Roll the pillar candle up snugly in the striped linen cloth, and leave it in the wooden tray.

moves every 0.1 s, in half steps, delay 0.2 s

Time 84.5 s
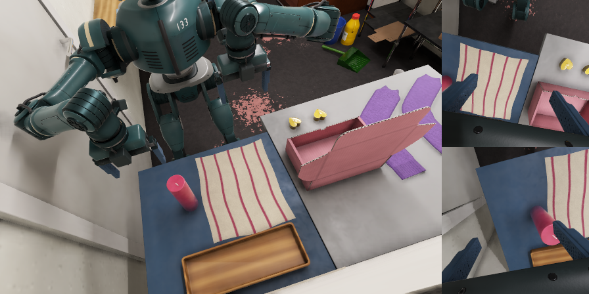C557 R435624321500600500596500526110e373600349 L504618372500600500596500527110e559596411

hold
B500502501
B502506502
B504512504
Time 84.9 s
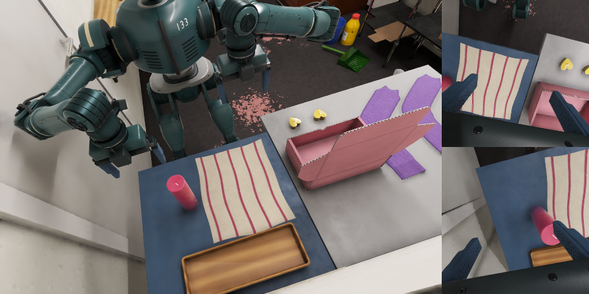C557 R436624321500600500596500527110e373600348 L504618373500600500596500527110e560596411

B505519506
B506525508
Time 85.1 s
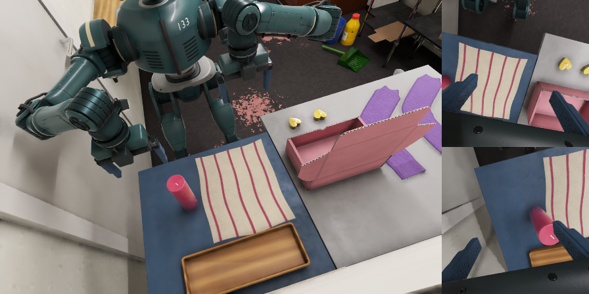C557 R439624321500600500596500527110e376600348 L507618373500600500596500527110e562596411

B508529510
B509532511
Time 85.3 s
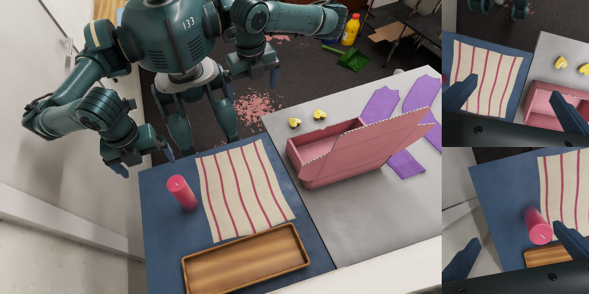C557 R445624321500600500596500528110e382600348 L513618374500600500596500528110e568596413

B510534512
B510535512
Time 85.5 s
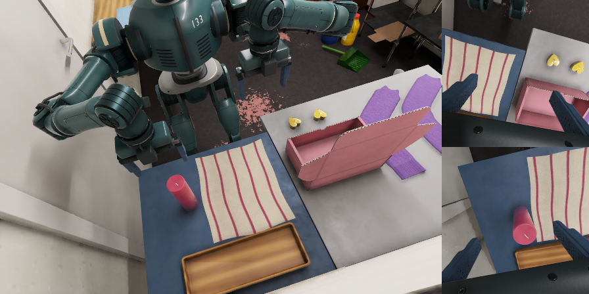C557 R457625321500600500595500530110e391600347 L524618375500600500595500530110e576596415

B510536512
B509535511
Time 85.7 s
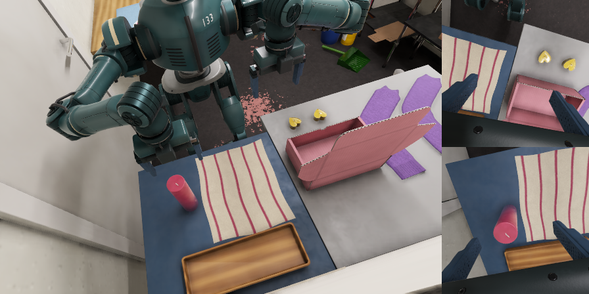C557 R465624322500600500595500531110e400600346 L531618376500600500595500531110e584596417

B509533511
B508530510
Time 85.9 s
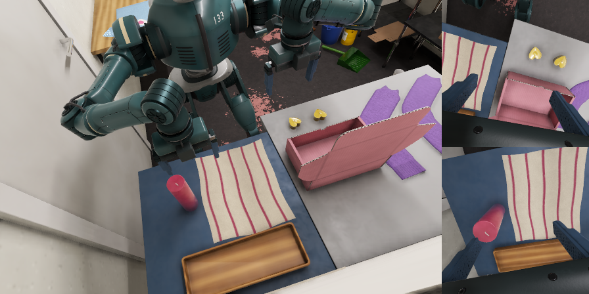C557 R475624322500600500594500533110e410600345 L540618378500600500594500533110e592596420

B507525509
B505519507
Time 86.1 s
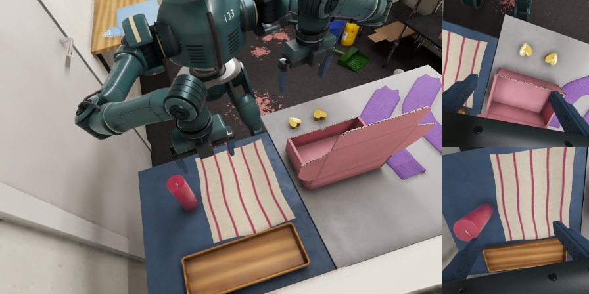C557 R484624323500600500594500534110e419600345 L548618380500600500594500535110e600596423

B504514505
B502508503
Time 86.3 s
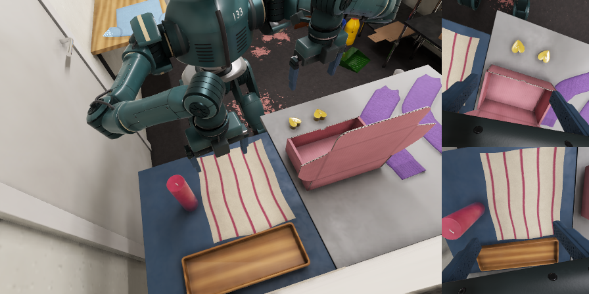C557 R491624324500600500593500536110e424600345 L554618381500600500593500536110e605596424

hold
hold
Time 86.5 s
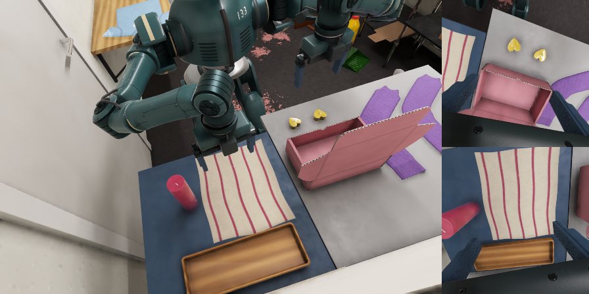C557 R493624324500600500593500536110e427600345 L556618382500600500593500536110e607596425

hold
hold
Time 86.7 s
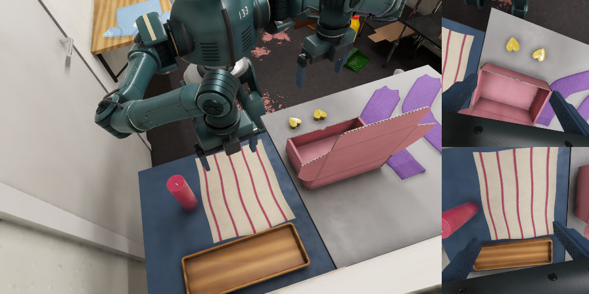C557 R492624324500600500593500536110e427600345 L555618382500600500593500536110e607596425

hold
hold
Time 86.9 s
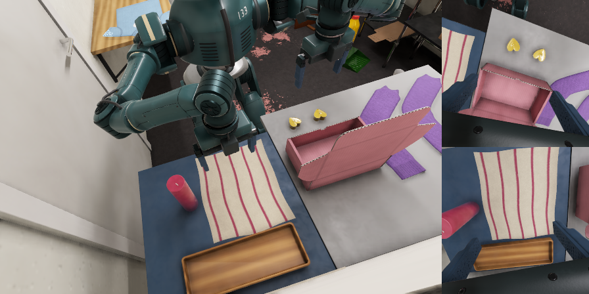C557 R492624324500600500593500536110e427600345 L556618382500600500593500536110e607596425

R485504495489510500500e478492503
R469510491480522502497e458480506
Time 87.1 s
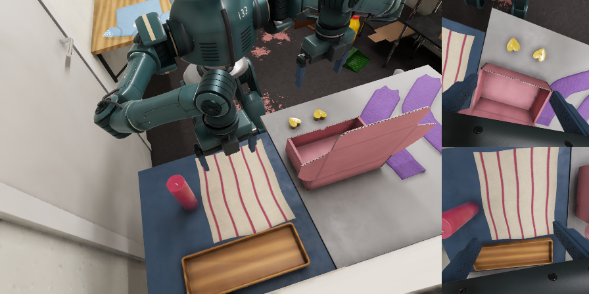C557 R492624324500600500593500536110e427600345 L555618382500600500593500536110e607596425

R462510489476526502500e448478509
R463510489476526502500e456478510
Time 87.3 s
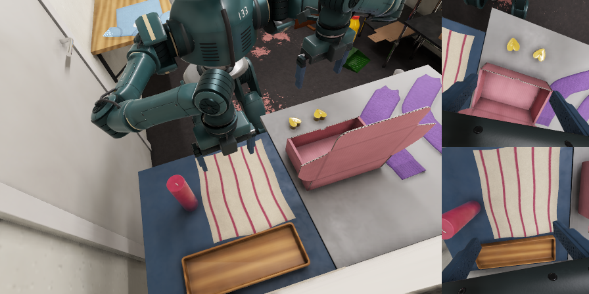C557 R488626323499600491596504526107e422598345 L556618382500600500593500536110e607596425

R463510489476526502500e453476513
R462510489476526502496e457474515
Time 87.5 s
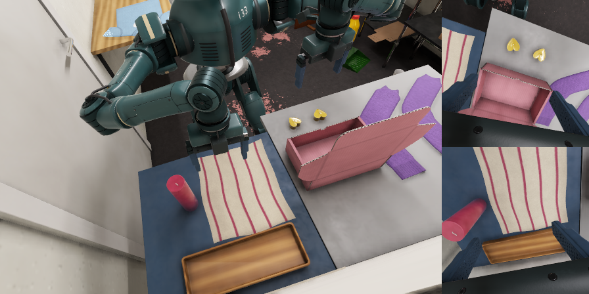C557 R485627322497599484598506519107e417595346 L555618382500600500593500536110e607596425

R460510488476526502500e461478514
R461510491476526502500e468478514
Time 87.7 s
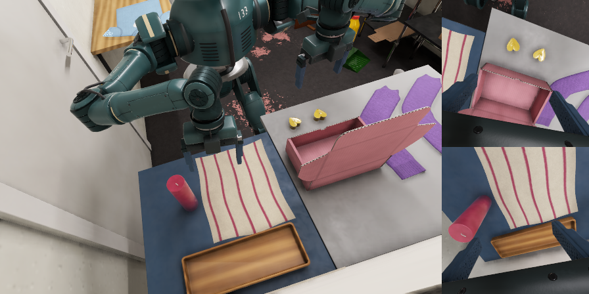C557 R481628321495597475599508509103e413593348 L556618382500600500593500536110e607596425

R461510491476526502500
R462508489476526502497
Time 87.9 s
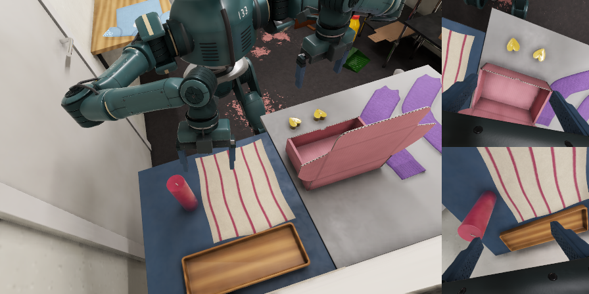C557 R477629320491594468600509499103e409590349 L556618382500600500593500536110e607596425

R462508489476526502500
R461508491476526502500
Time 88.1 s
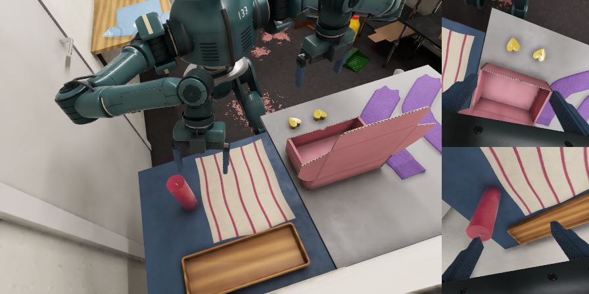C557 R473630319487591460599509488100e407590350 L556618382500600500593500536110e607596425

R460508493476526502500e482494509
R458508492476526502497e483484511
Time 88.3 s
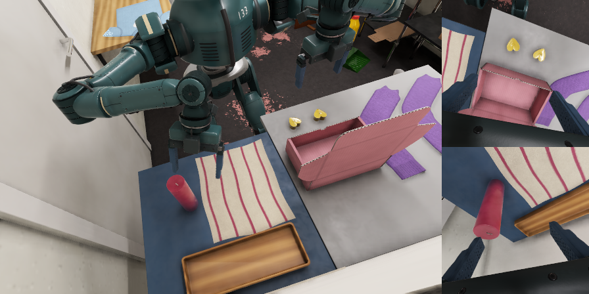C557 R469630318482587454597508478100e405591351 L556618382500600500593500536110e607596425

R459508490476526502500e483480511
R461508491476526502500e490480509
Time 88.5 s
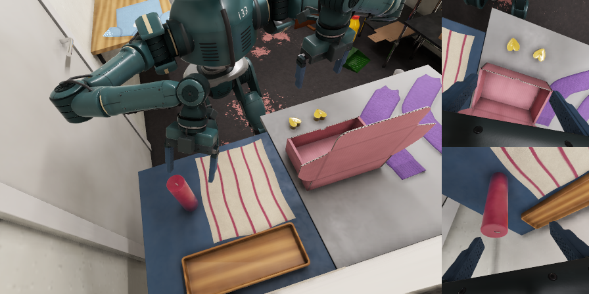C557 R463632316475581447594506466097e403589352 L556618382500600500593500536110e607596425

R460506493476526502500e493480508
R464506494478524503500e494482506
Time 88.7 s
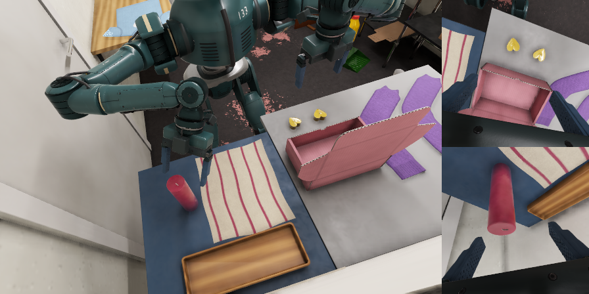C557 R459633316470576443590503456097e401587353 L556618382500600500593500536110e607596425

R476504496485514501500e501488504
R492502499496506501497e502496501
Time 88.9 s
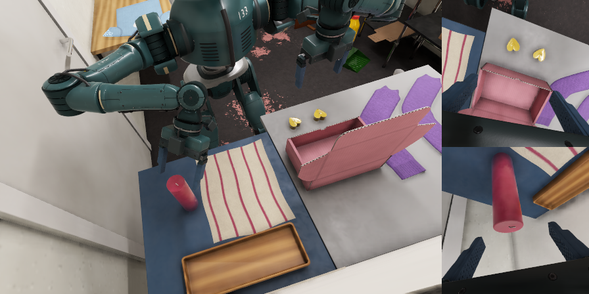C557 R455633315464571440586500449097e401585354 L555618382500600500593500536110e607596425

R500498500500500500497
hold
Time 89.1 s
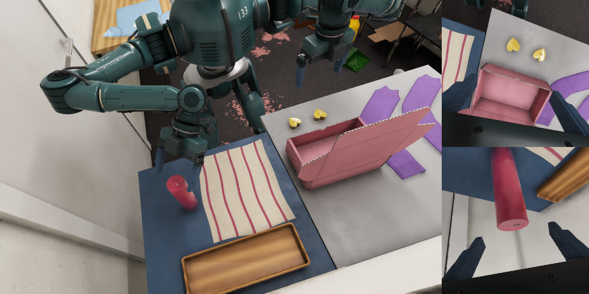C557 R455633315464571439586500448094e401585354 L556618382500600500593500536110e607596425

hold
hold
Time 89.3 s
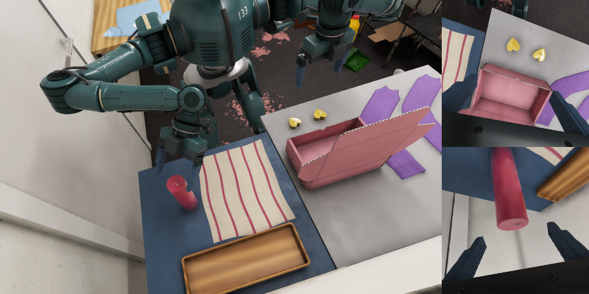C557 R455633315464571439586500449094e401585354 L556618382500600500593500536110e607596425

R497536497500502500494
R494572492500502500487
R493584489
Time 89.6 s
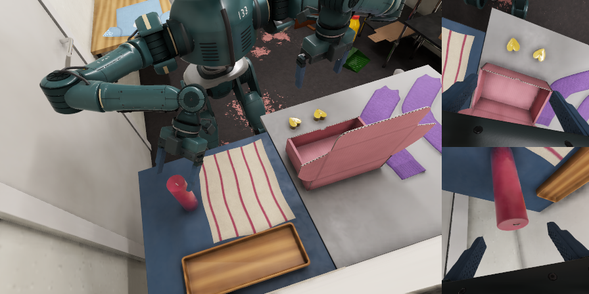C557 R455636315464571439586500448088e401586354 L556618382500600500593500536110e607596425

R494576492500500500494
R498564495
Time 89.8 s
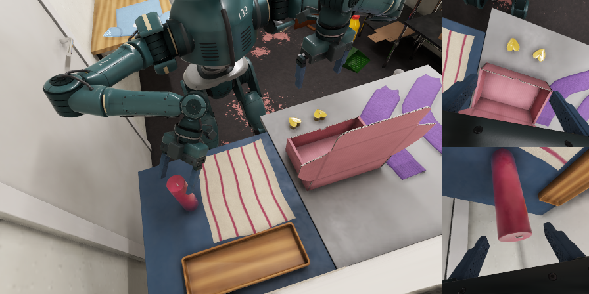C557 R454643314463571440585500448081e401590353 L556618382500600500593500536110e607596425

R501552498
R500528500500498500500
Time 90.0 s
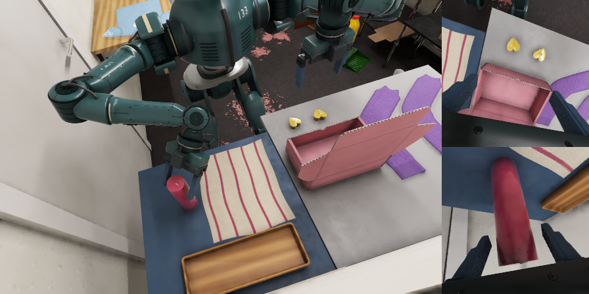C557 R453652313463571440585500448075e402593352 L556618382500600500593500536110e607596425

hold
R500500500
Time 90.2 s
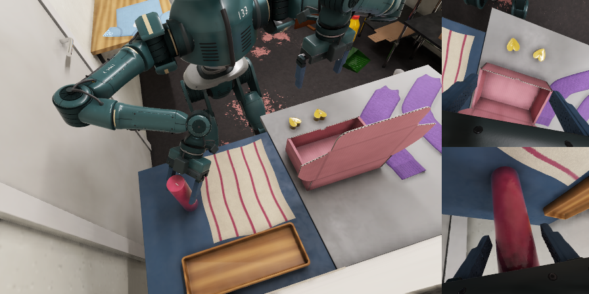C557 R454655313463571440585500448075e402595351 L556618382500600500593500536110e607596425

R500500500500500500460
R500500500500500500460
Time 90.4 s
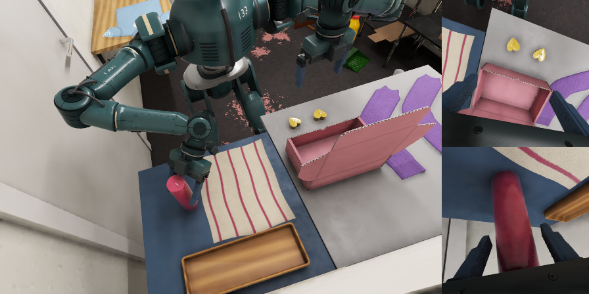C557 R453656313463571439586500448075e402595352 L556618382500600500593500536110e607596425

R500500500500500500460
R500500500500500500460
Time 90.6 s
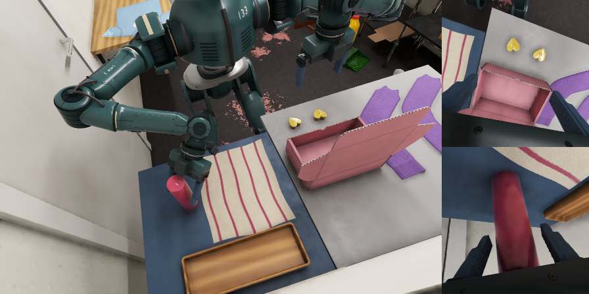C557 R453656313463571439586500448066e402595351 L556618382500600500593500536110e607596425

R500500500500500500460
R500500500500500500460
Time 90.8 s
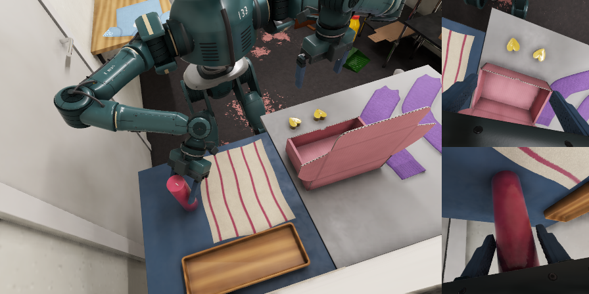C557 R453656313463571439586500448051e402595351 L556618382500600500593500536110e607596425

R500498500500500500490
R500486500500500500490
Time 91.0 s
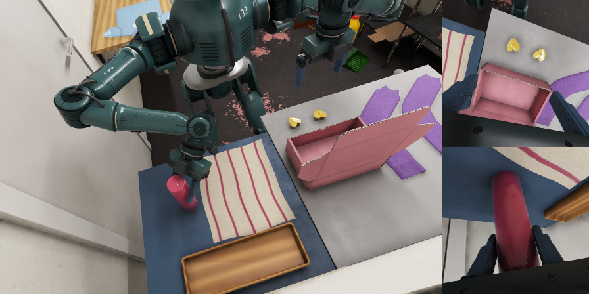C557 R453656313463571439586500448051e402595352 L556618382500600500593500536110e607596425

R500472500500500500490
R502462501
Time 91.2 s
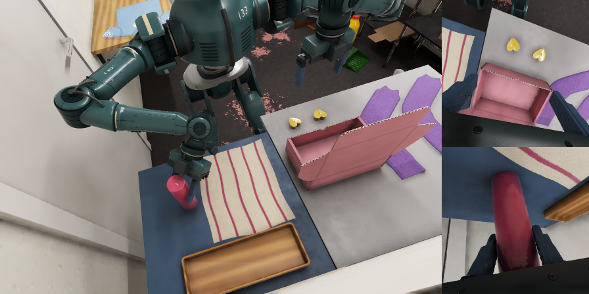C557 R453656313463571440586500448051e402594352 L556618382500600500593500536110e607596425

R502462501
R500474500
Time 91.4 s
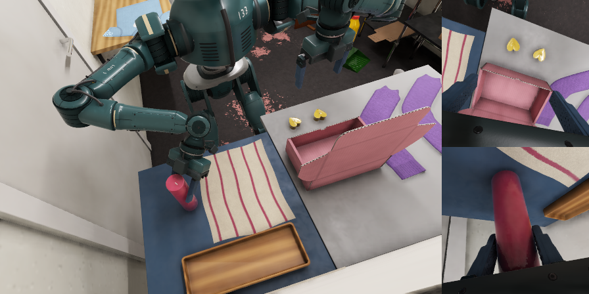C557 R453652313463571440586500448051e401593352 L556618382500600500593500536110e607596425

hold
hold
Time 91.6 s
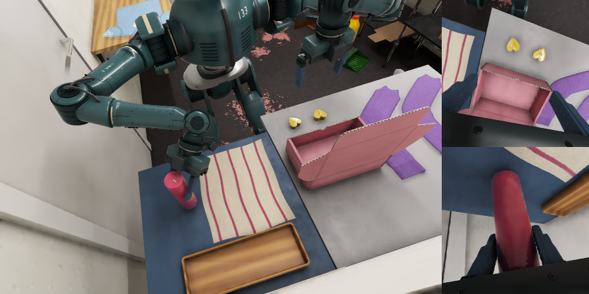C557 R454649313464571439586500448051e401592353 L556618382500600500593500536110e607596425

hold
R503492503508506488500
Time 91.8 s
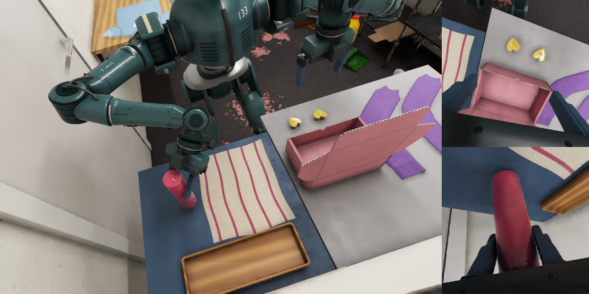C557 R453648313464571439586500448051e401592353 L556618382500600500593500536110e607596425

R508486507517512476500
R512486508521514471500
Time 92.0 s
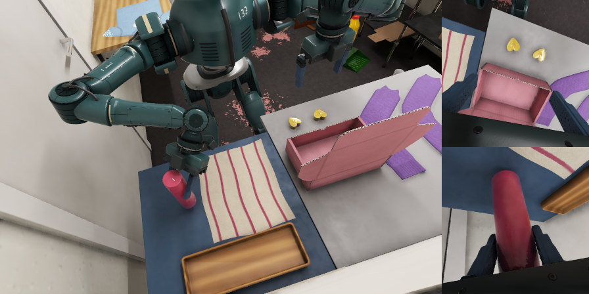C557 R454648313465573442585499447051e400592353 L556618382500600500593500536110e607596425

R518490510522514472500
R523494512522512472500
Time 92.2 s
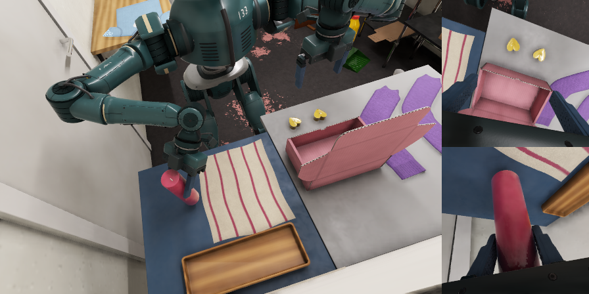C557 R455646314470581449581494442051e398591354 L556618382500600500593500536110e607596425

R529498514521512471500e490498505
R532502517521514471500
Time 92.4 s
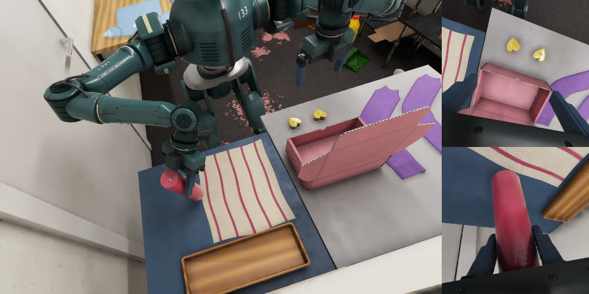C557 R457646315477588458578491438051e397592354 L556618382500600500593500536110e607596425

R534502518521514471500
R537506521521514469500
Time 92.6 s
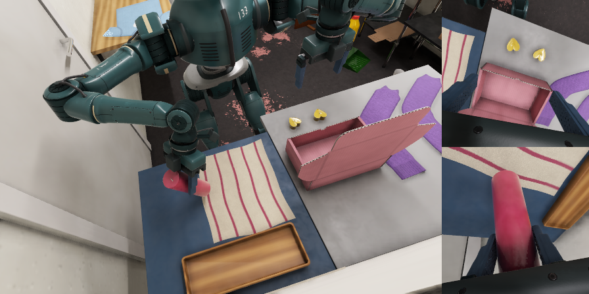C557 R460646317484593465573487433051e397592355 L556618382500600500593500536110e607596425

R539510522521514471500
R543512523522514472500
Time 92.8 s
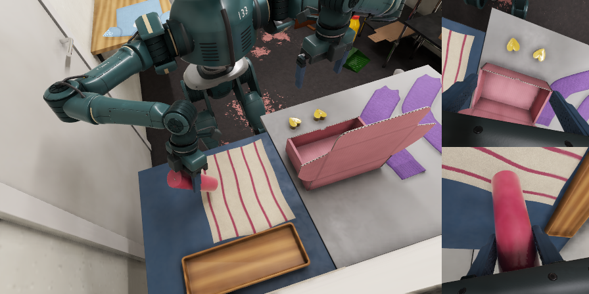C557 R464647319493596473568485428051e396593355 L556618382500600500593500536110e607596425

R547516523522514472500
R545518522521514469500
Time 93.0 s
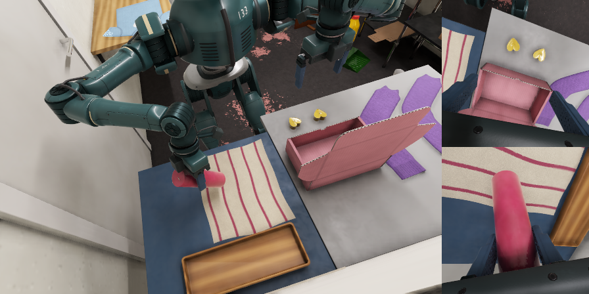C557 R470649322504599484561484422051e396594354 L556618382500600500593500536110e607596425

R545522522521514469500
R543524521521514471500
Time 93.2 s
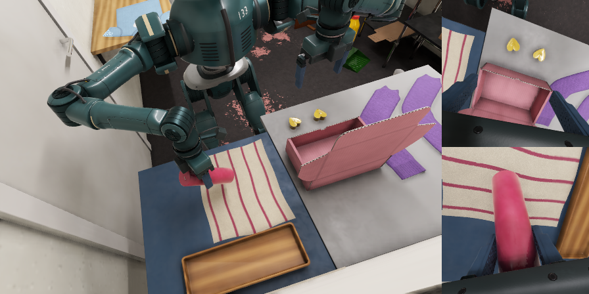C557 R475651324515598491555484418051e396597354 L556618382500600500593500536110e607596425

R543526521521512471500
R540528520521512471500
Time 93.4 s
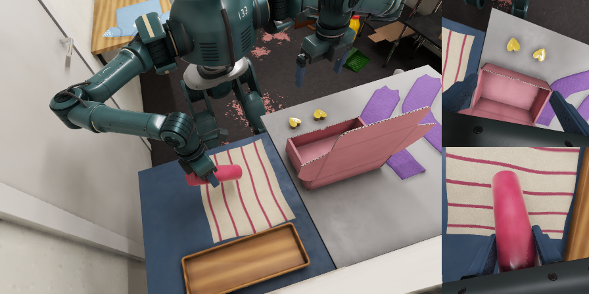C557 R480654326525597497549485414051e396599354 L556618382500600500593500536110e607596425

R536532519521514469500e492522506
R532534517521514469500e487526508 Le500500500
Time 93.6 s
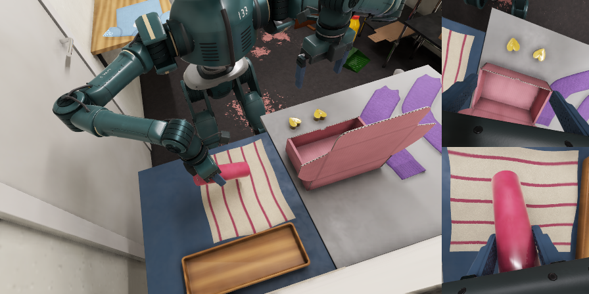C557 R484657329535594503544487411051e395603354 L556618382500600500593500536110e607596425

R529534514521514469500
R525536513523514470500
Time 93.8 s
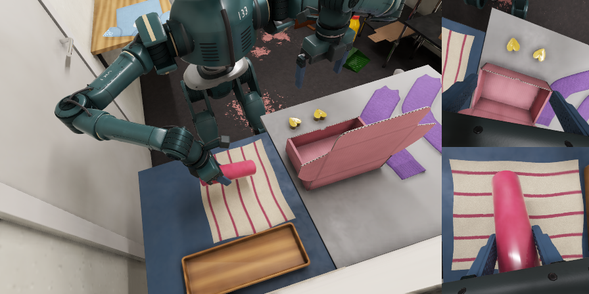C557 R487660330543590507539489409051e394605355 L556618382500600500593500536110e607596425

R520538509522514472500
R514542507521514471500
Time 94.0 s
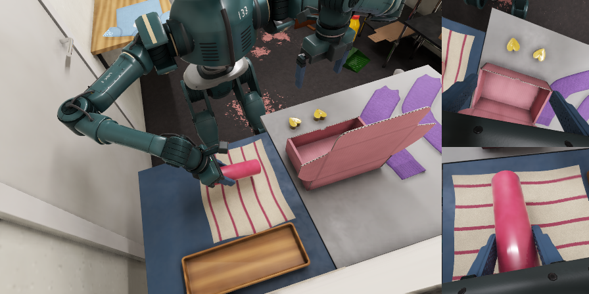C557 R490665332555582513532494405051e393609356 L556618382500600500593500536110e607596425

R509540503518512472500
R504524501513508481500
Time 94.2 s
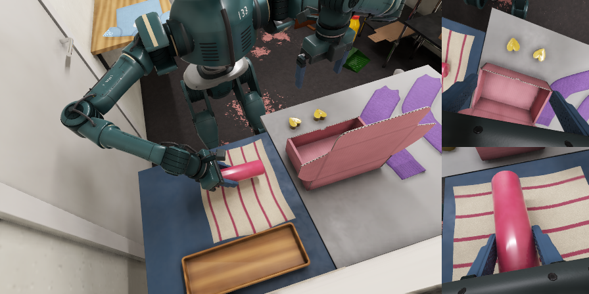C557 R491669332562577515527497404051e391613357 L556618382500600500593500536110e607596425

R500508500
hold
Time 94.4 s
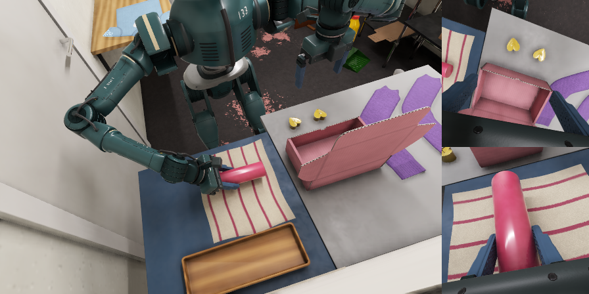C557 R491672332569571517524500403051e390617359 L556618382500600500593500536110e607596425

hold
hold
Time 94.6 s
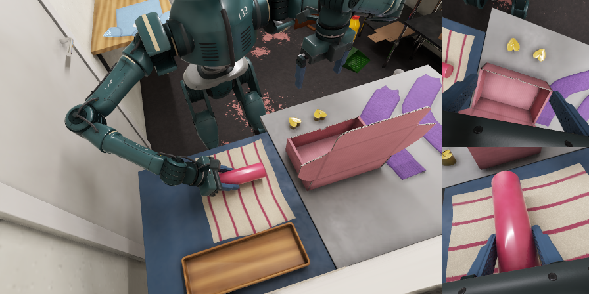C557 R491672332568571517524500403051e390617359 L556618382500600500593500536110e607596425

hold
R500510500 L481512493500486500490e496490494
R501524498 L464524488500470500480e489478488
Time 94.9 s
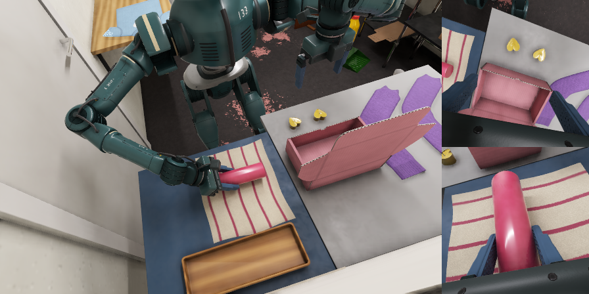C557 R492672332568571517524500403051e390617359 L555619382500600500593500537110e607596425

R501526498 L455530484500464500500e485476482
R501516498500500500520 L455530484500464500483e483474481
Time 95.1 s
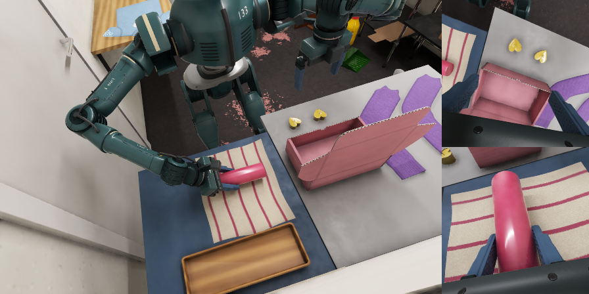C557 R492675332568571517524500403051e391618358 L552621380500600500589500545098e606594424

R499508502500500500500 L457530485498466499500e481474481
L457528485498464499489e478476478
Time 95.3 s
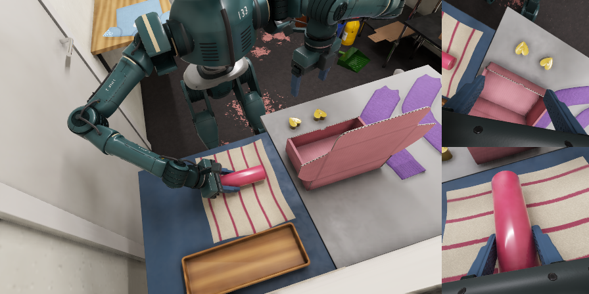C557 R492677332569571517524500403057e391619358 L546625378500600500580500560081e604591422

L457528485500464500500e479484476
R500500500 L457530485499464502489
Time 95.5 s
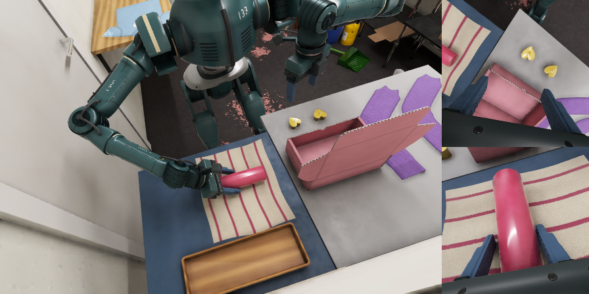C557 R492677332569571517524500403071e391619358 L542627377501600500574500567072e601589420

L457532485499464502500
R500496500499500502500 L457532485500466500489
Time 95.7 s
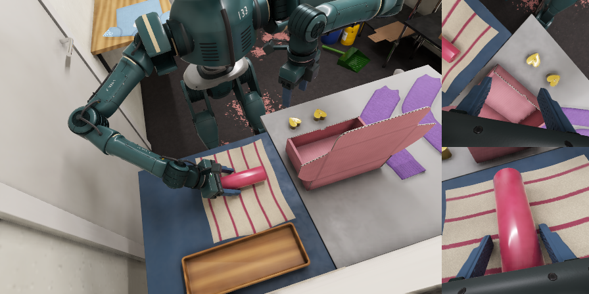C557 R492677332569571517524500403071e391619358 L538630376500600500564500576062e599588416

R496474499497500514500 L457534483500466500500
R492450499493500527500 L460536486498464499489
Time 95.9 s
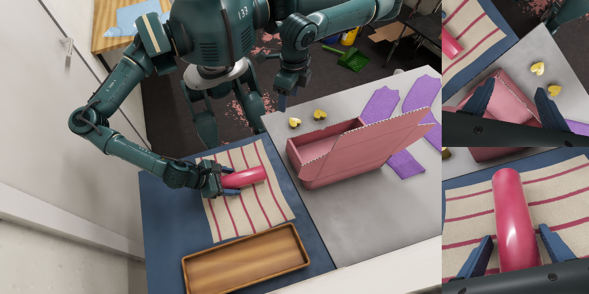C557 R491676332567572517524500403071e391619358 L532635374500600500551500586051e596589413

R489440500490500535500 L462538487497464501500
R485446506492500535491 L464540488499466502495
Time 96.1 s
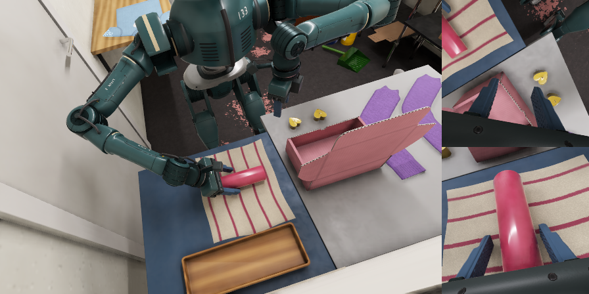C557 R491672332562577515524500403071e392614357 L529638372500600500542500591042e593589409

R473464516492500535500 L465546486500466500500
R460482530492500535484e499462497 L468548489500464500496
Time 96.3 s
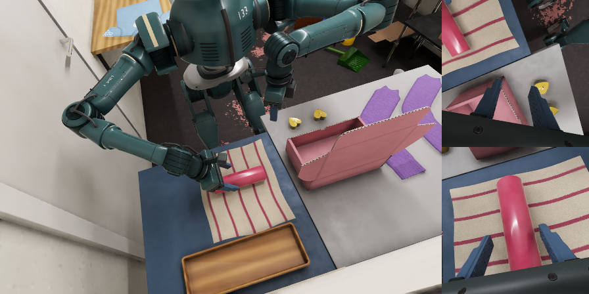C557 R489665333548587512524500403062e394609355 L524643371500600500527500596037e590591407

R445500542490500535500e492468506 L472552490498464499500
R435512552490500535486 L474558491498466499497
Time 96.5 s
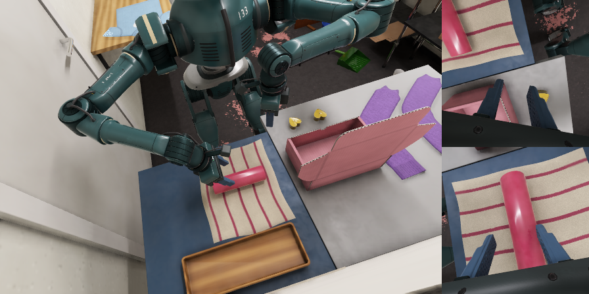C557 R486664335540591510524500403053e394606355 L521647370500600500518500598033e588593404

R430518556492500535500 L475562491500466500500
R430518556492500535485 L479564493499466502497
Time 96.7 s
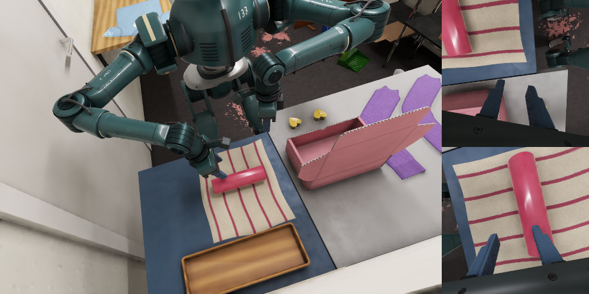C557 R479665341528596506524500403042e392603357 L518653369500600500505500600030e585596402

R430518556492500535500 L482568492497464501500e482528485
R435516554493500533500 L481562493498468499500
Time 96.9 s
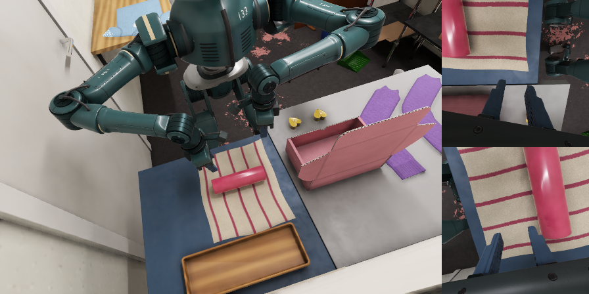C557 R471667347516599503523500403031e390602358 L516660368500600500492500600027e583599400

R458510534495500521500 L489540496500480500500
R485506512 L496514499
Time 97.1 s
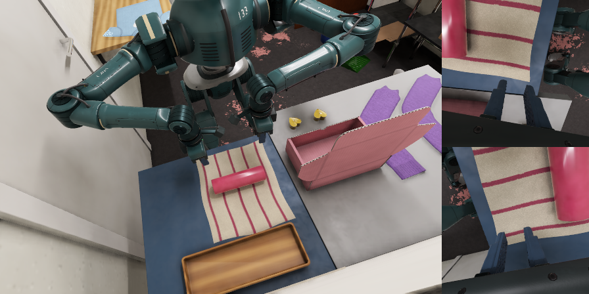C557 R464668353503600500524500403027e389601358 L514667367500600500479500598027e581602398

hold
hold
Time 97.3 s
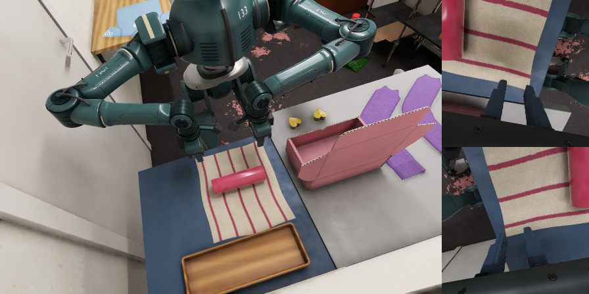C557 R462669354500600499523499403027e389601359 L513669367500600500476500597027e581603398

R501538498 L500538506
R499572496 L500572513
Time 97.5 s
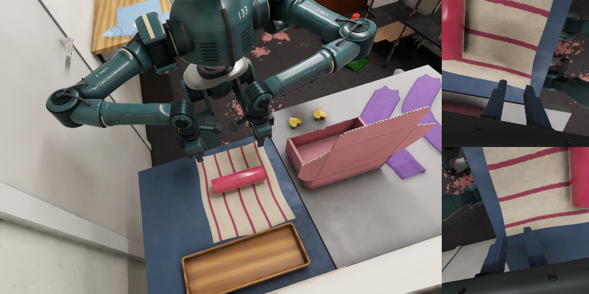C557 R462669354500600500523500403027e389601358 L513669367500600500476500597027e581603398

R497564497 L499564510500500500500
R498534499 L499534504
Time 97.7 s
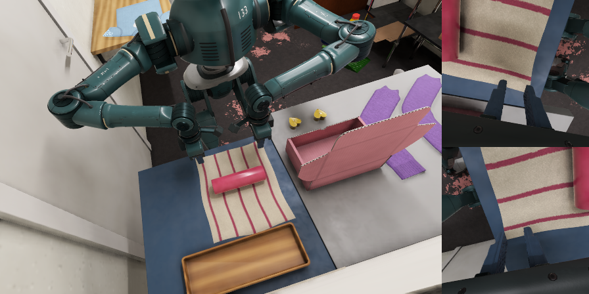C557 R462676354500600500524500403027e390605358 L513676369500600500476500597027e581607398

R500516500 L499520502500500500497
L499522502
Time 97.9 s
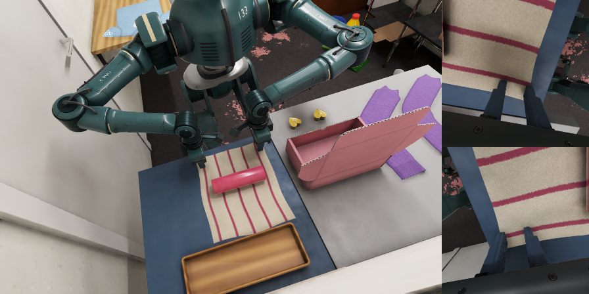C557 R462679354500600499524499403027e390606358 L513678369500600499476500597027e580608398

hold
hold
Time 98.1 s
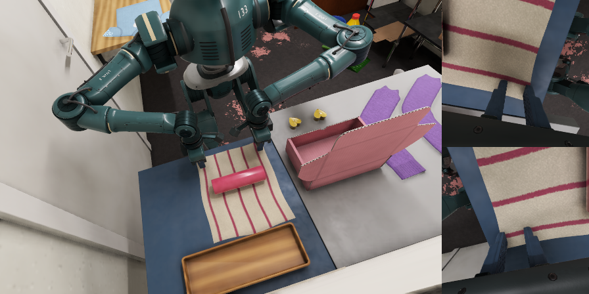C557 R462679354500600499524499403027e390606358 L513678369500600500476500597025e580608398

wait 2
R501510498500500500493 L501514498500500500496
R501506496500500500490 L502508494500500500490
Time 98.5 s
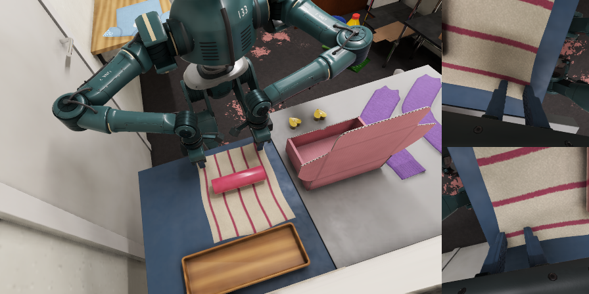C557 R462679354500600500524500403027e390606358 L513678369500600500476500597025e580608398

R501506492500500500490 L503506491
R501506492500500500491 L503506491498498499493
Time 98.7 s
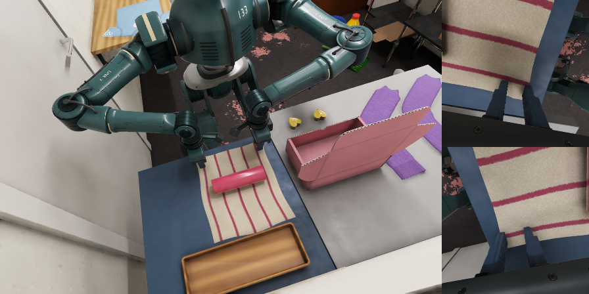C557 R462679354500600500524500403024e390606358 L513678369499600501477499597018e580608398

R501506492 L503506492
R501506492500500500494 L503506492
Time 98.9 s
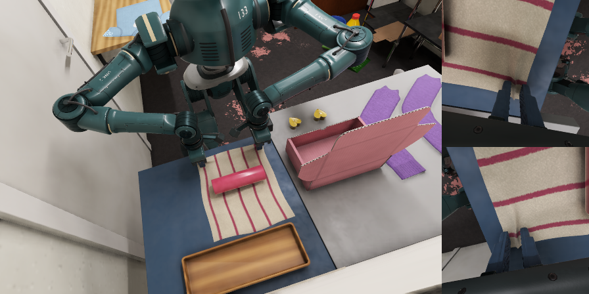C557 R463679353500600500524500403012e390606357 L513678368499600500476500597007e580608398

R501506492500500500495 L505506493501500498495
R500506494 L505506493
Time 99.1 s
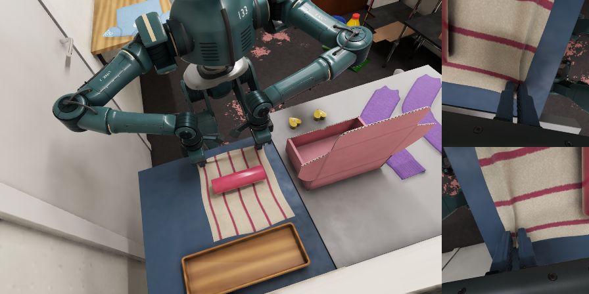C557 R463679352500600500524500403007e390606357 L513678368499600500476500597007e580608398

L501506496
hold
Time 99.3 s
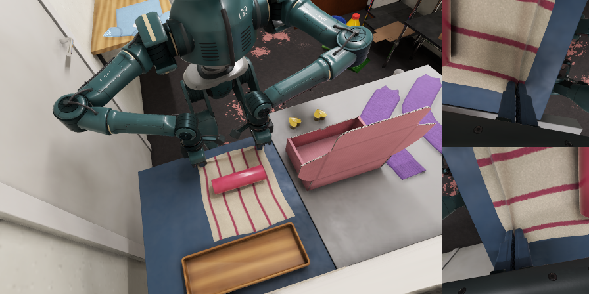C557 R463679352500600500524500403002e390606357 L513678367500600500476500597002e580608398

hold
R500500500 L502500501
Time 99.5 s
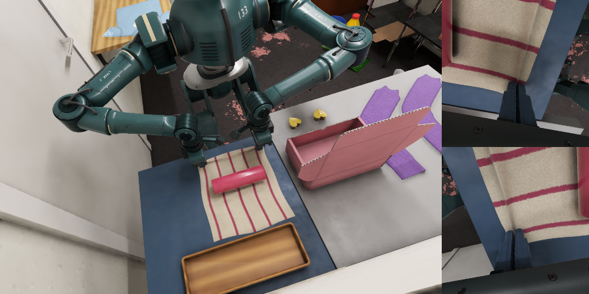C557 R463679352500600500524500403002e390606357 L513678367500600500476500597002e580608398

R499494504 L501494504
R497490509 L499490510
R495490515 L495490515
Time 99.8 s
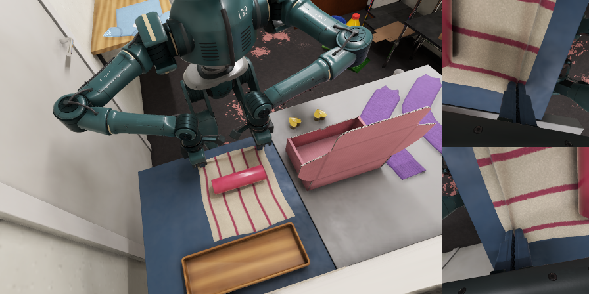C557 R463679352500600500524500403002e390606357 L514678367500600500476500597002e580608398

R495496520e495492502 L495496520
R495500521 L495500521
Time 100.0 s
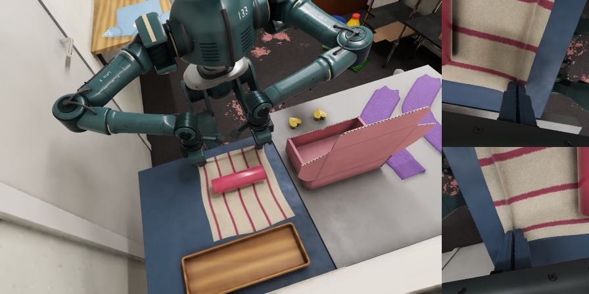C557 R462677353500600500524500403002e389605358 L513677368500600500476500597002e580607398

R493500525 L493502525
R493500527 L492502529
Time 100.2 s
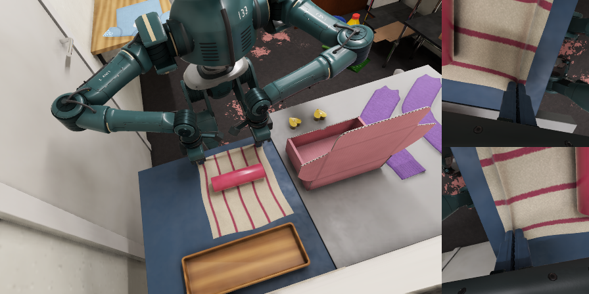C557 R462677356500600500524500403002e389604358 L513676371500600500476500597002e581607398

R493500527 L494500530
R492502529 L495500528
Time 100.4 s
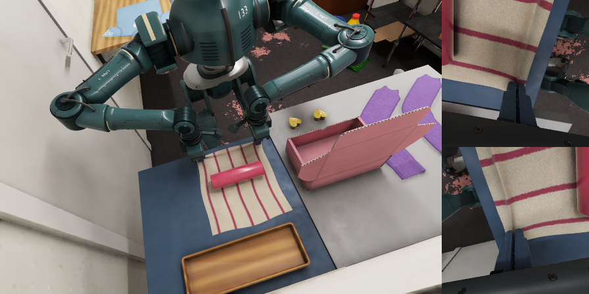C557 R461677358500600500524500403002e388605359 L512677374500600500476500597002e581607398

R493502527 L493500525
R494500523 L493500525
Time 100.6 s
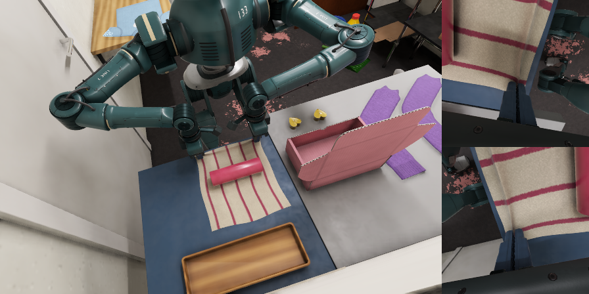C557 R460677362500600500524500403002e387605359 L511676377500600500476500597002e581607398

R495500521 L495502521
R494502517 L496502518
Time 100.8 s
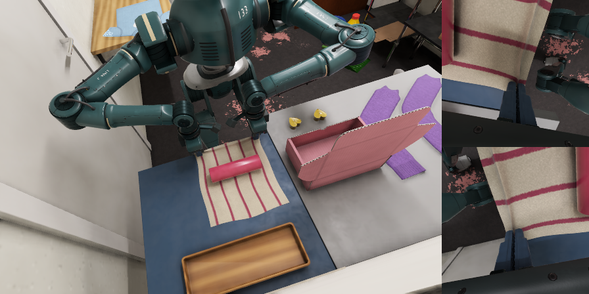C557 R460677364500600500524500403002e387605360 L511676378500600500476500597002e581607398

R496502511 L495500513
R498498506 L497498508
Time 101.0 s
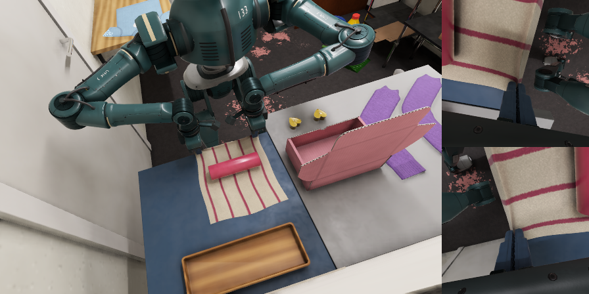C557 R459677366500600500524500403002e386606360 L510677381500600500476500597002e581607398

R500486500 L501486498
R503472492 L503470491
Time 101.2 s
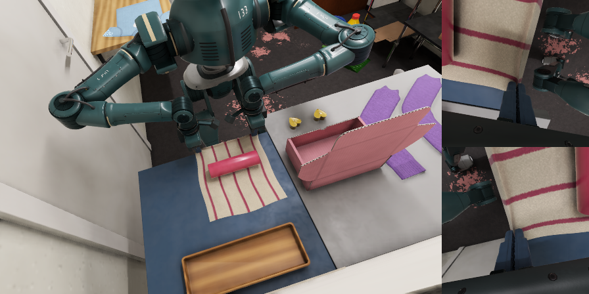C557 R459677367500600500524500403002e386606360 L510676382500600500476500597002e581607398

R503458484 L504456482
R506450477 L506448477
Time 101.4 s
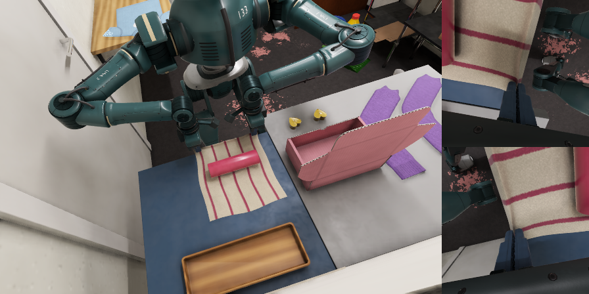C557 R459675366500600500524500403002e386605360 L510674381500600500476500597002e582606399

R508448471 L507446468
R510452465e508474496 L509450463
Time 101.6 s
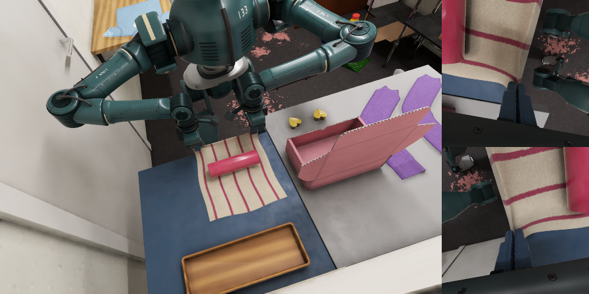C557 R460669364500600500524500403002e386602361 L511668379500600500476500597002e582603399

R510458459 L511456457e501472503
R512464453 L513462451
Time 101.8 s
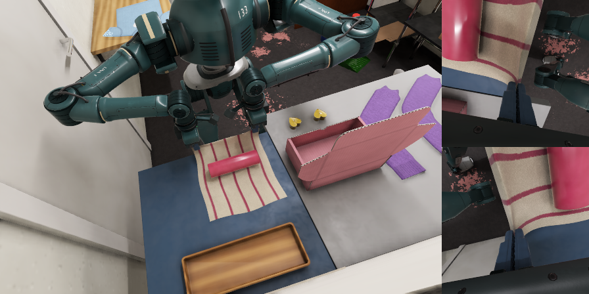C557 R460665361500600500524500403002e386600360 L511664376500600500476500597002e582600399

R513474450 L513472445
R515484446 L513484443
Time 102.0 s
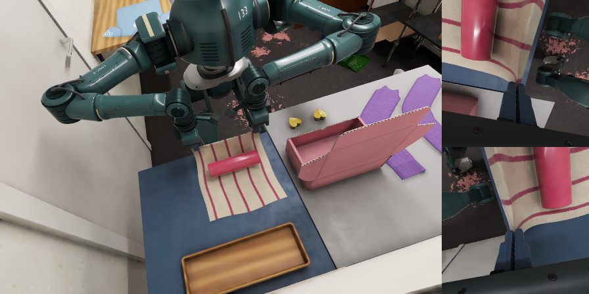C557 R462661356500600500524500403002e387598360 L513659371500600500476500597002e581597399

R513494443 L517496440
R514504441 L517506440
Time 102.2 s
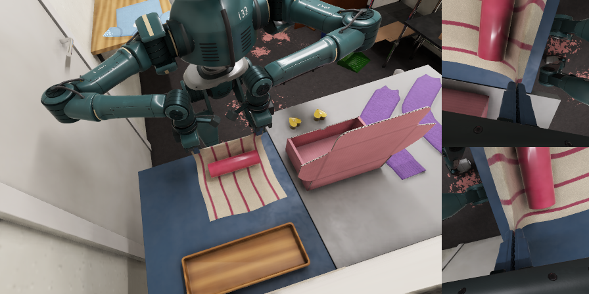C557 R463658349500600500524500403002e389598358 L514656364500600500476500597002e580597398

R515518446500500500500 L515520444
R513528450 L513530450
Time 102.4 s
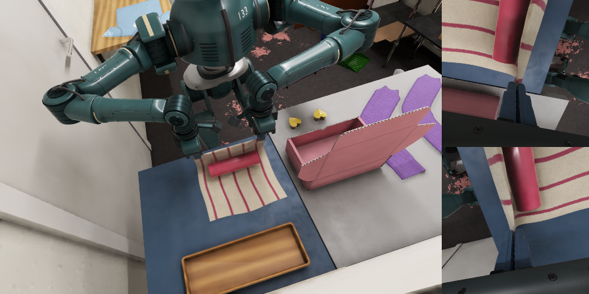C557 R464658345500600500524500403002e392598357 L516656359500600500476500597002e579597397

R511530463 L511532462
R506524477e511502493 L506526477
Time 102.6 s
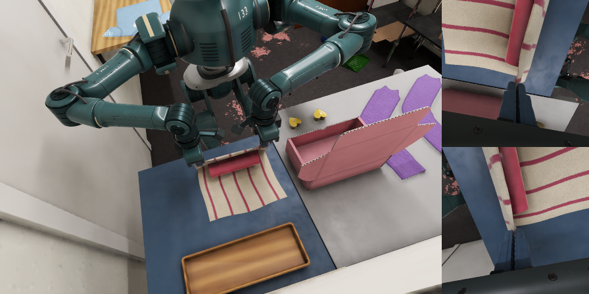C557 R466661338500600501524501403002e394599355 L517660352500600501476500597002e577599396

R502514488 L504516489
hold
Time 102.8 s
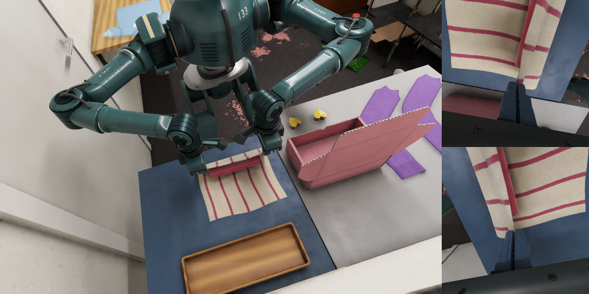C557 R467663335500600501524501403002e395599354 L518662349500600501476500597002e576601395

L500500500
hold
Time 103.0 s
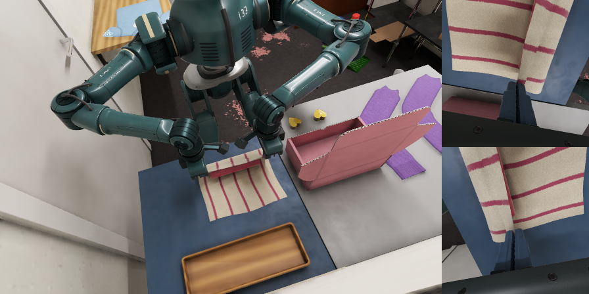C557 R467664334500600500524500403002e396599354 L518664348500600500476500597002e576601395

hold
hold
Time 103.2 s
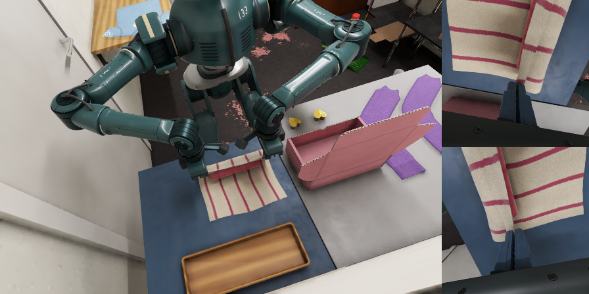C557 R467664334500600500524500403002e396599354 L518664348500600500476500597002e576601395

hold
hold
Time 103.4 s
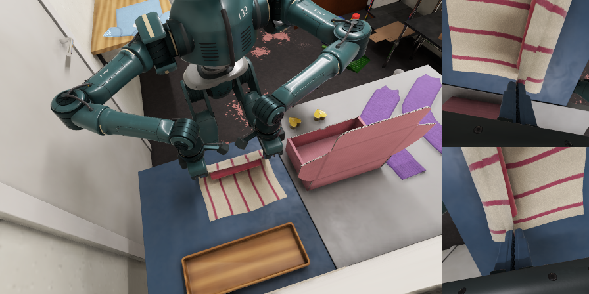C557 R467664334500600500524500403002e396599354 L518664348500600500476500597002e576601395

R503504492 L503502492
R506506483 L503506484
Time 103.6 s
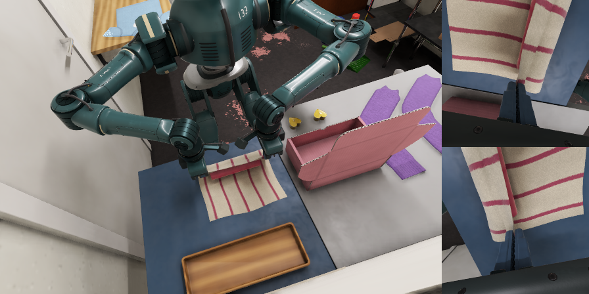C557 R467664334500600500524500403002e396599354 L518663349500600500476500597002e576601395

R505508479 L504508482
R505506480500500500513 L503508484500500500515
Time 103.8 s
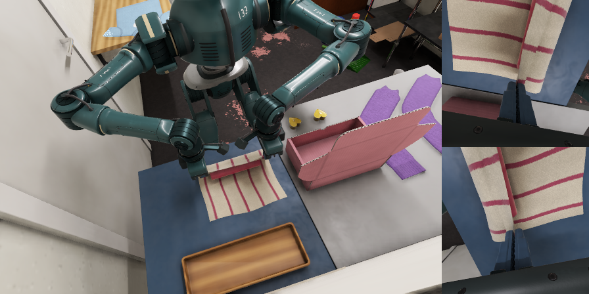C557 R467665333500600500524500403002e396600354 L518664347500600500476500597002e575602395

R502504488 L503504491499500502513
L501502496
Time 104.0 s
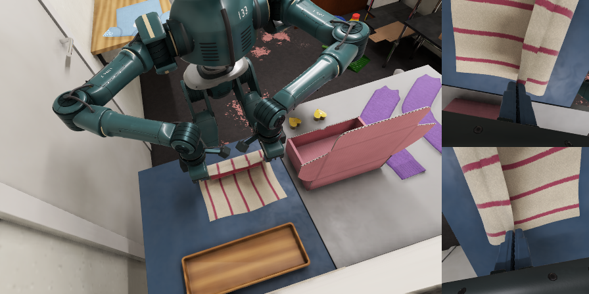C557 R468666331500600500524500403004e398600353 L519665345500600500476500597007e574602394

R501500498
R500500500500500500515 L499500502500502500515
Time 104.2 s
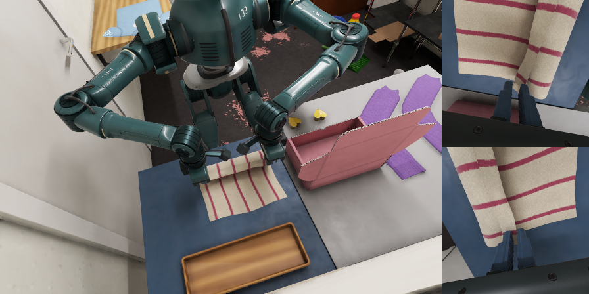C557 R468666330500600500524500403015e398600353 L519665345500600500476500597015e575602395

R500500500 L500500500
hold
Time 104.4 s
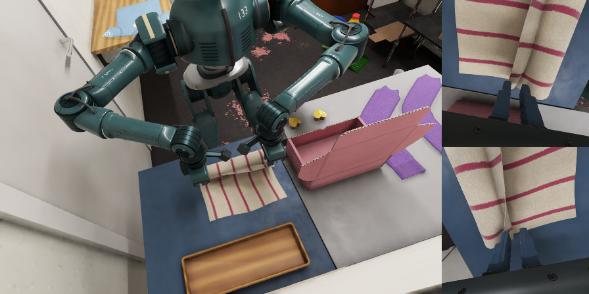C557 R468666330500600500524500403024e398600353 L519665345499600500476500597020e575602395

hold
R500498500 L500498500
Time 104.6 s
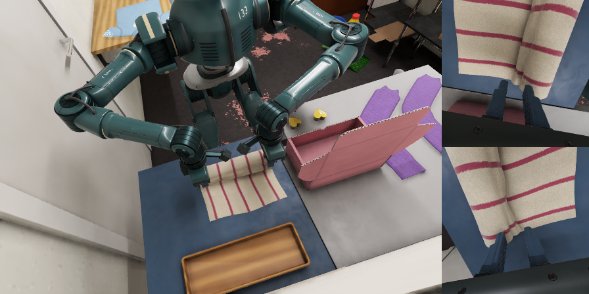C557 R468666330500600500524500403030e398600353 L519665345500600500476500597030e575602395

R500488500 L500488500
R501474503500500500503 L499474502
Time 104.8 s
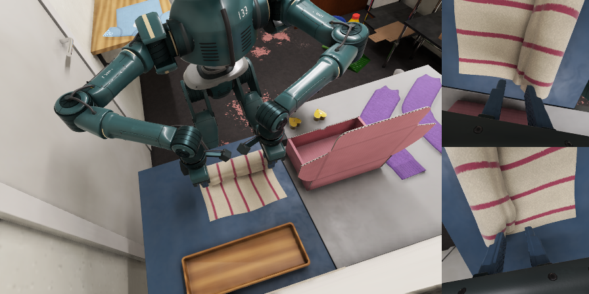C557 R468666330500600500524500403030e398600353 L519665345500600500477500597030e575602395

R506458508 L504450508
R511450518500500500509 L514434515
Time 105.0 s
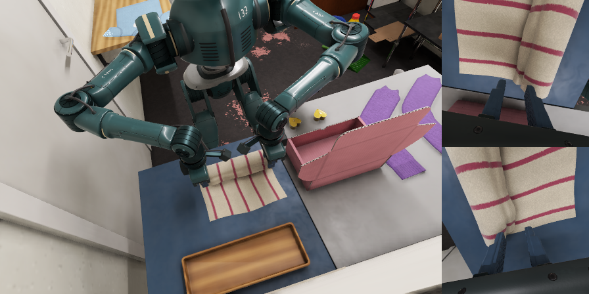C557 R468664330500600500524500403030e398599353 L519663345499600500477500597030e575601395

R520466534 L531438534500498500500
R529490546500500500508 L545456554
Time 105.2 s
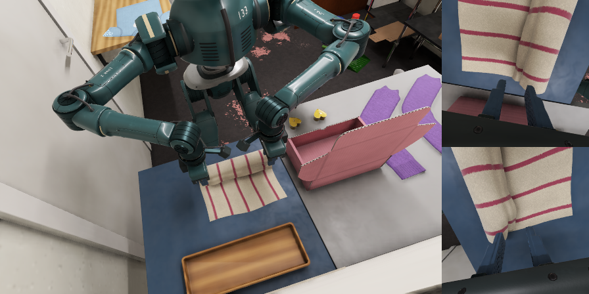C557 R469659331500600500524500403037e398597353 L520657346500600500477500597030e577598396

R533504552 L555470566
R535508552500500500509 L559472567
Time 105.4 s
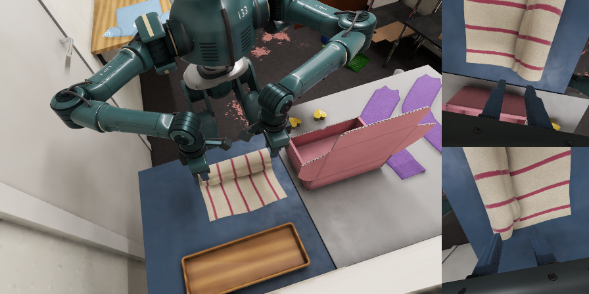C557 R471656335500600500524500403045e399597353 L523651350500600500476500597030e583595400

R534510554e527494488 L560472570
R534510554500500500509e532492488 L560472572
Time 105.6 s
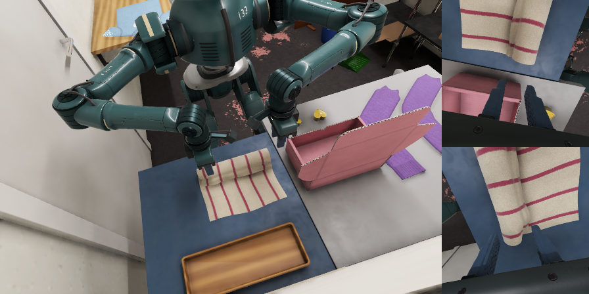C557 R475657341500600500524500403053e402597351 L530648357500600499476501597030e590594406

R534508554 L558472571
R532508554500500500508 L559472569
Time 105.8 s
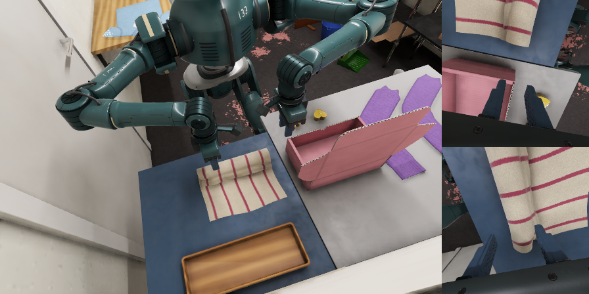C557 R479658347500600500524500403062e405596350 L536645364500600499476501597030e597592413

R532508554 L560474570
R531508551 L557476566502500501500
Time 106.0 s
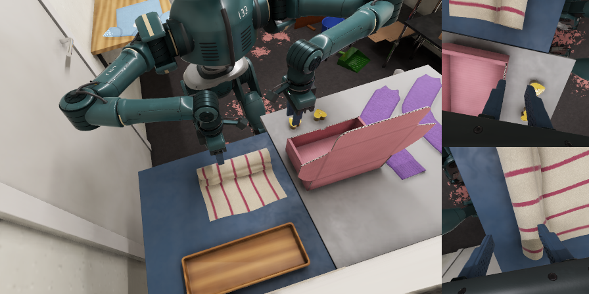C557 R483659354500600500524500403075e409596349 L544641373500600499476501597030e603591420

R521506531 L535484540
L512494515
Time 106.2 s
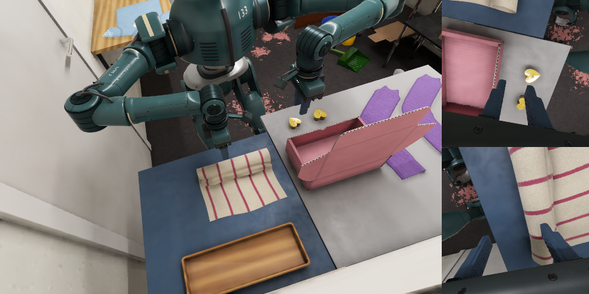C557 R486660358500600500524500403075e413596347 L549639379500600499476501597030e608591428

R500500500
hold
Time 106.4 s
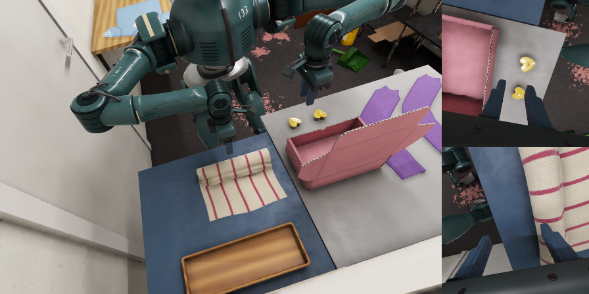C557 R488660361500600500524500403075e415596347 L552638383500600499476501597030e609591431

hold
hold
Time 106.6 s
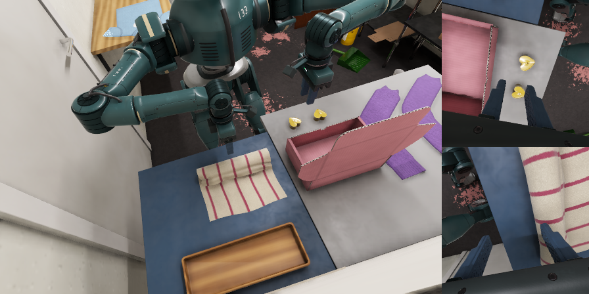C557 R487660361500600500524500403075e415596347 L551638382500600500476500597030e609591430

R496524518
R491548533
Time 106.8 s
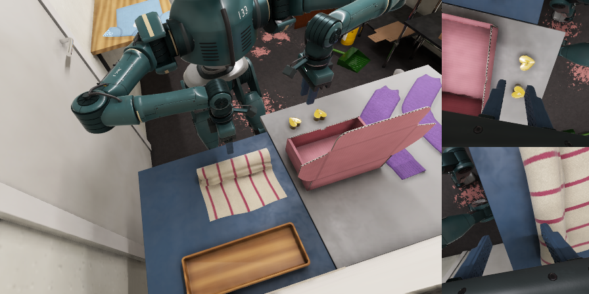C557 R488660361500600500524500403075e414596347 L552638383500600500476500597030e609591430

R493558527
R499556510
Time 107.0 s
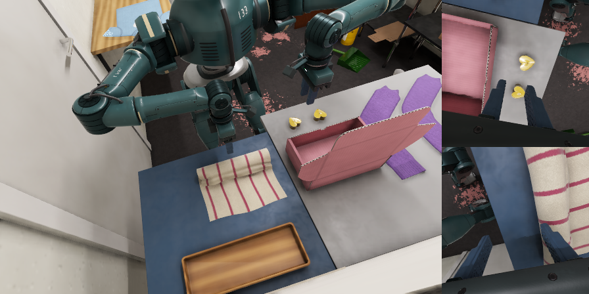C557 R487665364500600500524500403075e415598347 L552638383500600500476500597030e609591430

R500554500
R499548496e509516499
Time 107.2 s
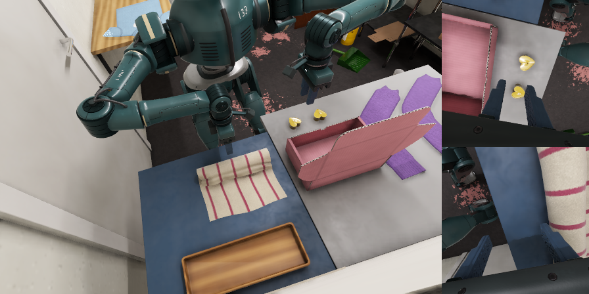C557 R486673366500600500524500403075e416602346 L551638383500600500476500597030e609591430

R503520484e504500499
R507490473e500492500 Le499494502
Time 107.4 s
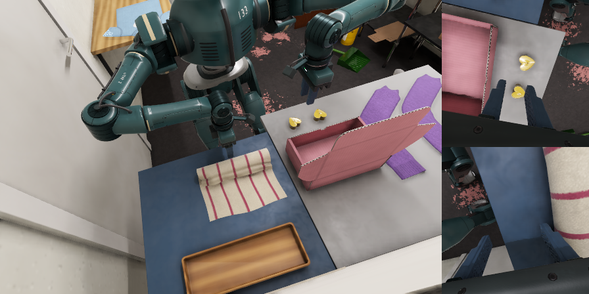C557 R486677365500600500524500403075e416604346 L551638382500600500476500597030e609591430

R508474471
R508470471
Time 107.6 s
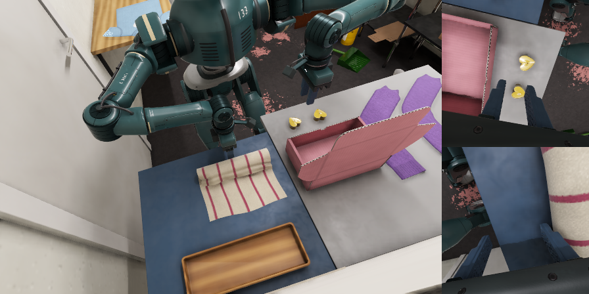C557 R487676363500600500524500403075e416603346 L551638383500600500476500597030e609591430

R507472473
R508476471
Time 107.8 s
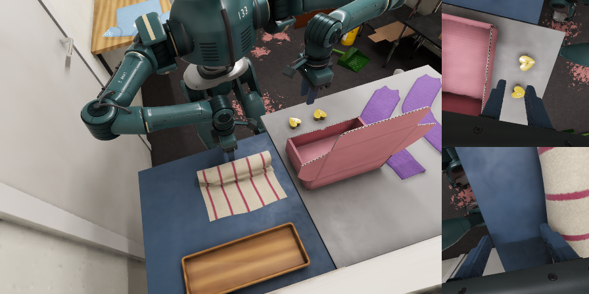C557 R488672359500600500524500403075e416601346 L551638383500600500476500597030e609591431

R507480468
R509482467
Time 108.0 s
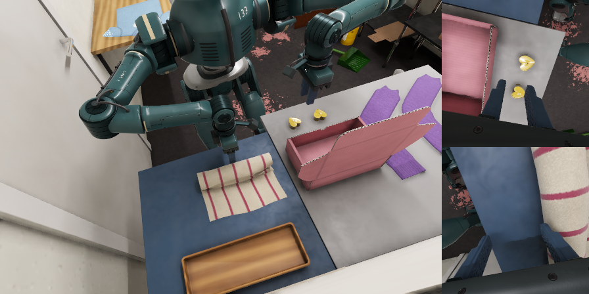C557 R489670356500600500524500403075e416600346 L551638383500600500476500597030e609591431

R510486465
R510490465
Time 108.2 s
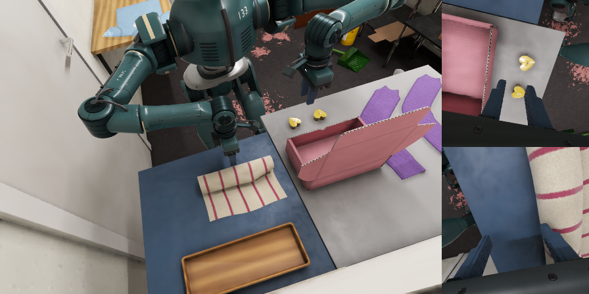C557 R490668352500600500524500403075e416600346 L551638383500600500476500597030e609591431

R508492465
R509496463
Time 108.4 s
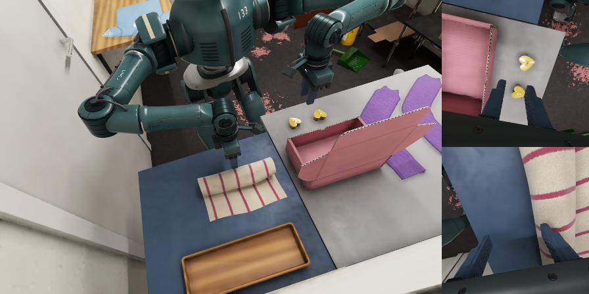C557 R490667349500600500524500403075e417599346 L551638383500600500476500597030e609591431

R509500463
R511502463
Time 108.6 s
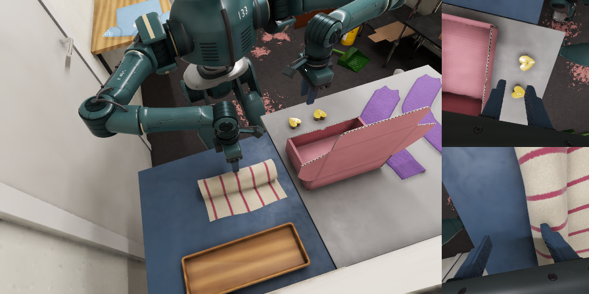C557 R491666345500600500524500403075e418599346 L551638383500600500476500597030e609591431

R511502463
R508502465
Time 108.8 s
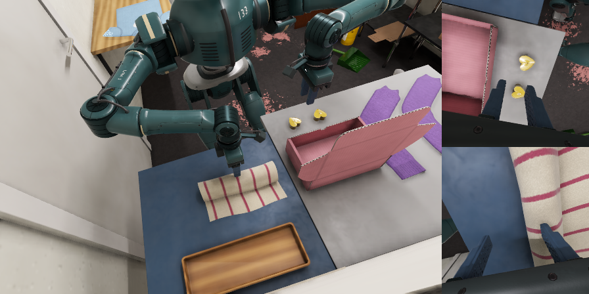C557 R492666341500600500524500403075e419599346 L551638383500600500476500597030e609591431

R508504465
R510506465
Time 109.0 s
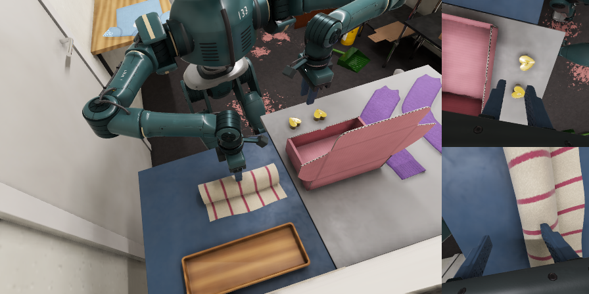C557 R493666337500600500524500403075e420600346 L551638383500600500476500597030e609591431

R509500469
R507492475
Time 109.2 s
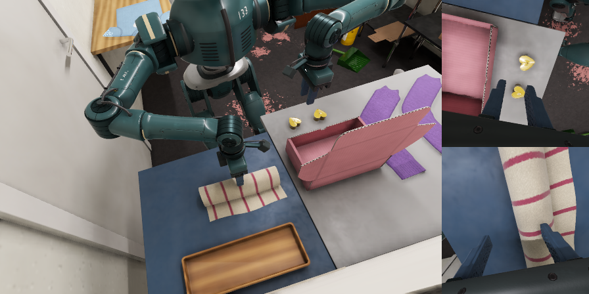C557 R494667333500600500524500403075e421600345 L551638383500600500476500597030e609591431

R507500475
R507516473
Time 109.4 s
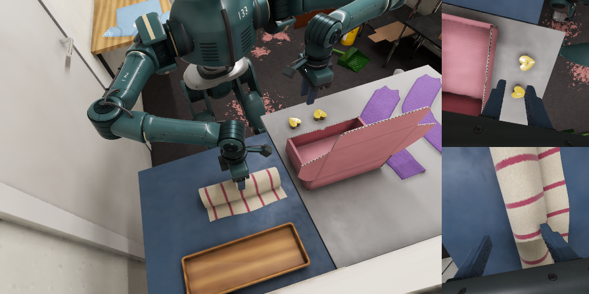C557 R495666330500600500524500403075e422600345 L551638383500600500476500597030e609591431

R505532479
R505542485
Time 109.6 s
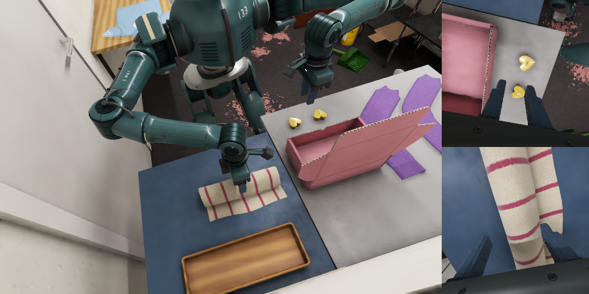C557 R496668327500600500524500403075e424601345 L551638383500600500476500597030e609591431

R503546491e509516499
R501542490e509514499
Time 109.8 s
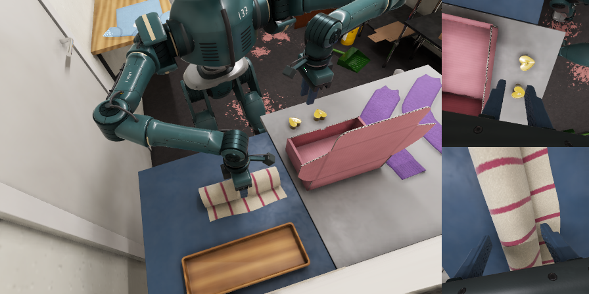C557 R496673326500600500524500403075e425603345 L551638383500600500476500597030e609591431

R505516480501500498500
R507488473
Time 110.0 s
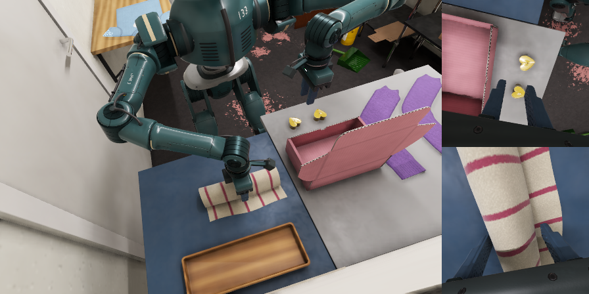C557 R496677325500600500524500403075e426605345 L551638383500600500476500597030e609591431

R509472469
R507472473
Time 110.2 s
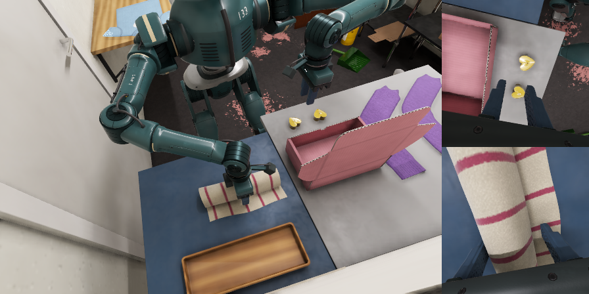C557 R497675321500600500524500403075e427605344 L551638383500600500476500597030e609591431

R507474473
R508476471
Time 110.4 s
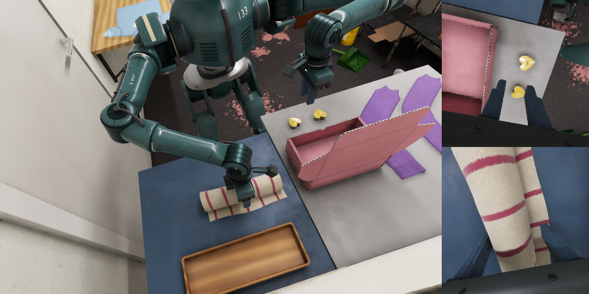C557 R498673319500600500524500403075e429604344 L551638383500600500476500597030e609591431

R509480469
R507482467
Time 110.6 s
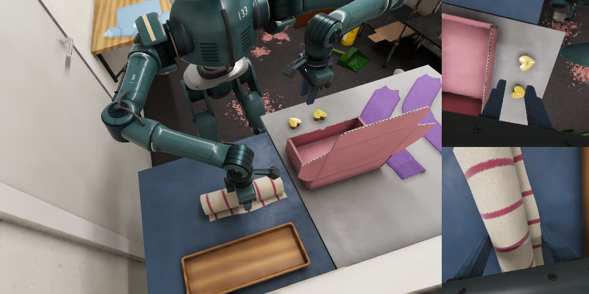C557 R499670316500600500524500403075e430603344 L551638383500600500476500597030e609591431

R510486465
R510488465
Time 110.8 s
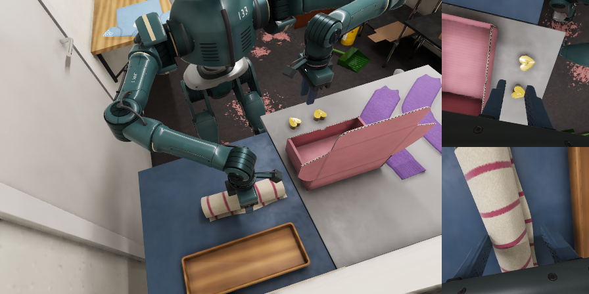C557 R499668313500600500524500403075e432602344 L551638383500600500476500597030e609591431

R510492465
R509496463
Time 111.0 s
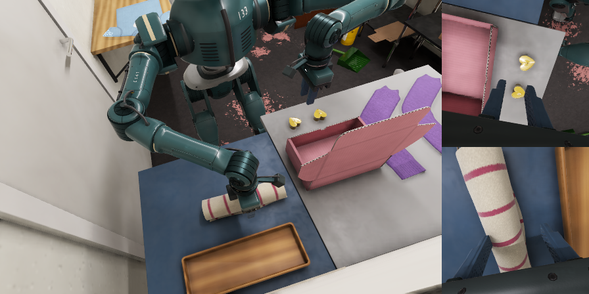C557 R501667308500600500524500403075e435602344 L551638383500600500476500597030e609591431

R509500463
R509500463
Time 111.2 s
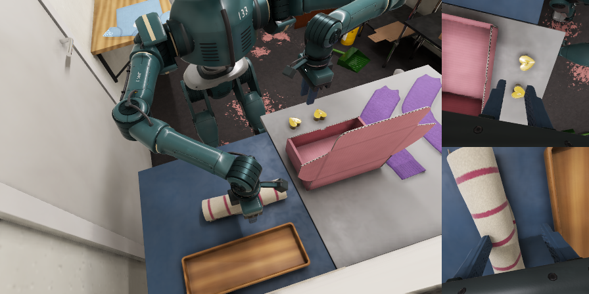C557 R501666305500600500524500403075e438603344 L551638383500600500476500597030e609591431

R511500463
R511502463500500500500
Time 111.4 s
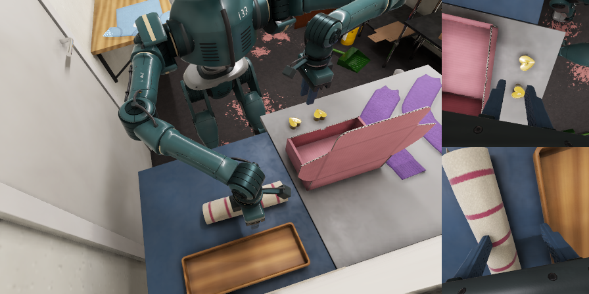C557 R502666301500600500524500403075e442603345 L551638383500600500476500597030e609591431

R511504462
R510502465
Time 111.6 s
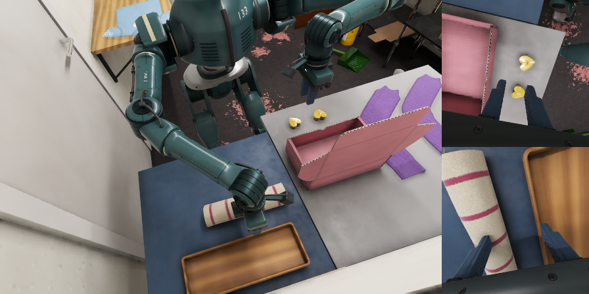C557 R503667297500600500524500403075e447604345 L551638383500600500476500597030e609591431

R507496479
R501488496498500499503
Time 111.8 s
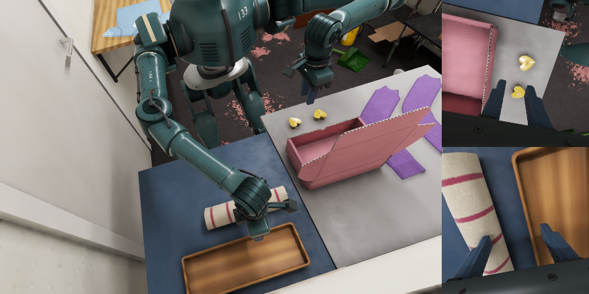C557 R504667293500600501524501403075e452605346 L551638382500600500476500597030e609591431

R495484513490500499500
R491482526484500497500
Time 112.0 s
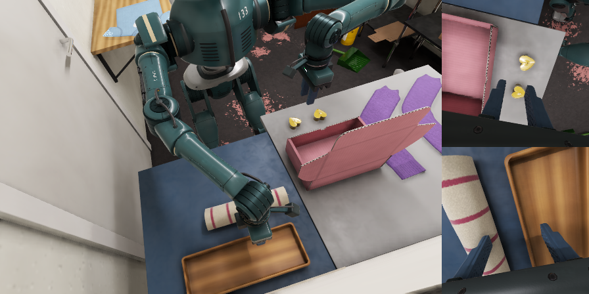C557 R504665293500600499524499403078e453605347 L552638383500600500476500597030e609591431

R489482538479500495504
R485480550475500493500
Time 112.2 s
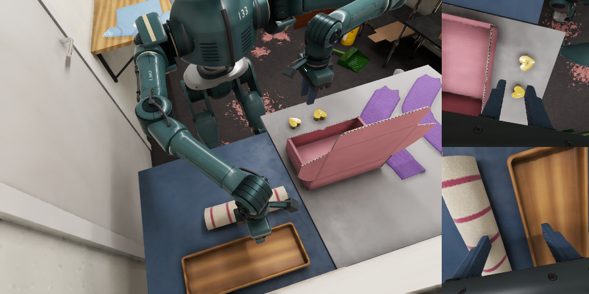C557 R503663296502600492524492403081e445602345 L551638382500600500476500597030e609591431

R484478558470500494503
R483476562468500493500
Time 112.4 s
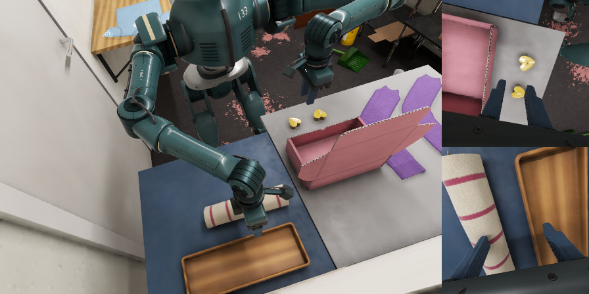C557 R502662300503599485524485404082e435599344 L552638382500600500476500597030e609591431

R485478561473500493500
R493486538485500495500e468480506
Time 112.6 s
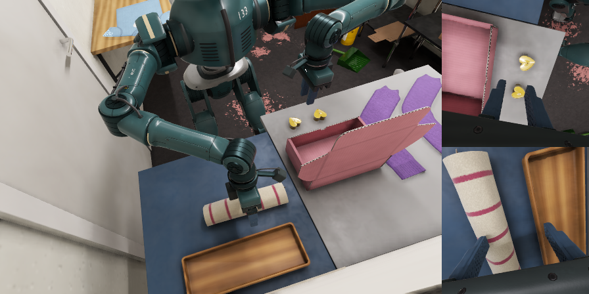C557 R501659307506596473523472407085e427596345 L551638383500600500476500597030e609591431

R497496514
hold
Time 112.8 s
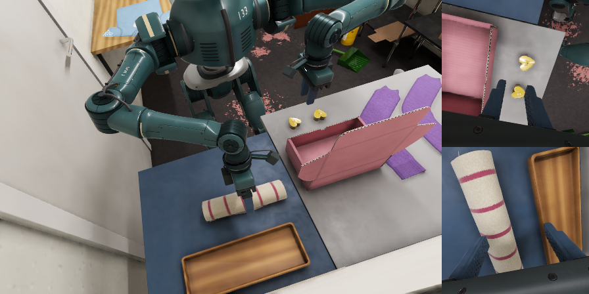C557 R500657312508594466522465409085e423594346 L551638383500600500476500597030e609591431

hold
hold
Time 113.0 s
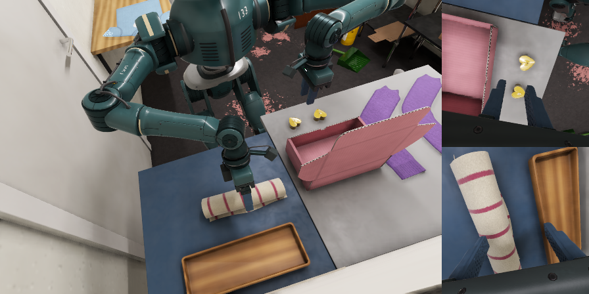C557 R500657312508594467522466409085e423594346 L552638382500600500476500597030e609591431

hold
hold
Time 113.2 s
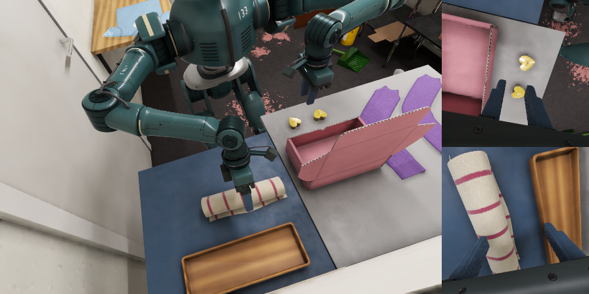C557 R500657312508594467522466409085e423594346 L551638383500600500476500597030e609591431

hold
R500502506502500501497
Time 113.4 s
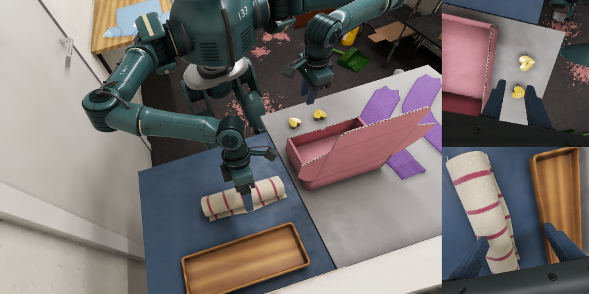C557 R500657312508594467522466409085e423594346 L551638383500600500476500597030e609591431

R491510539514500503500
R481518574525500507496
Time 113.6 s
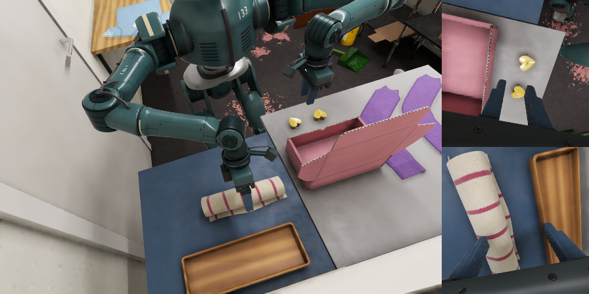C557 R499658313508595468522467408082e423594346 L551638383500600500476500597030e609591431

R475522591531500509500
R477524591533500509500
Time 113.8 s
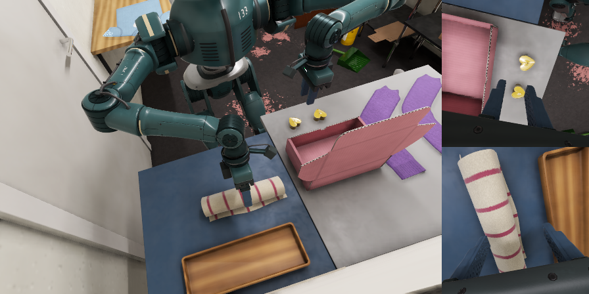C557 R498659319506597476523475406078e422594346 L551638383500600500476500597030e609591431

R480530582531500509500
R483536566527500507500
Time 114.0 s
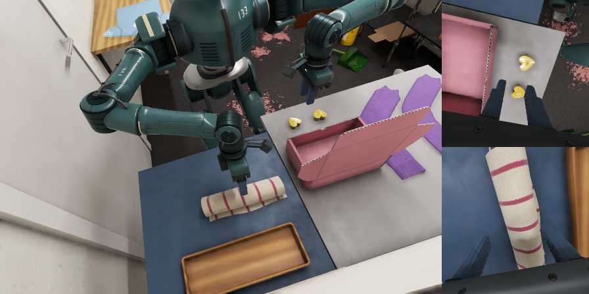C557 R495663331502599490523490403078e420596346 L551638383500600500476500597030e609591431

R491542539516500503500
R495550520508500501497e501520498
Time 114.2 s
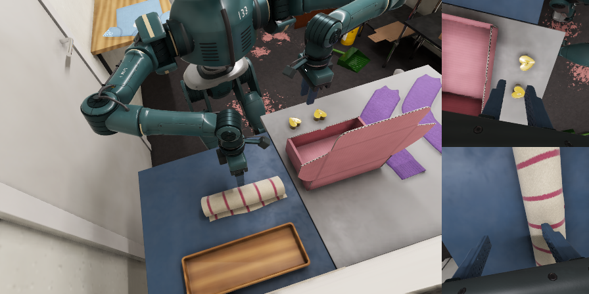C557 R493667338500600499524499403078e420598346 L551638383500600500476500597030e609591431

R499554504502500501500e505522498
R501552496e511520498
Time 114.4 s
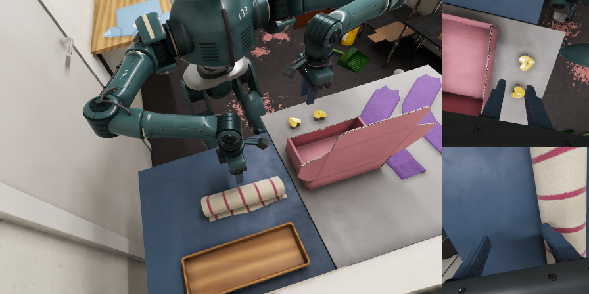C557 R493672339500600500524500403075e420600346 L551638382500600500476500597030e609590431

R503522484
R508488471
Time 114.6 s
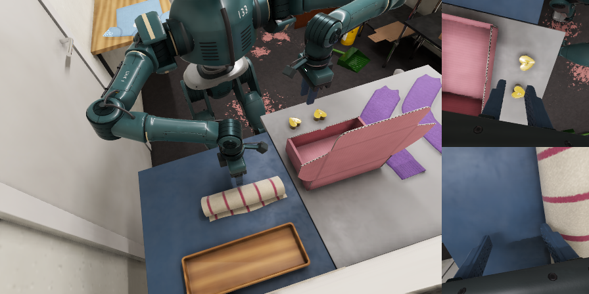C557 R493676339500600500524500403075e421602345 L551638383500600500476500597030e609591431

R509470467
R509470469
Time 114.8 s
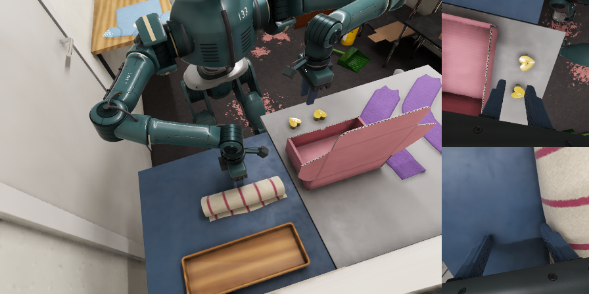C557 R494676336500600500524500403074e422602345 L551638382500600500476500597030e609591431

R506472470
R507474468
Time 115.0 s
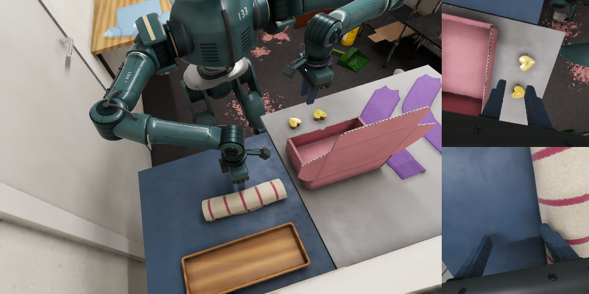C557 R495672332500600500524500403075e423601345 L551638382500600500476500597030e609591431

R510480465
R511484463
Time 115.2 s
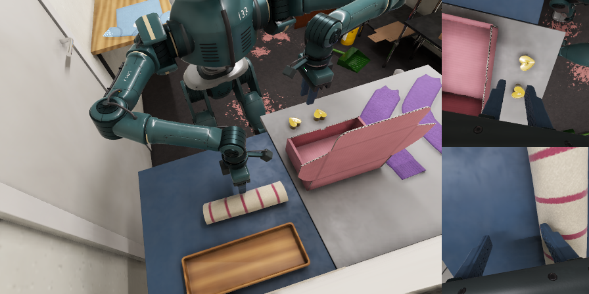C557 R495670329500600500524500403075e424600345 L551638383500600500476500597030e608591431

R511488463
R509490463
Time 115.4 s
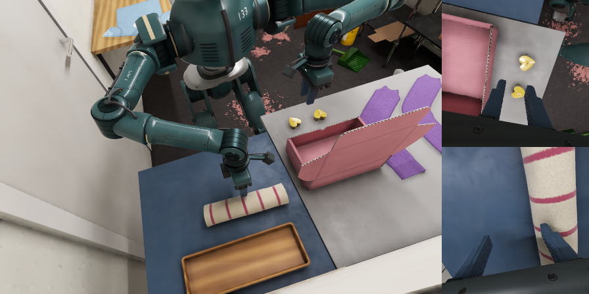C557 R496668325500600500524500403075e426600345 L551638383500600500476500597030e608591431

R509496461
R509498463
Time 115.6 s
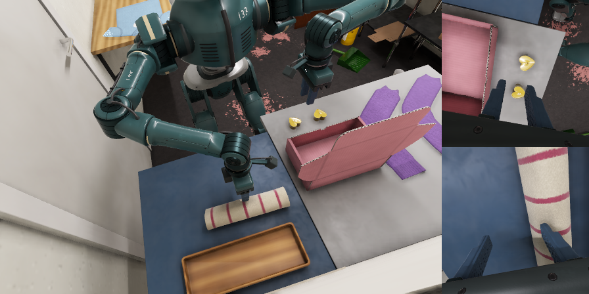C557 R497667320499600500524500403075e428600345 L551638383500600500476500597030e608591431

R508492477
R503486491498500499504
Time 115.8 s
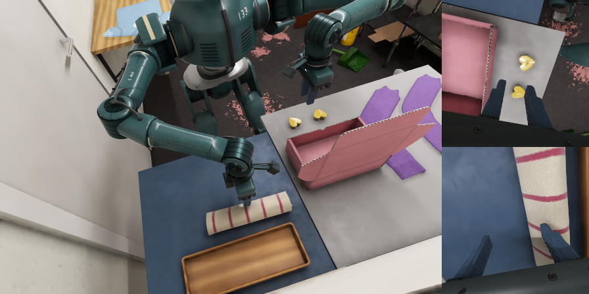C557 R498667317499600500524500403075e430600344 L551638382500600500476500597030e608591431

R501480490489500496500
R503480486479500495503
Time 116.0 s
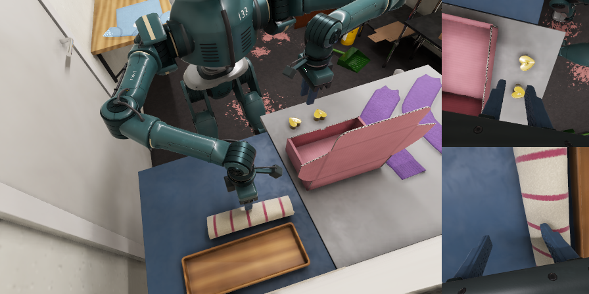C557 R499665316500600500524500403078e430599344 L551638383500600500476500597030e609591431

R504478482471500492500
R505476480469500491504
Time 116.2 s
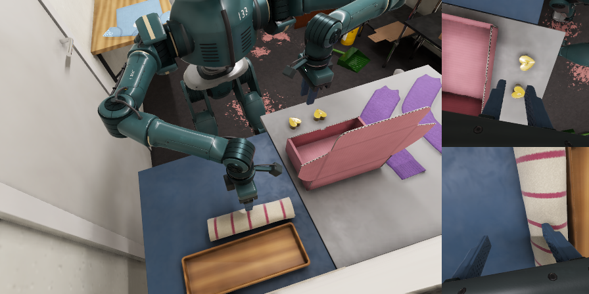C557 R499662314502599490524490403081e429598345 L551638382500600500476500597030e609591431

R503476478467500493500
R505478480468500493500
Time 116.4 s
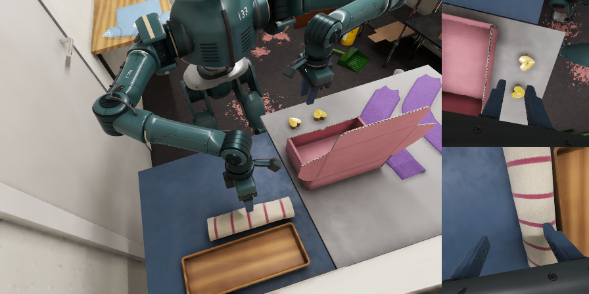C557 R500660312505597478523477405085e426596345 L551638383500600500476500597030e608591431

R504488489480500495500
hold
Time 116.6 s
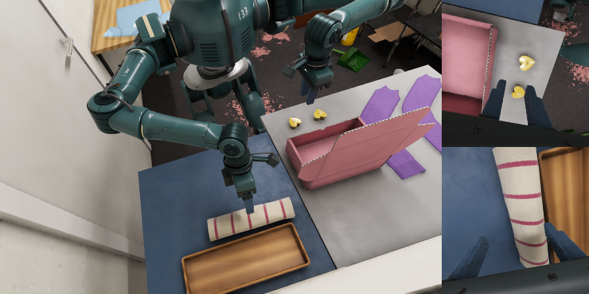C557 R500658310507595470523469408085e424594346 L551638383500600500476500597030e608591431

hold
R500500500
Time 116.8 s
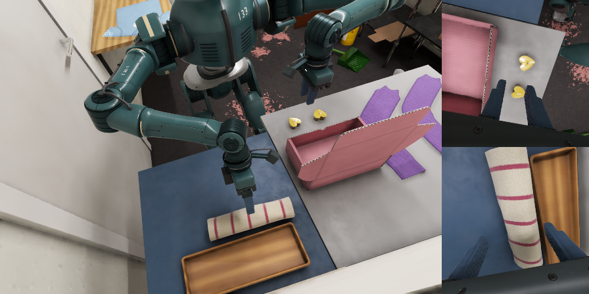C557 R500657310508594466522465409085e424594346 L551638383500600500476500597030e609591431

R501504498
R503530484
R508556471500502500495e521522495
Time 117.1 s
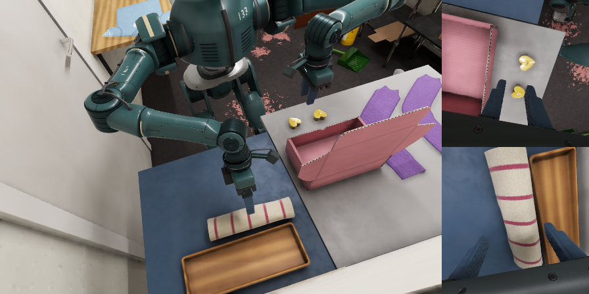C557 R500657310508594467522466409085e424594346 L551638383500600500476500597030e609591431

R509564469
R507554475500502500496
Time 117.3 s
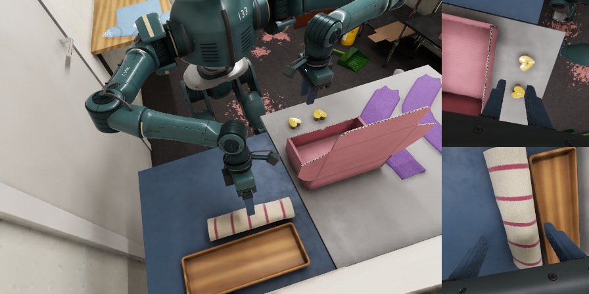C557 R501663307508594467522466409081e426597345 L551638383500600500476500597030e609591431

R505548480
R503540484
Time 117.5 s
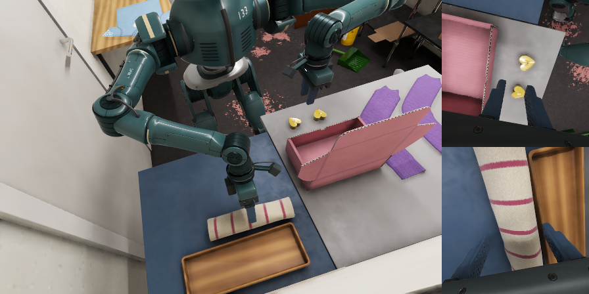C557 R502669304507594467521466408077e428600345 L552638383500600500476500597030e609591430

R501524492
hold
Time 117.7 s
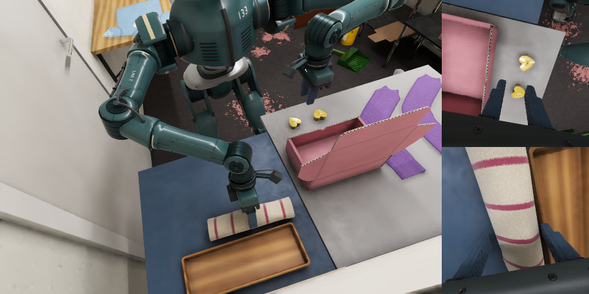C557 R502673302507594467521466408077e430602344 L551638383500600500476500597030e609591431

hold
R500500500500500500460
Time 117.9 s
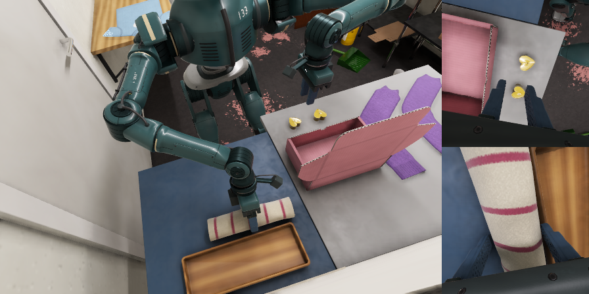C557 R502675302507594467521466408077e430603344 L551638383500600500476500597030e609591431

R501500498500500500460
R500500500500500500460
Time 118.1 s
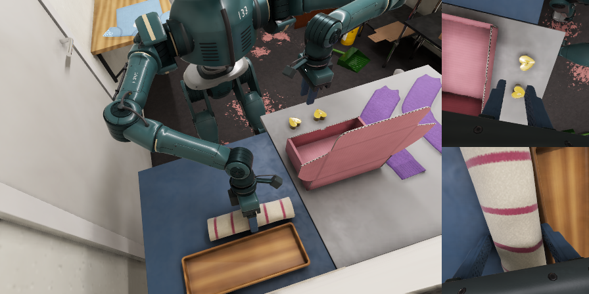C557 R502675302507594467521466408075e430603344 L551638383500600500476500597030e609591431

R502500501501500498460
R500500500500500500490
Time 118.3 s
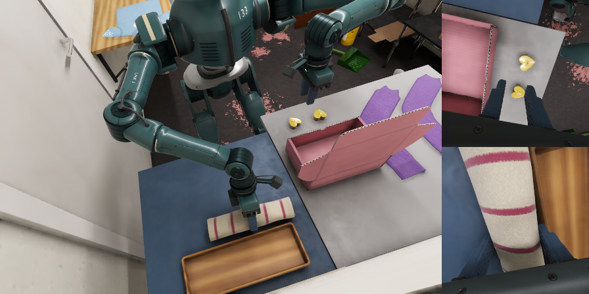C557 R502675301507594467521466408057e430603344 L551638382500600500476500597030e609591431

R500500500500500500490
R500494500500500500490
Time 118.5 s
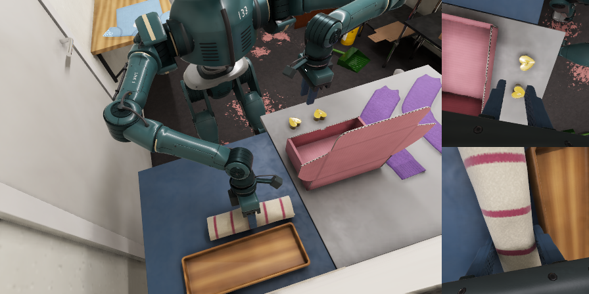C557 R502675302508594467521466408053e430603344 L551638383500600500476500597030e609591431

R500470494500500500490
R499442485
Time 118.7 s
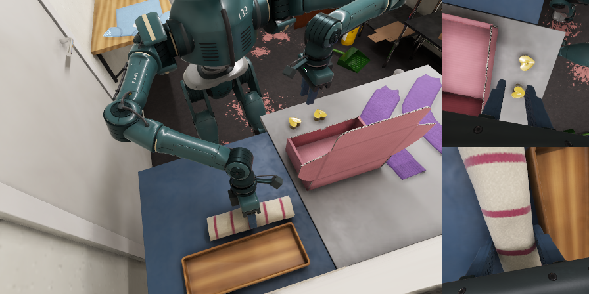C557 R502675302507594467521466408053e430603344 L551638382500600500476500597030e609591431

R496436469
R495448454500498500500
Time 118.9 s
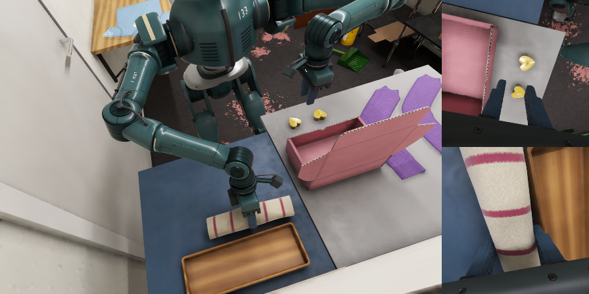C557 R502668299507594467521466408053e430600344 L551638382500600500476500597030e609591431

R493468428501496498500
R492486406498494499500
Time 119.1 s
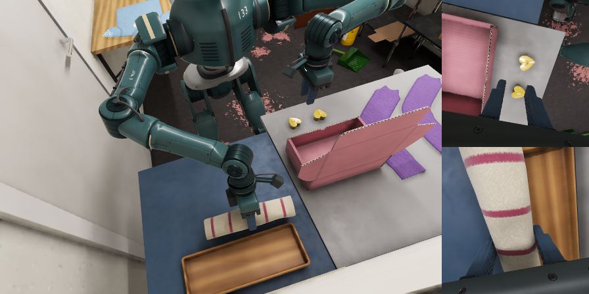C557 R501664295508594467522466408053e430599344 L551638383500600500476500597030e609591431

R490500399498492499500
R493504404498492499500
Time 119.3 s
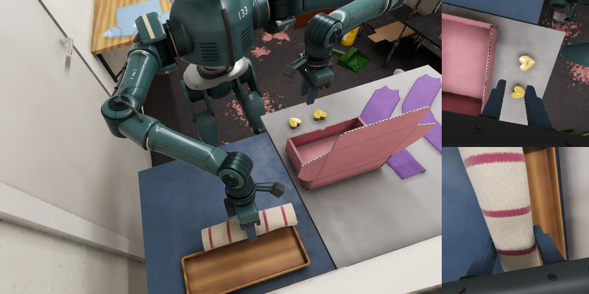C557 R500662286508594467523466409053e434600344 L551638383500600500476500597030e609591431

R495518430
R499530460
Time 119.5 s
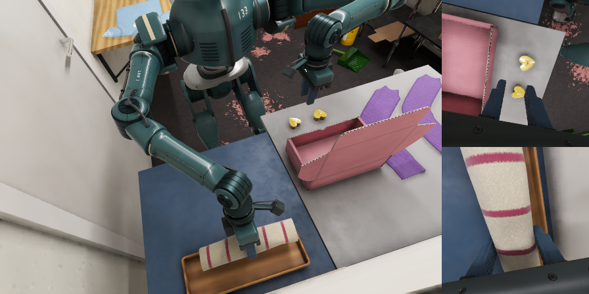C557 R499663275509594467526466410053e440603344 L551638382500600500476500597030e609591430

R502524482
R502508494500500500500
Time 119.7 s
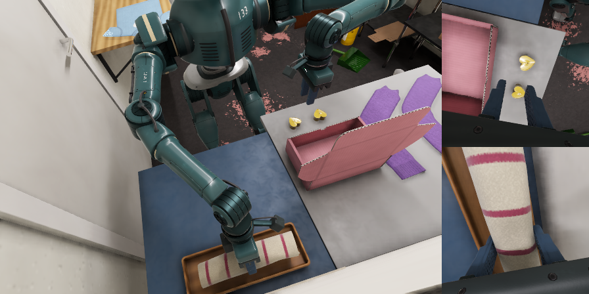C557 R499667270509594467527466410053e445606345 L551638382500600500476500597030e609591431

hold
hold
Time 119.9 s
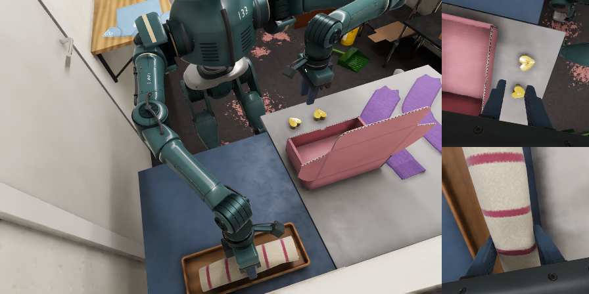C557 R499668269509594467527466410053e447607345 L551638382500600500476500597030e609591431

hold
hold
hold
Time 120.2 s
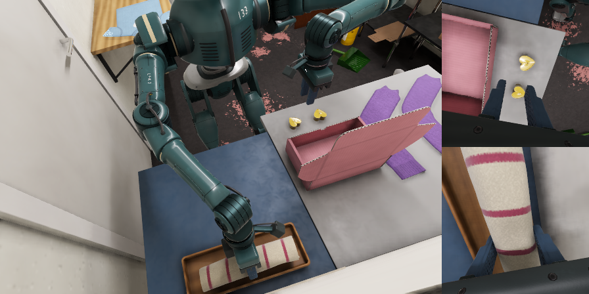C557 R499668270509594467527466410053e447607345 L551638382500600500476500597030e609591431

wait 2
R499508504
R498518506
R498522506
R498516506500502500500
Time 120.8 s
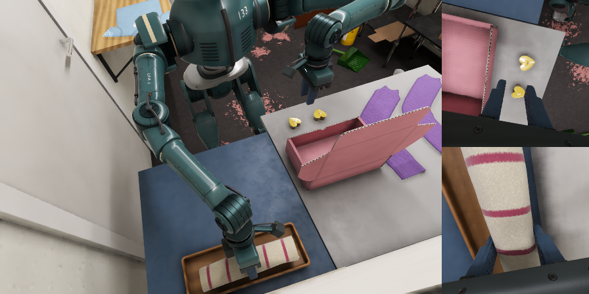C557 R499669270509594467527466410053e446608345 L551638382500600500476500597030e609591431

R497514509
R497512509500500500515
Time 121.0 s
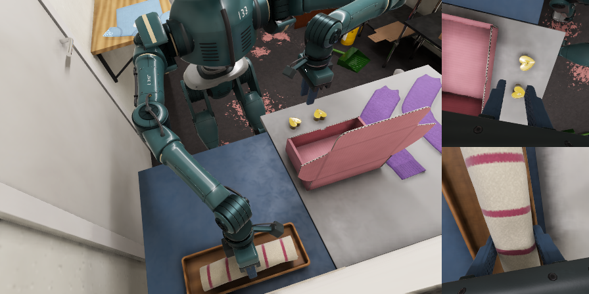C557 R499671270509594467526466410053e445608345 L551638382500600500476500597030e609591431

R498508506
hold
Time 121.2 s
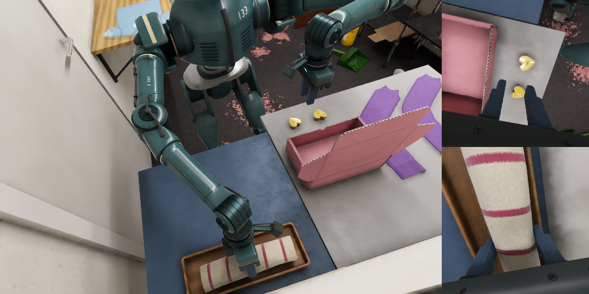C557 R498673272509594467526466410054e444609345 L552638382500600500476500597030e609591431

hold
R499496502
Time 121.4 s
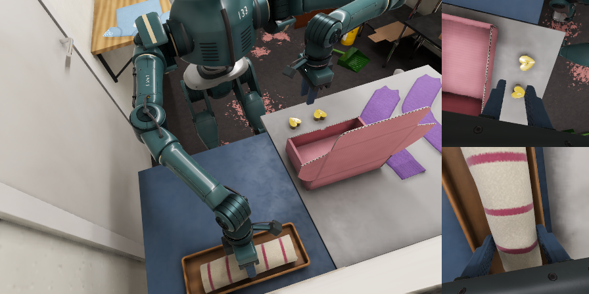C557 R498673272509594467526466410068e444609345 L551638383500600500476500597030e609591431

R497478508
R495456515
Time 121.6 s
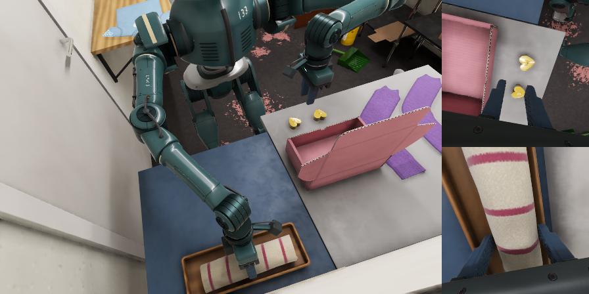C557 R498673272509594467526466410068e443609345 L551638382500600500476500597030e609591431

R493444521
R492442523
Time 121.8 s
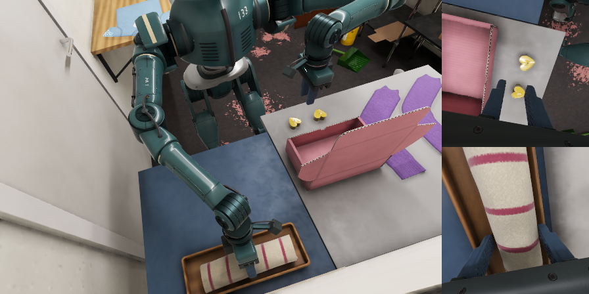C557 R498669274509594467526466410068e441606345 L552638382500600500476500597030e609591431

R491440526
R490436535
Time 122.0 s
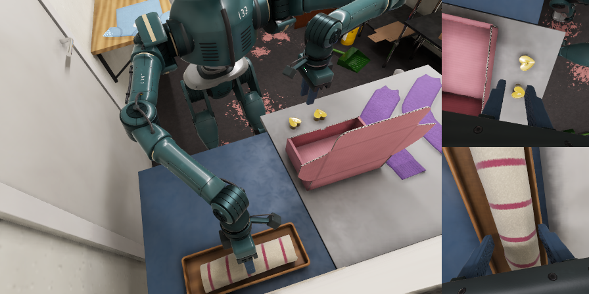C557 R497663276509594467526466410068e437602344 L551638383500600500476500597030e609591431

R487430542
R485426548e457450508
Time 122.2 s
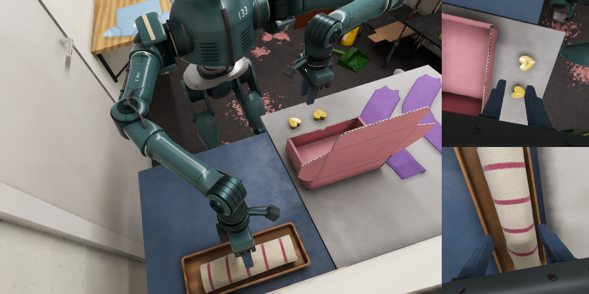C557 R496656279509594467526466410068e433598344 L551638382500600500476500597030e609591431

R484424552
R485430550
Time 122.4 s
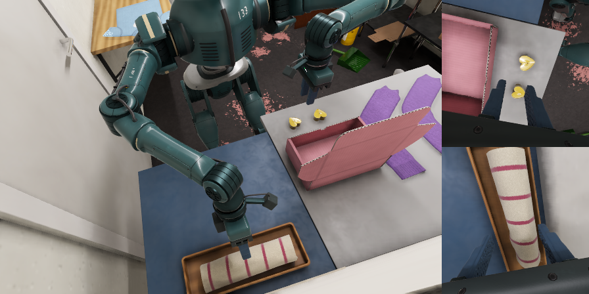C557 R495650283510594467526466410068e428593345 L551638382500600500476500597030e609591431

R490456530
R496484511
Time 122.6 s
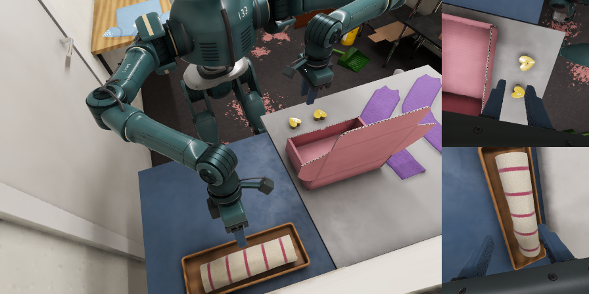C557 R493640290510594467526465410068e423589347 L551638383500600500476500597030e609591431

hold
hold
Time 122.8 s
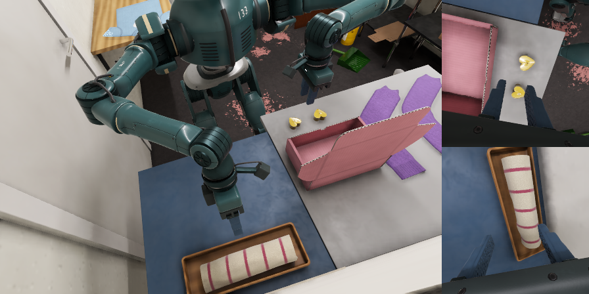C557 R492638291510594467526466410068e422588347 L551638383500600500476500597030e609591431

hold
hold
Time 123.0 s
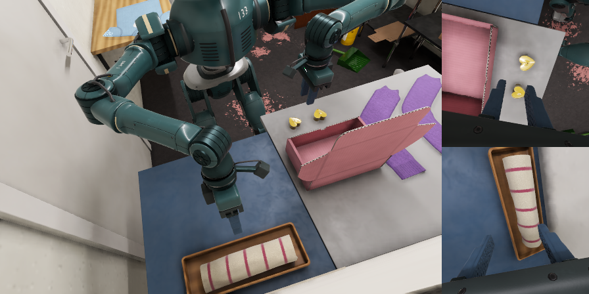C557 R493638291510594467526466410068e423588347 L552638382500600500476500597030e609591431

hold
hold
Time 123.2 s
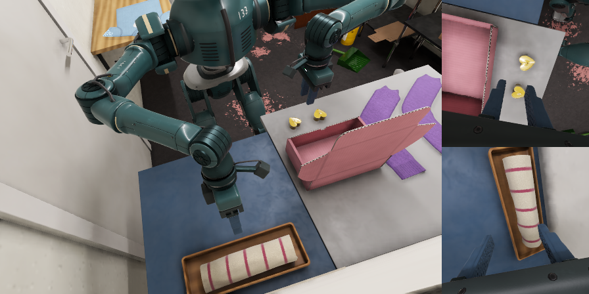C557 R493638291510594467526466410068e423588347 L551638383500600500476500597030e609591431

hold
hold
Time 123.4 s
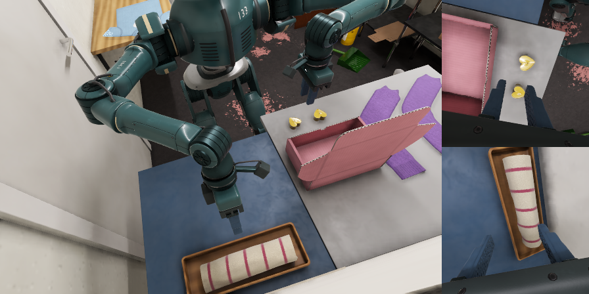C557 R493638291510594467526466410068e423588347 L551638383500600500476500597030e609591431

hold
hold
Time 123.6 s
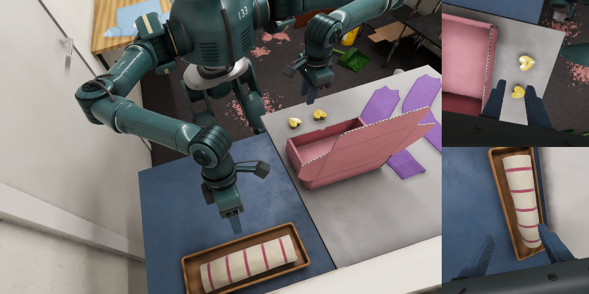C557 R493638291510594467526466410068e423588347 L551638383500600500476500597030e609591431

done
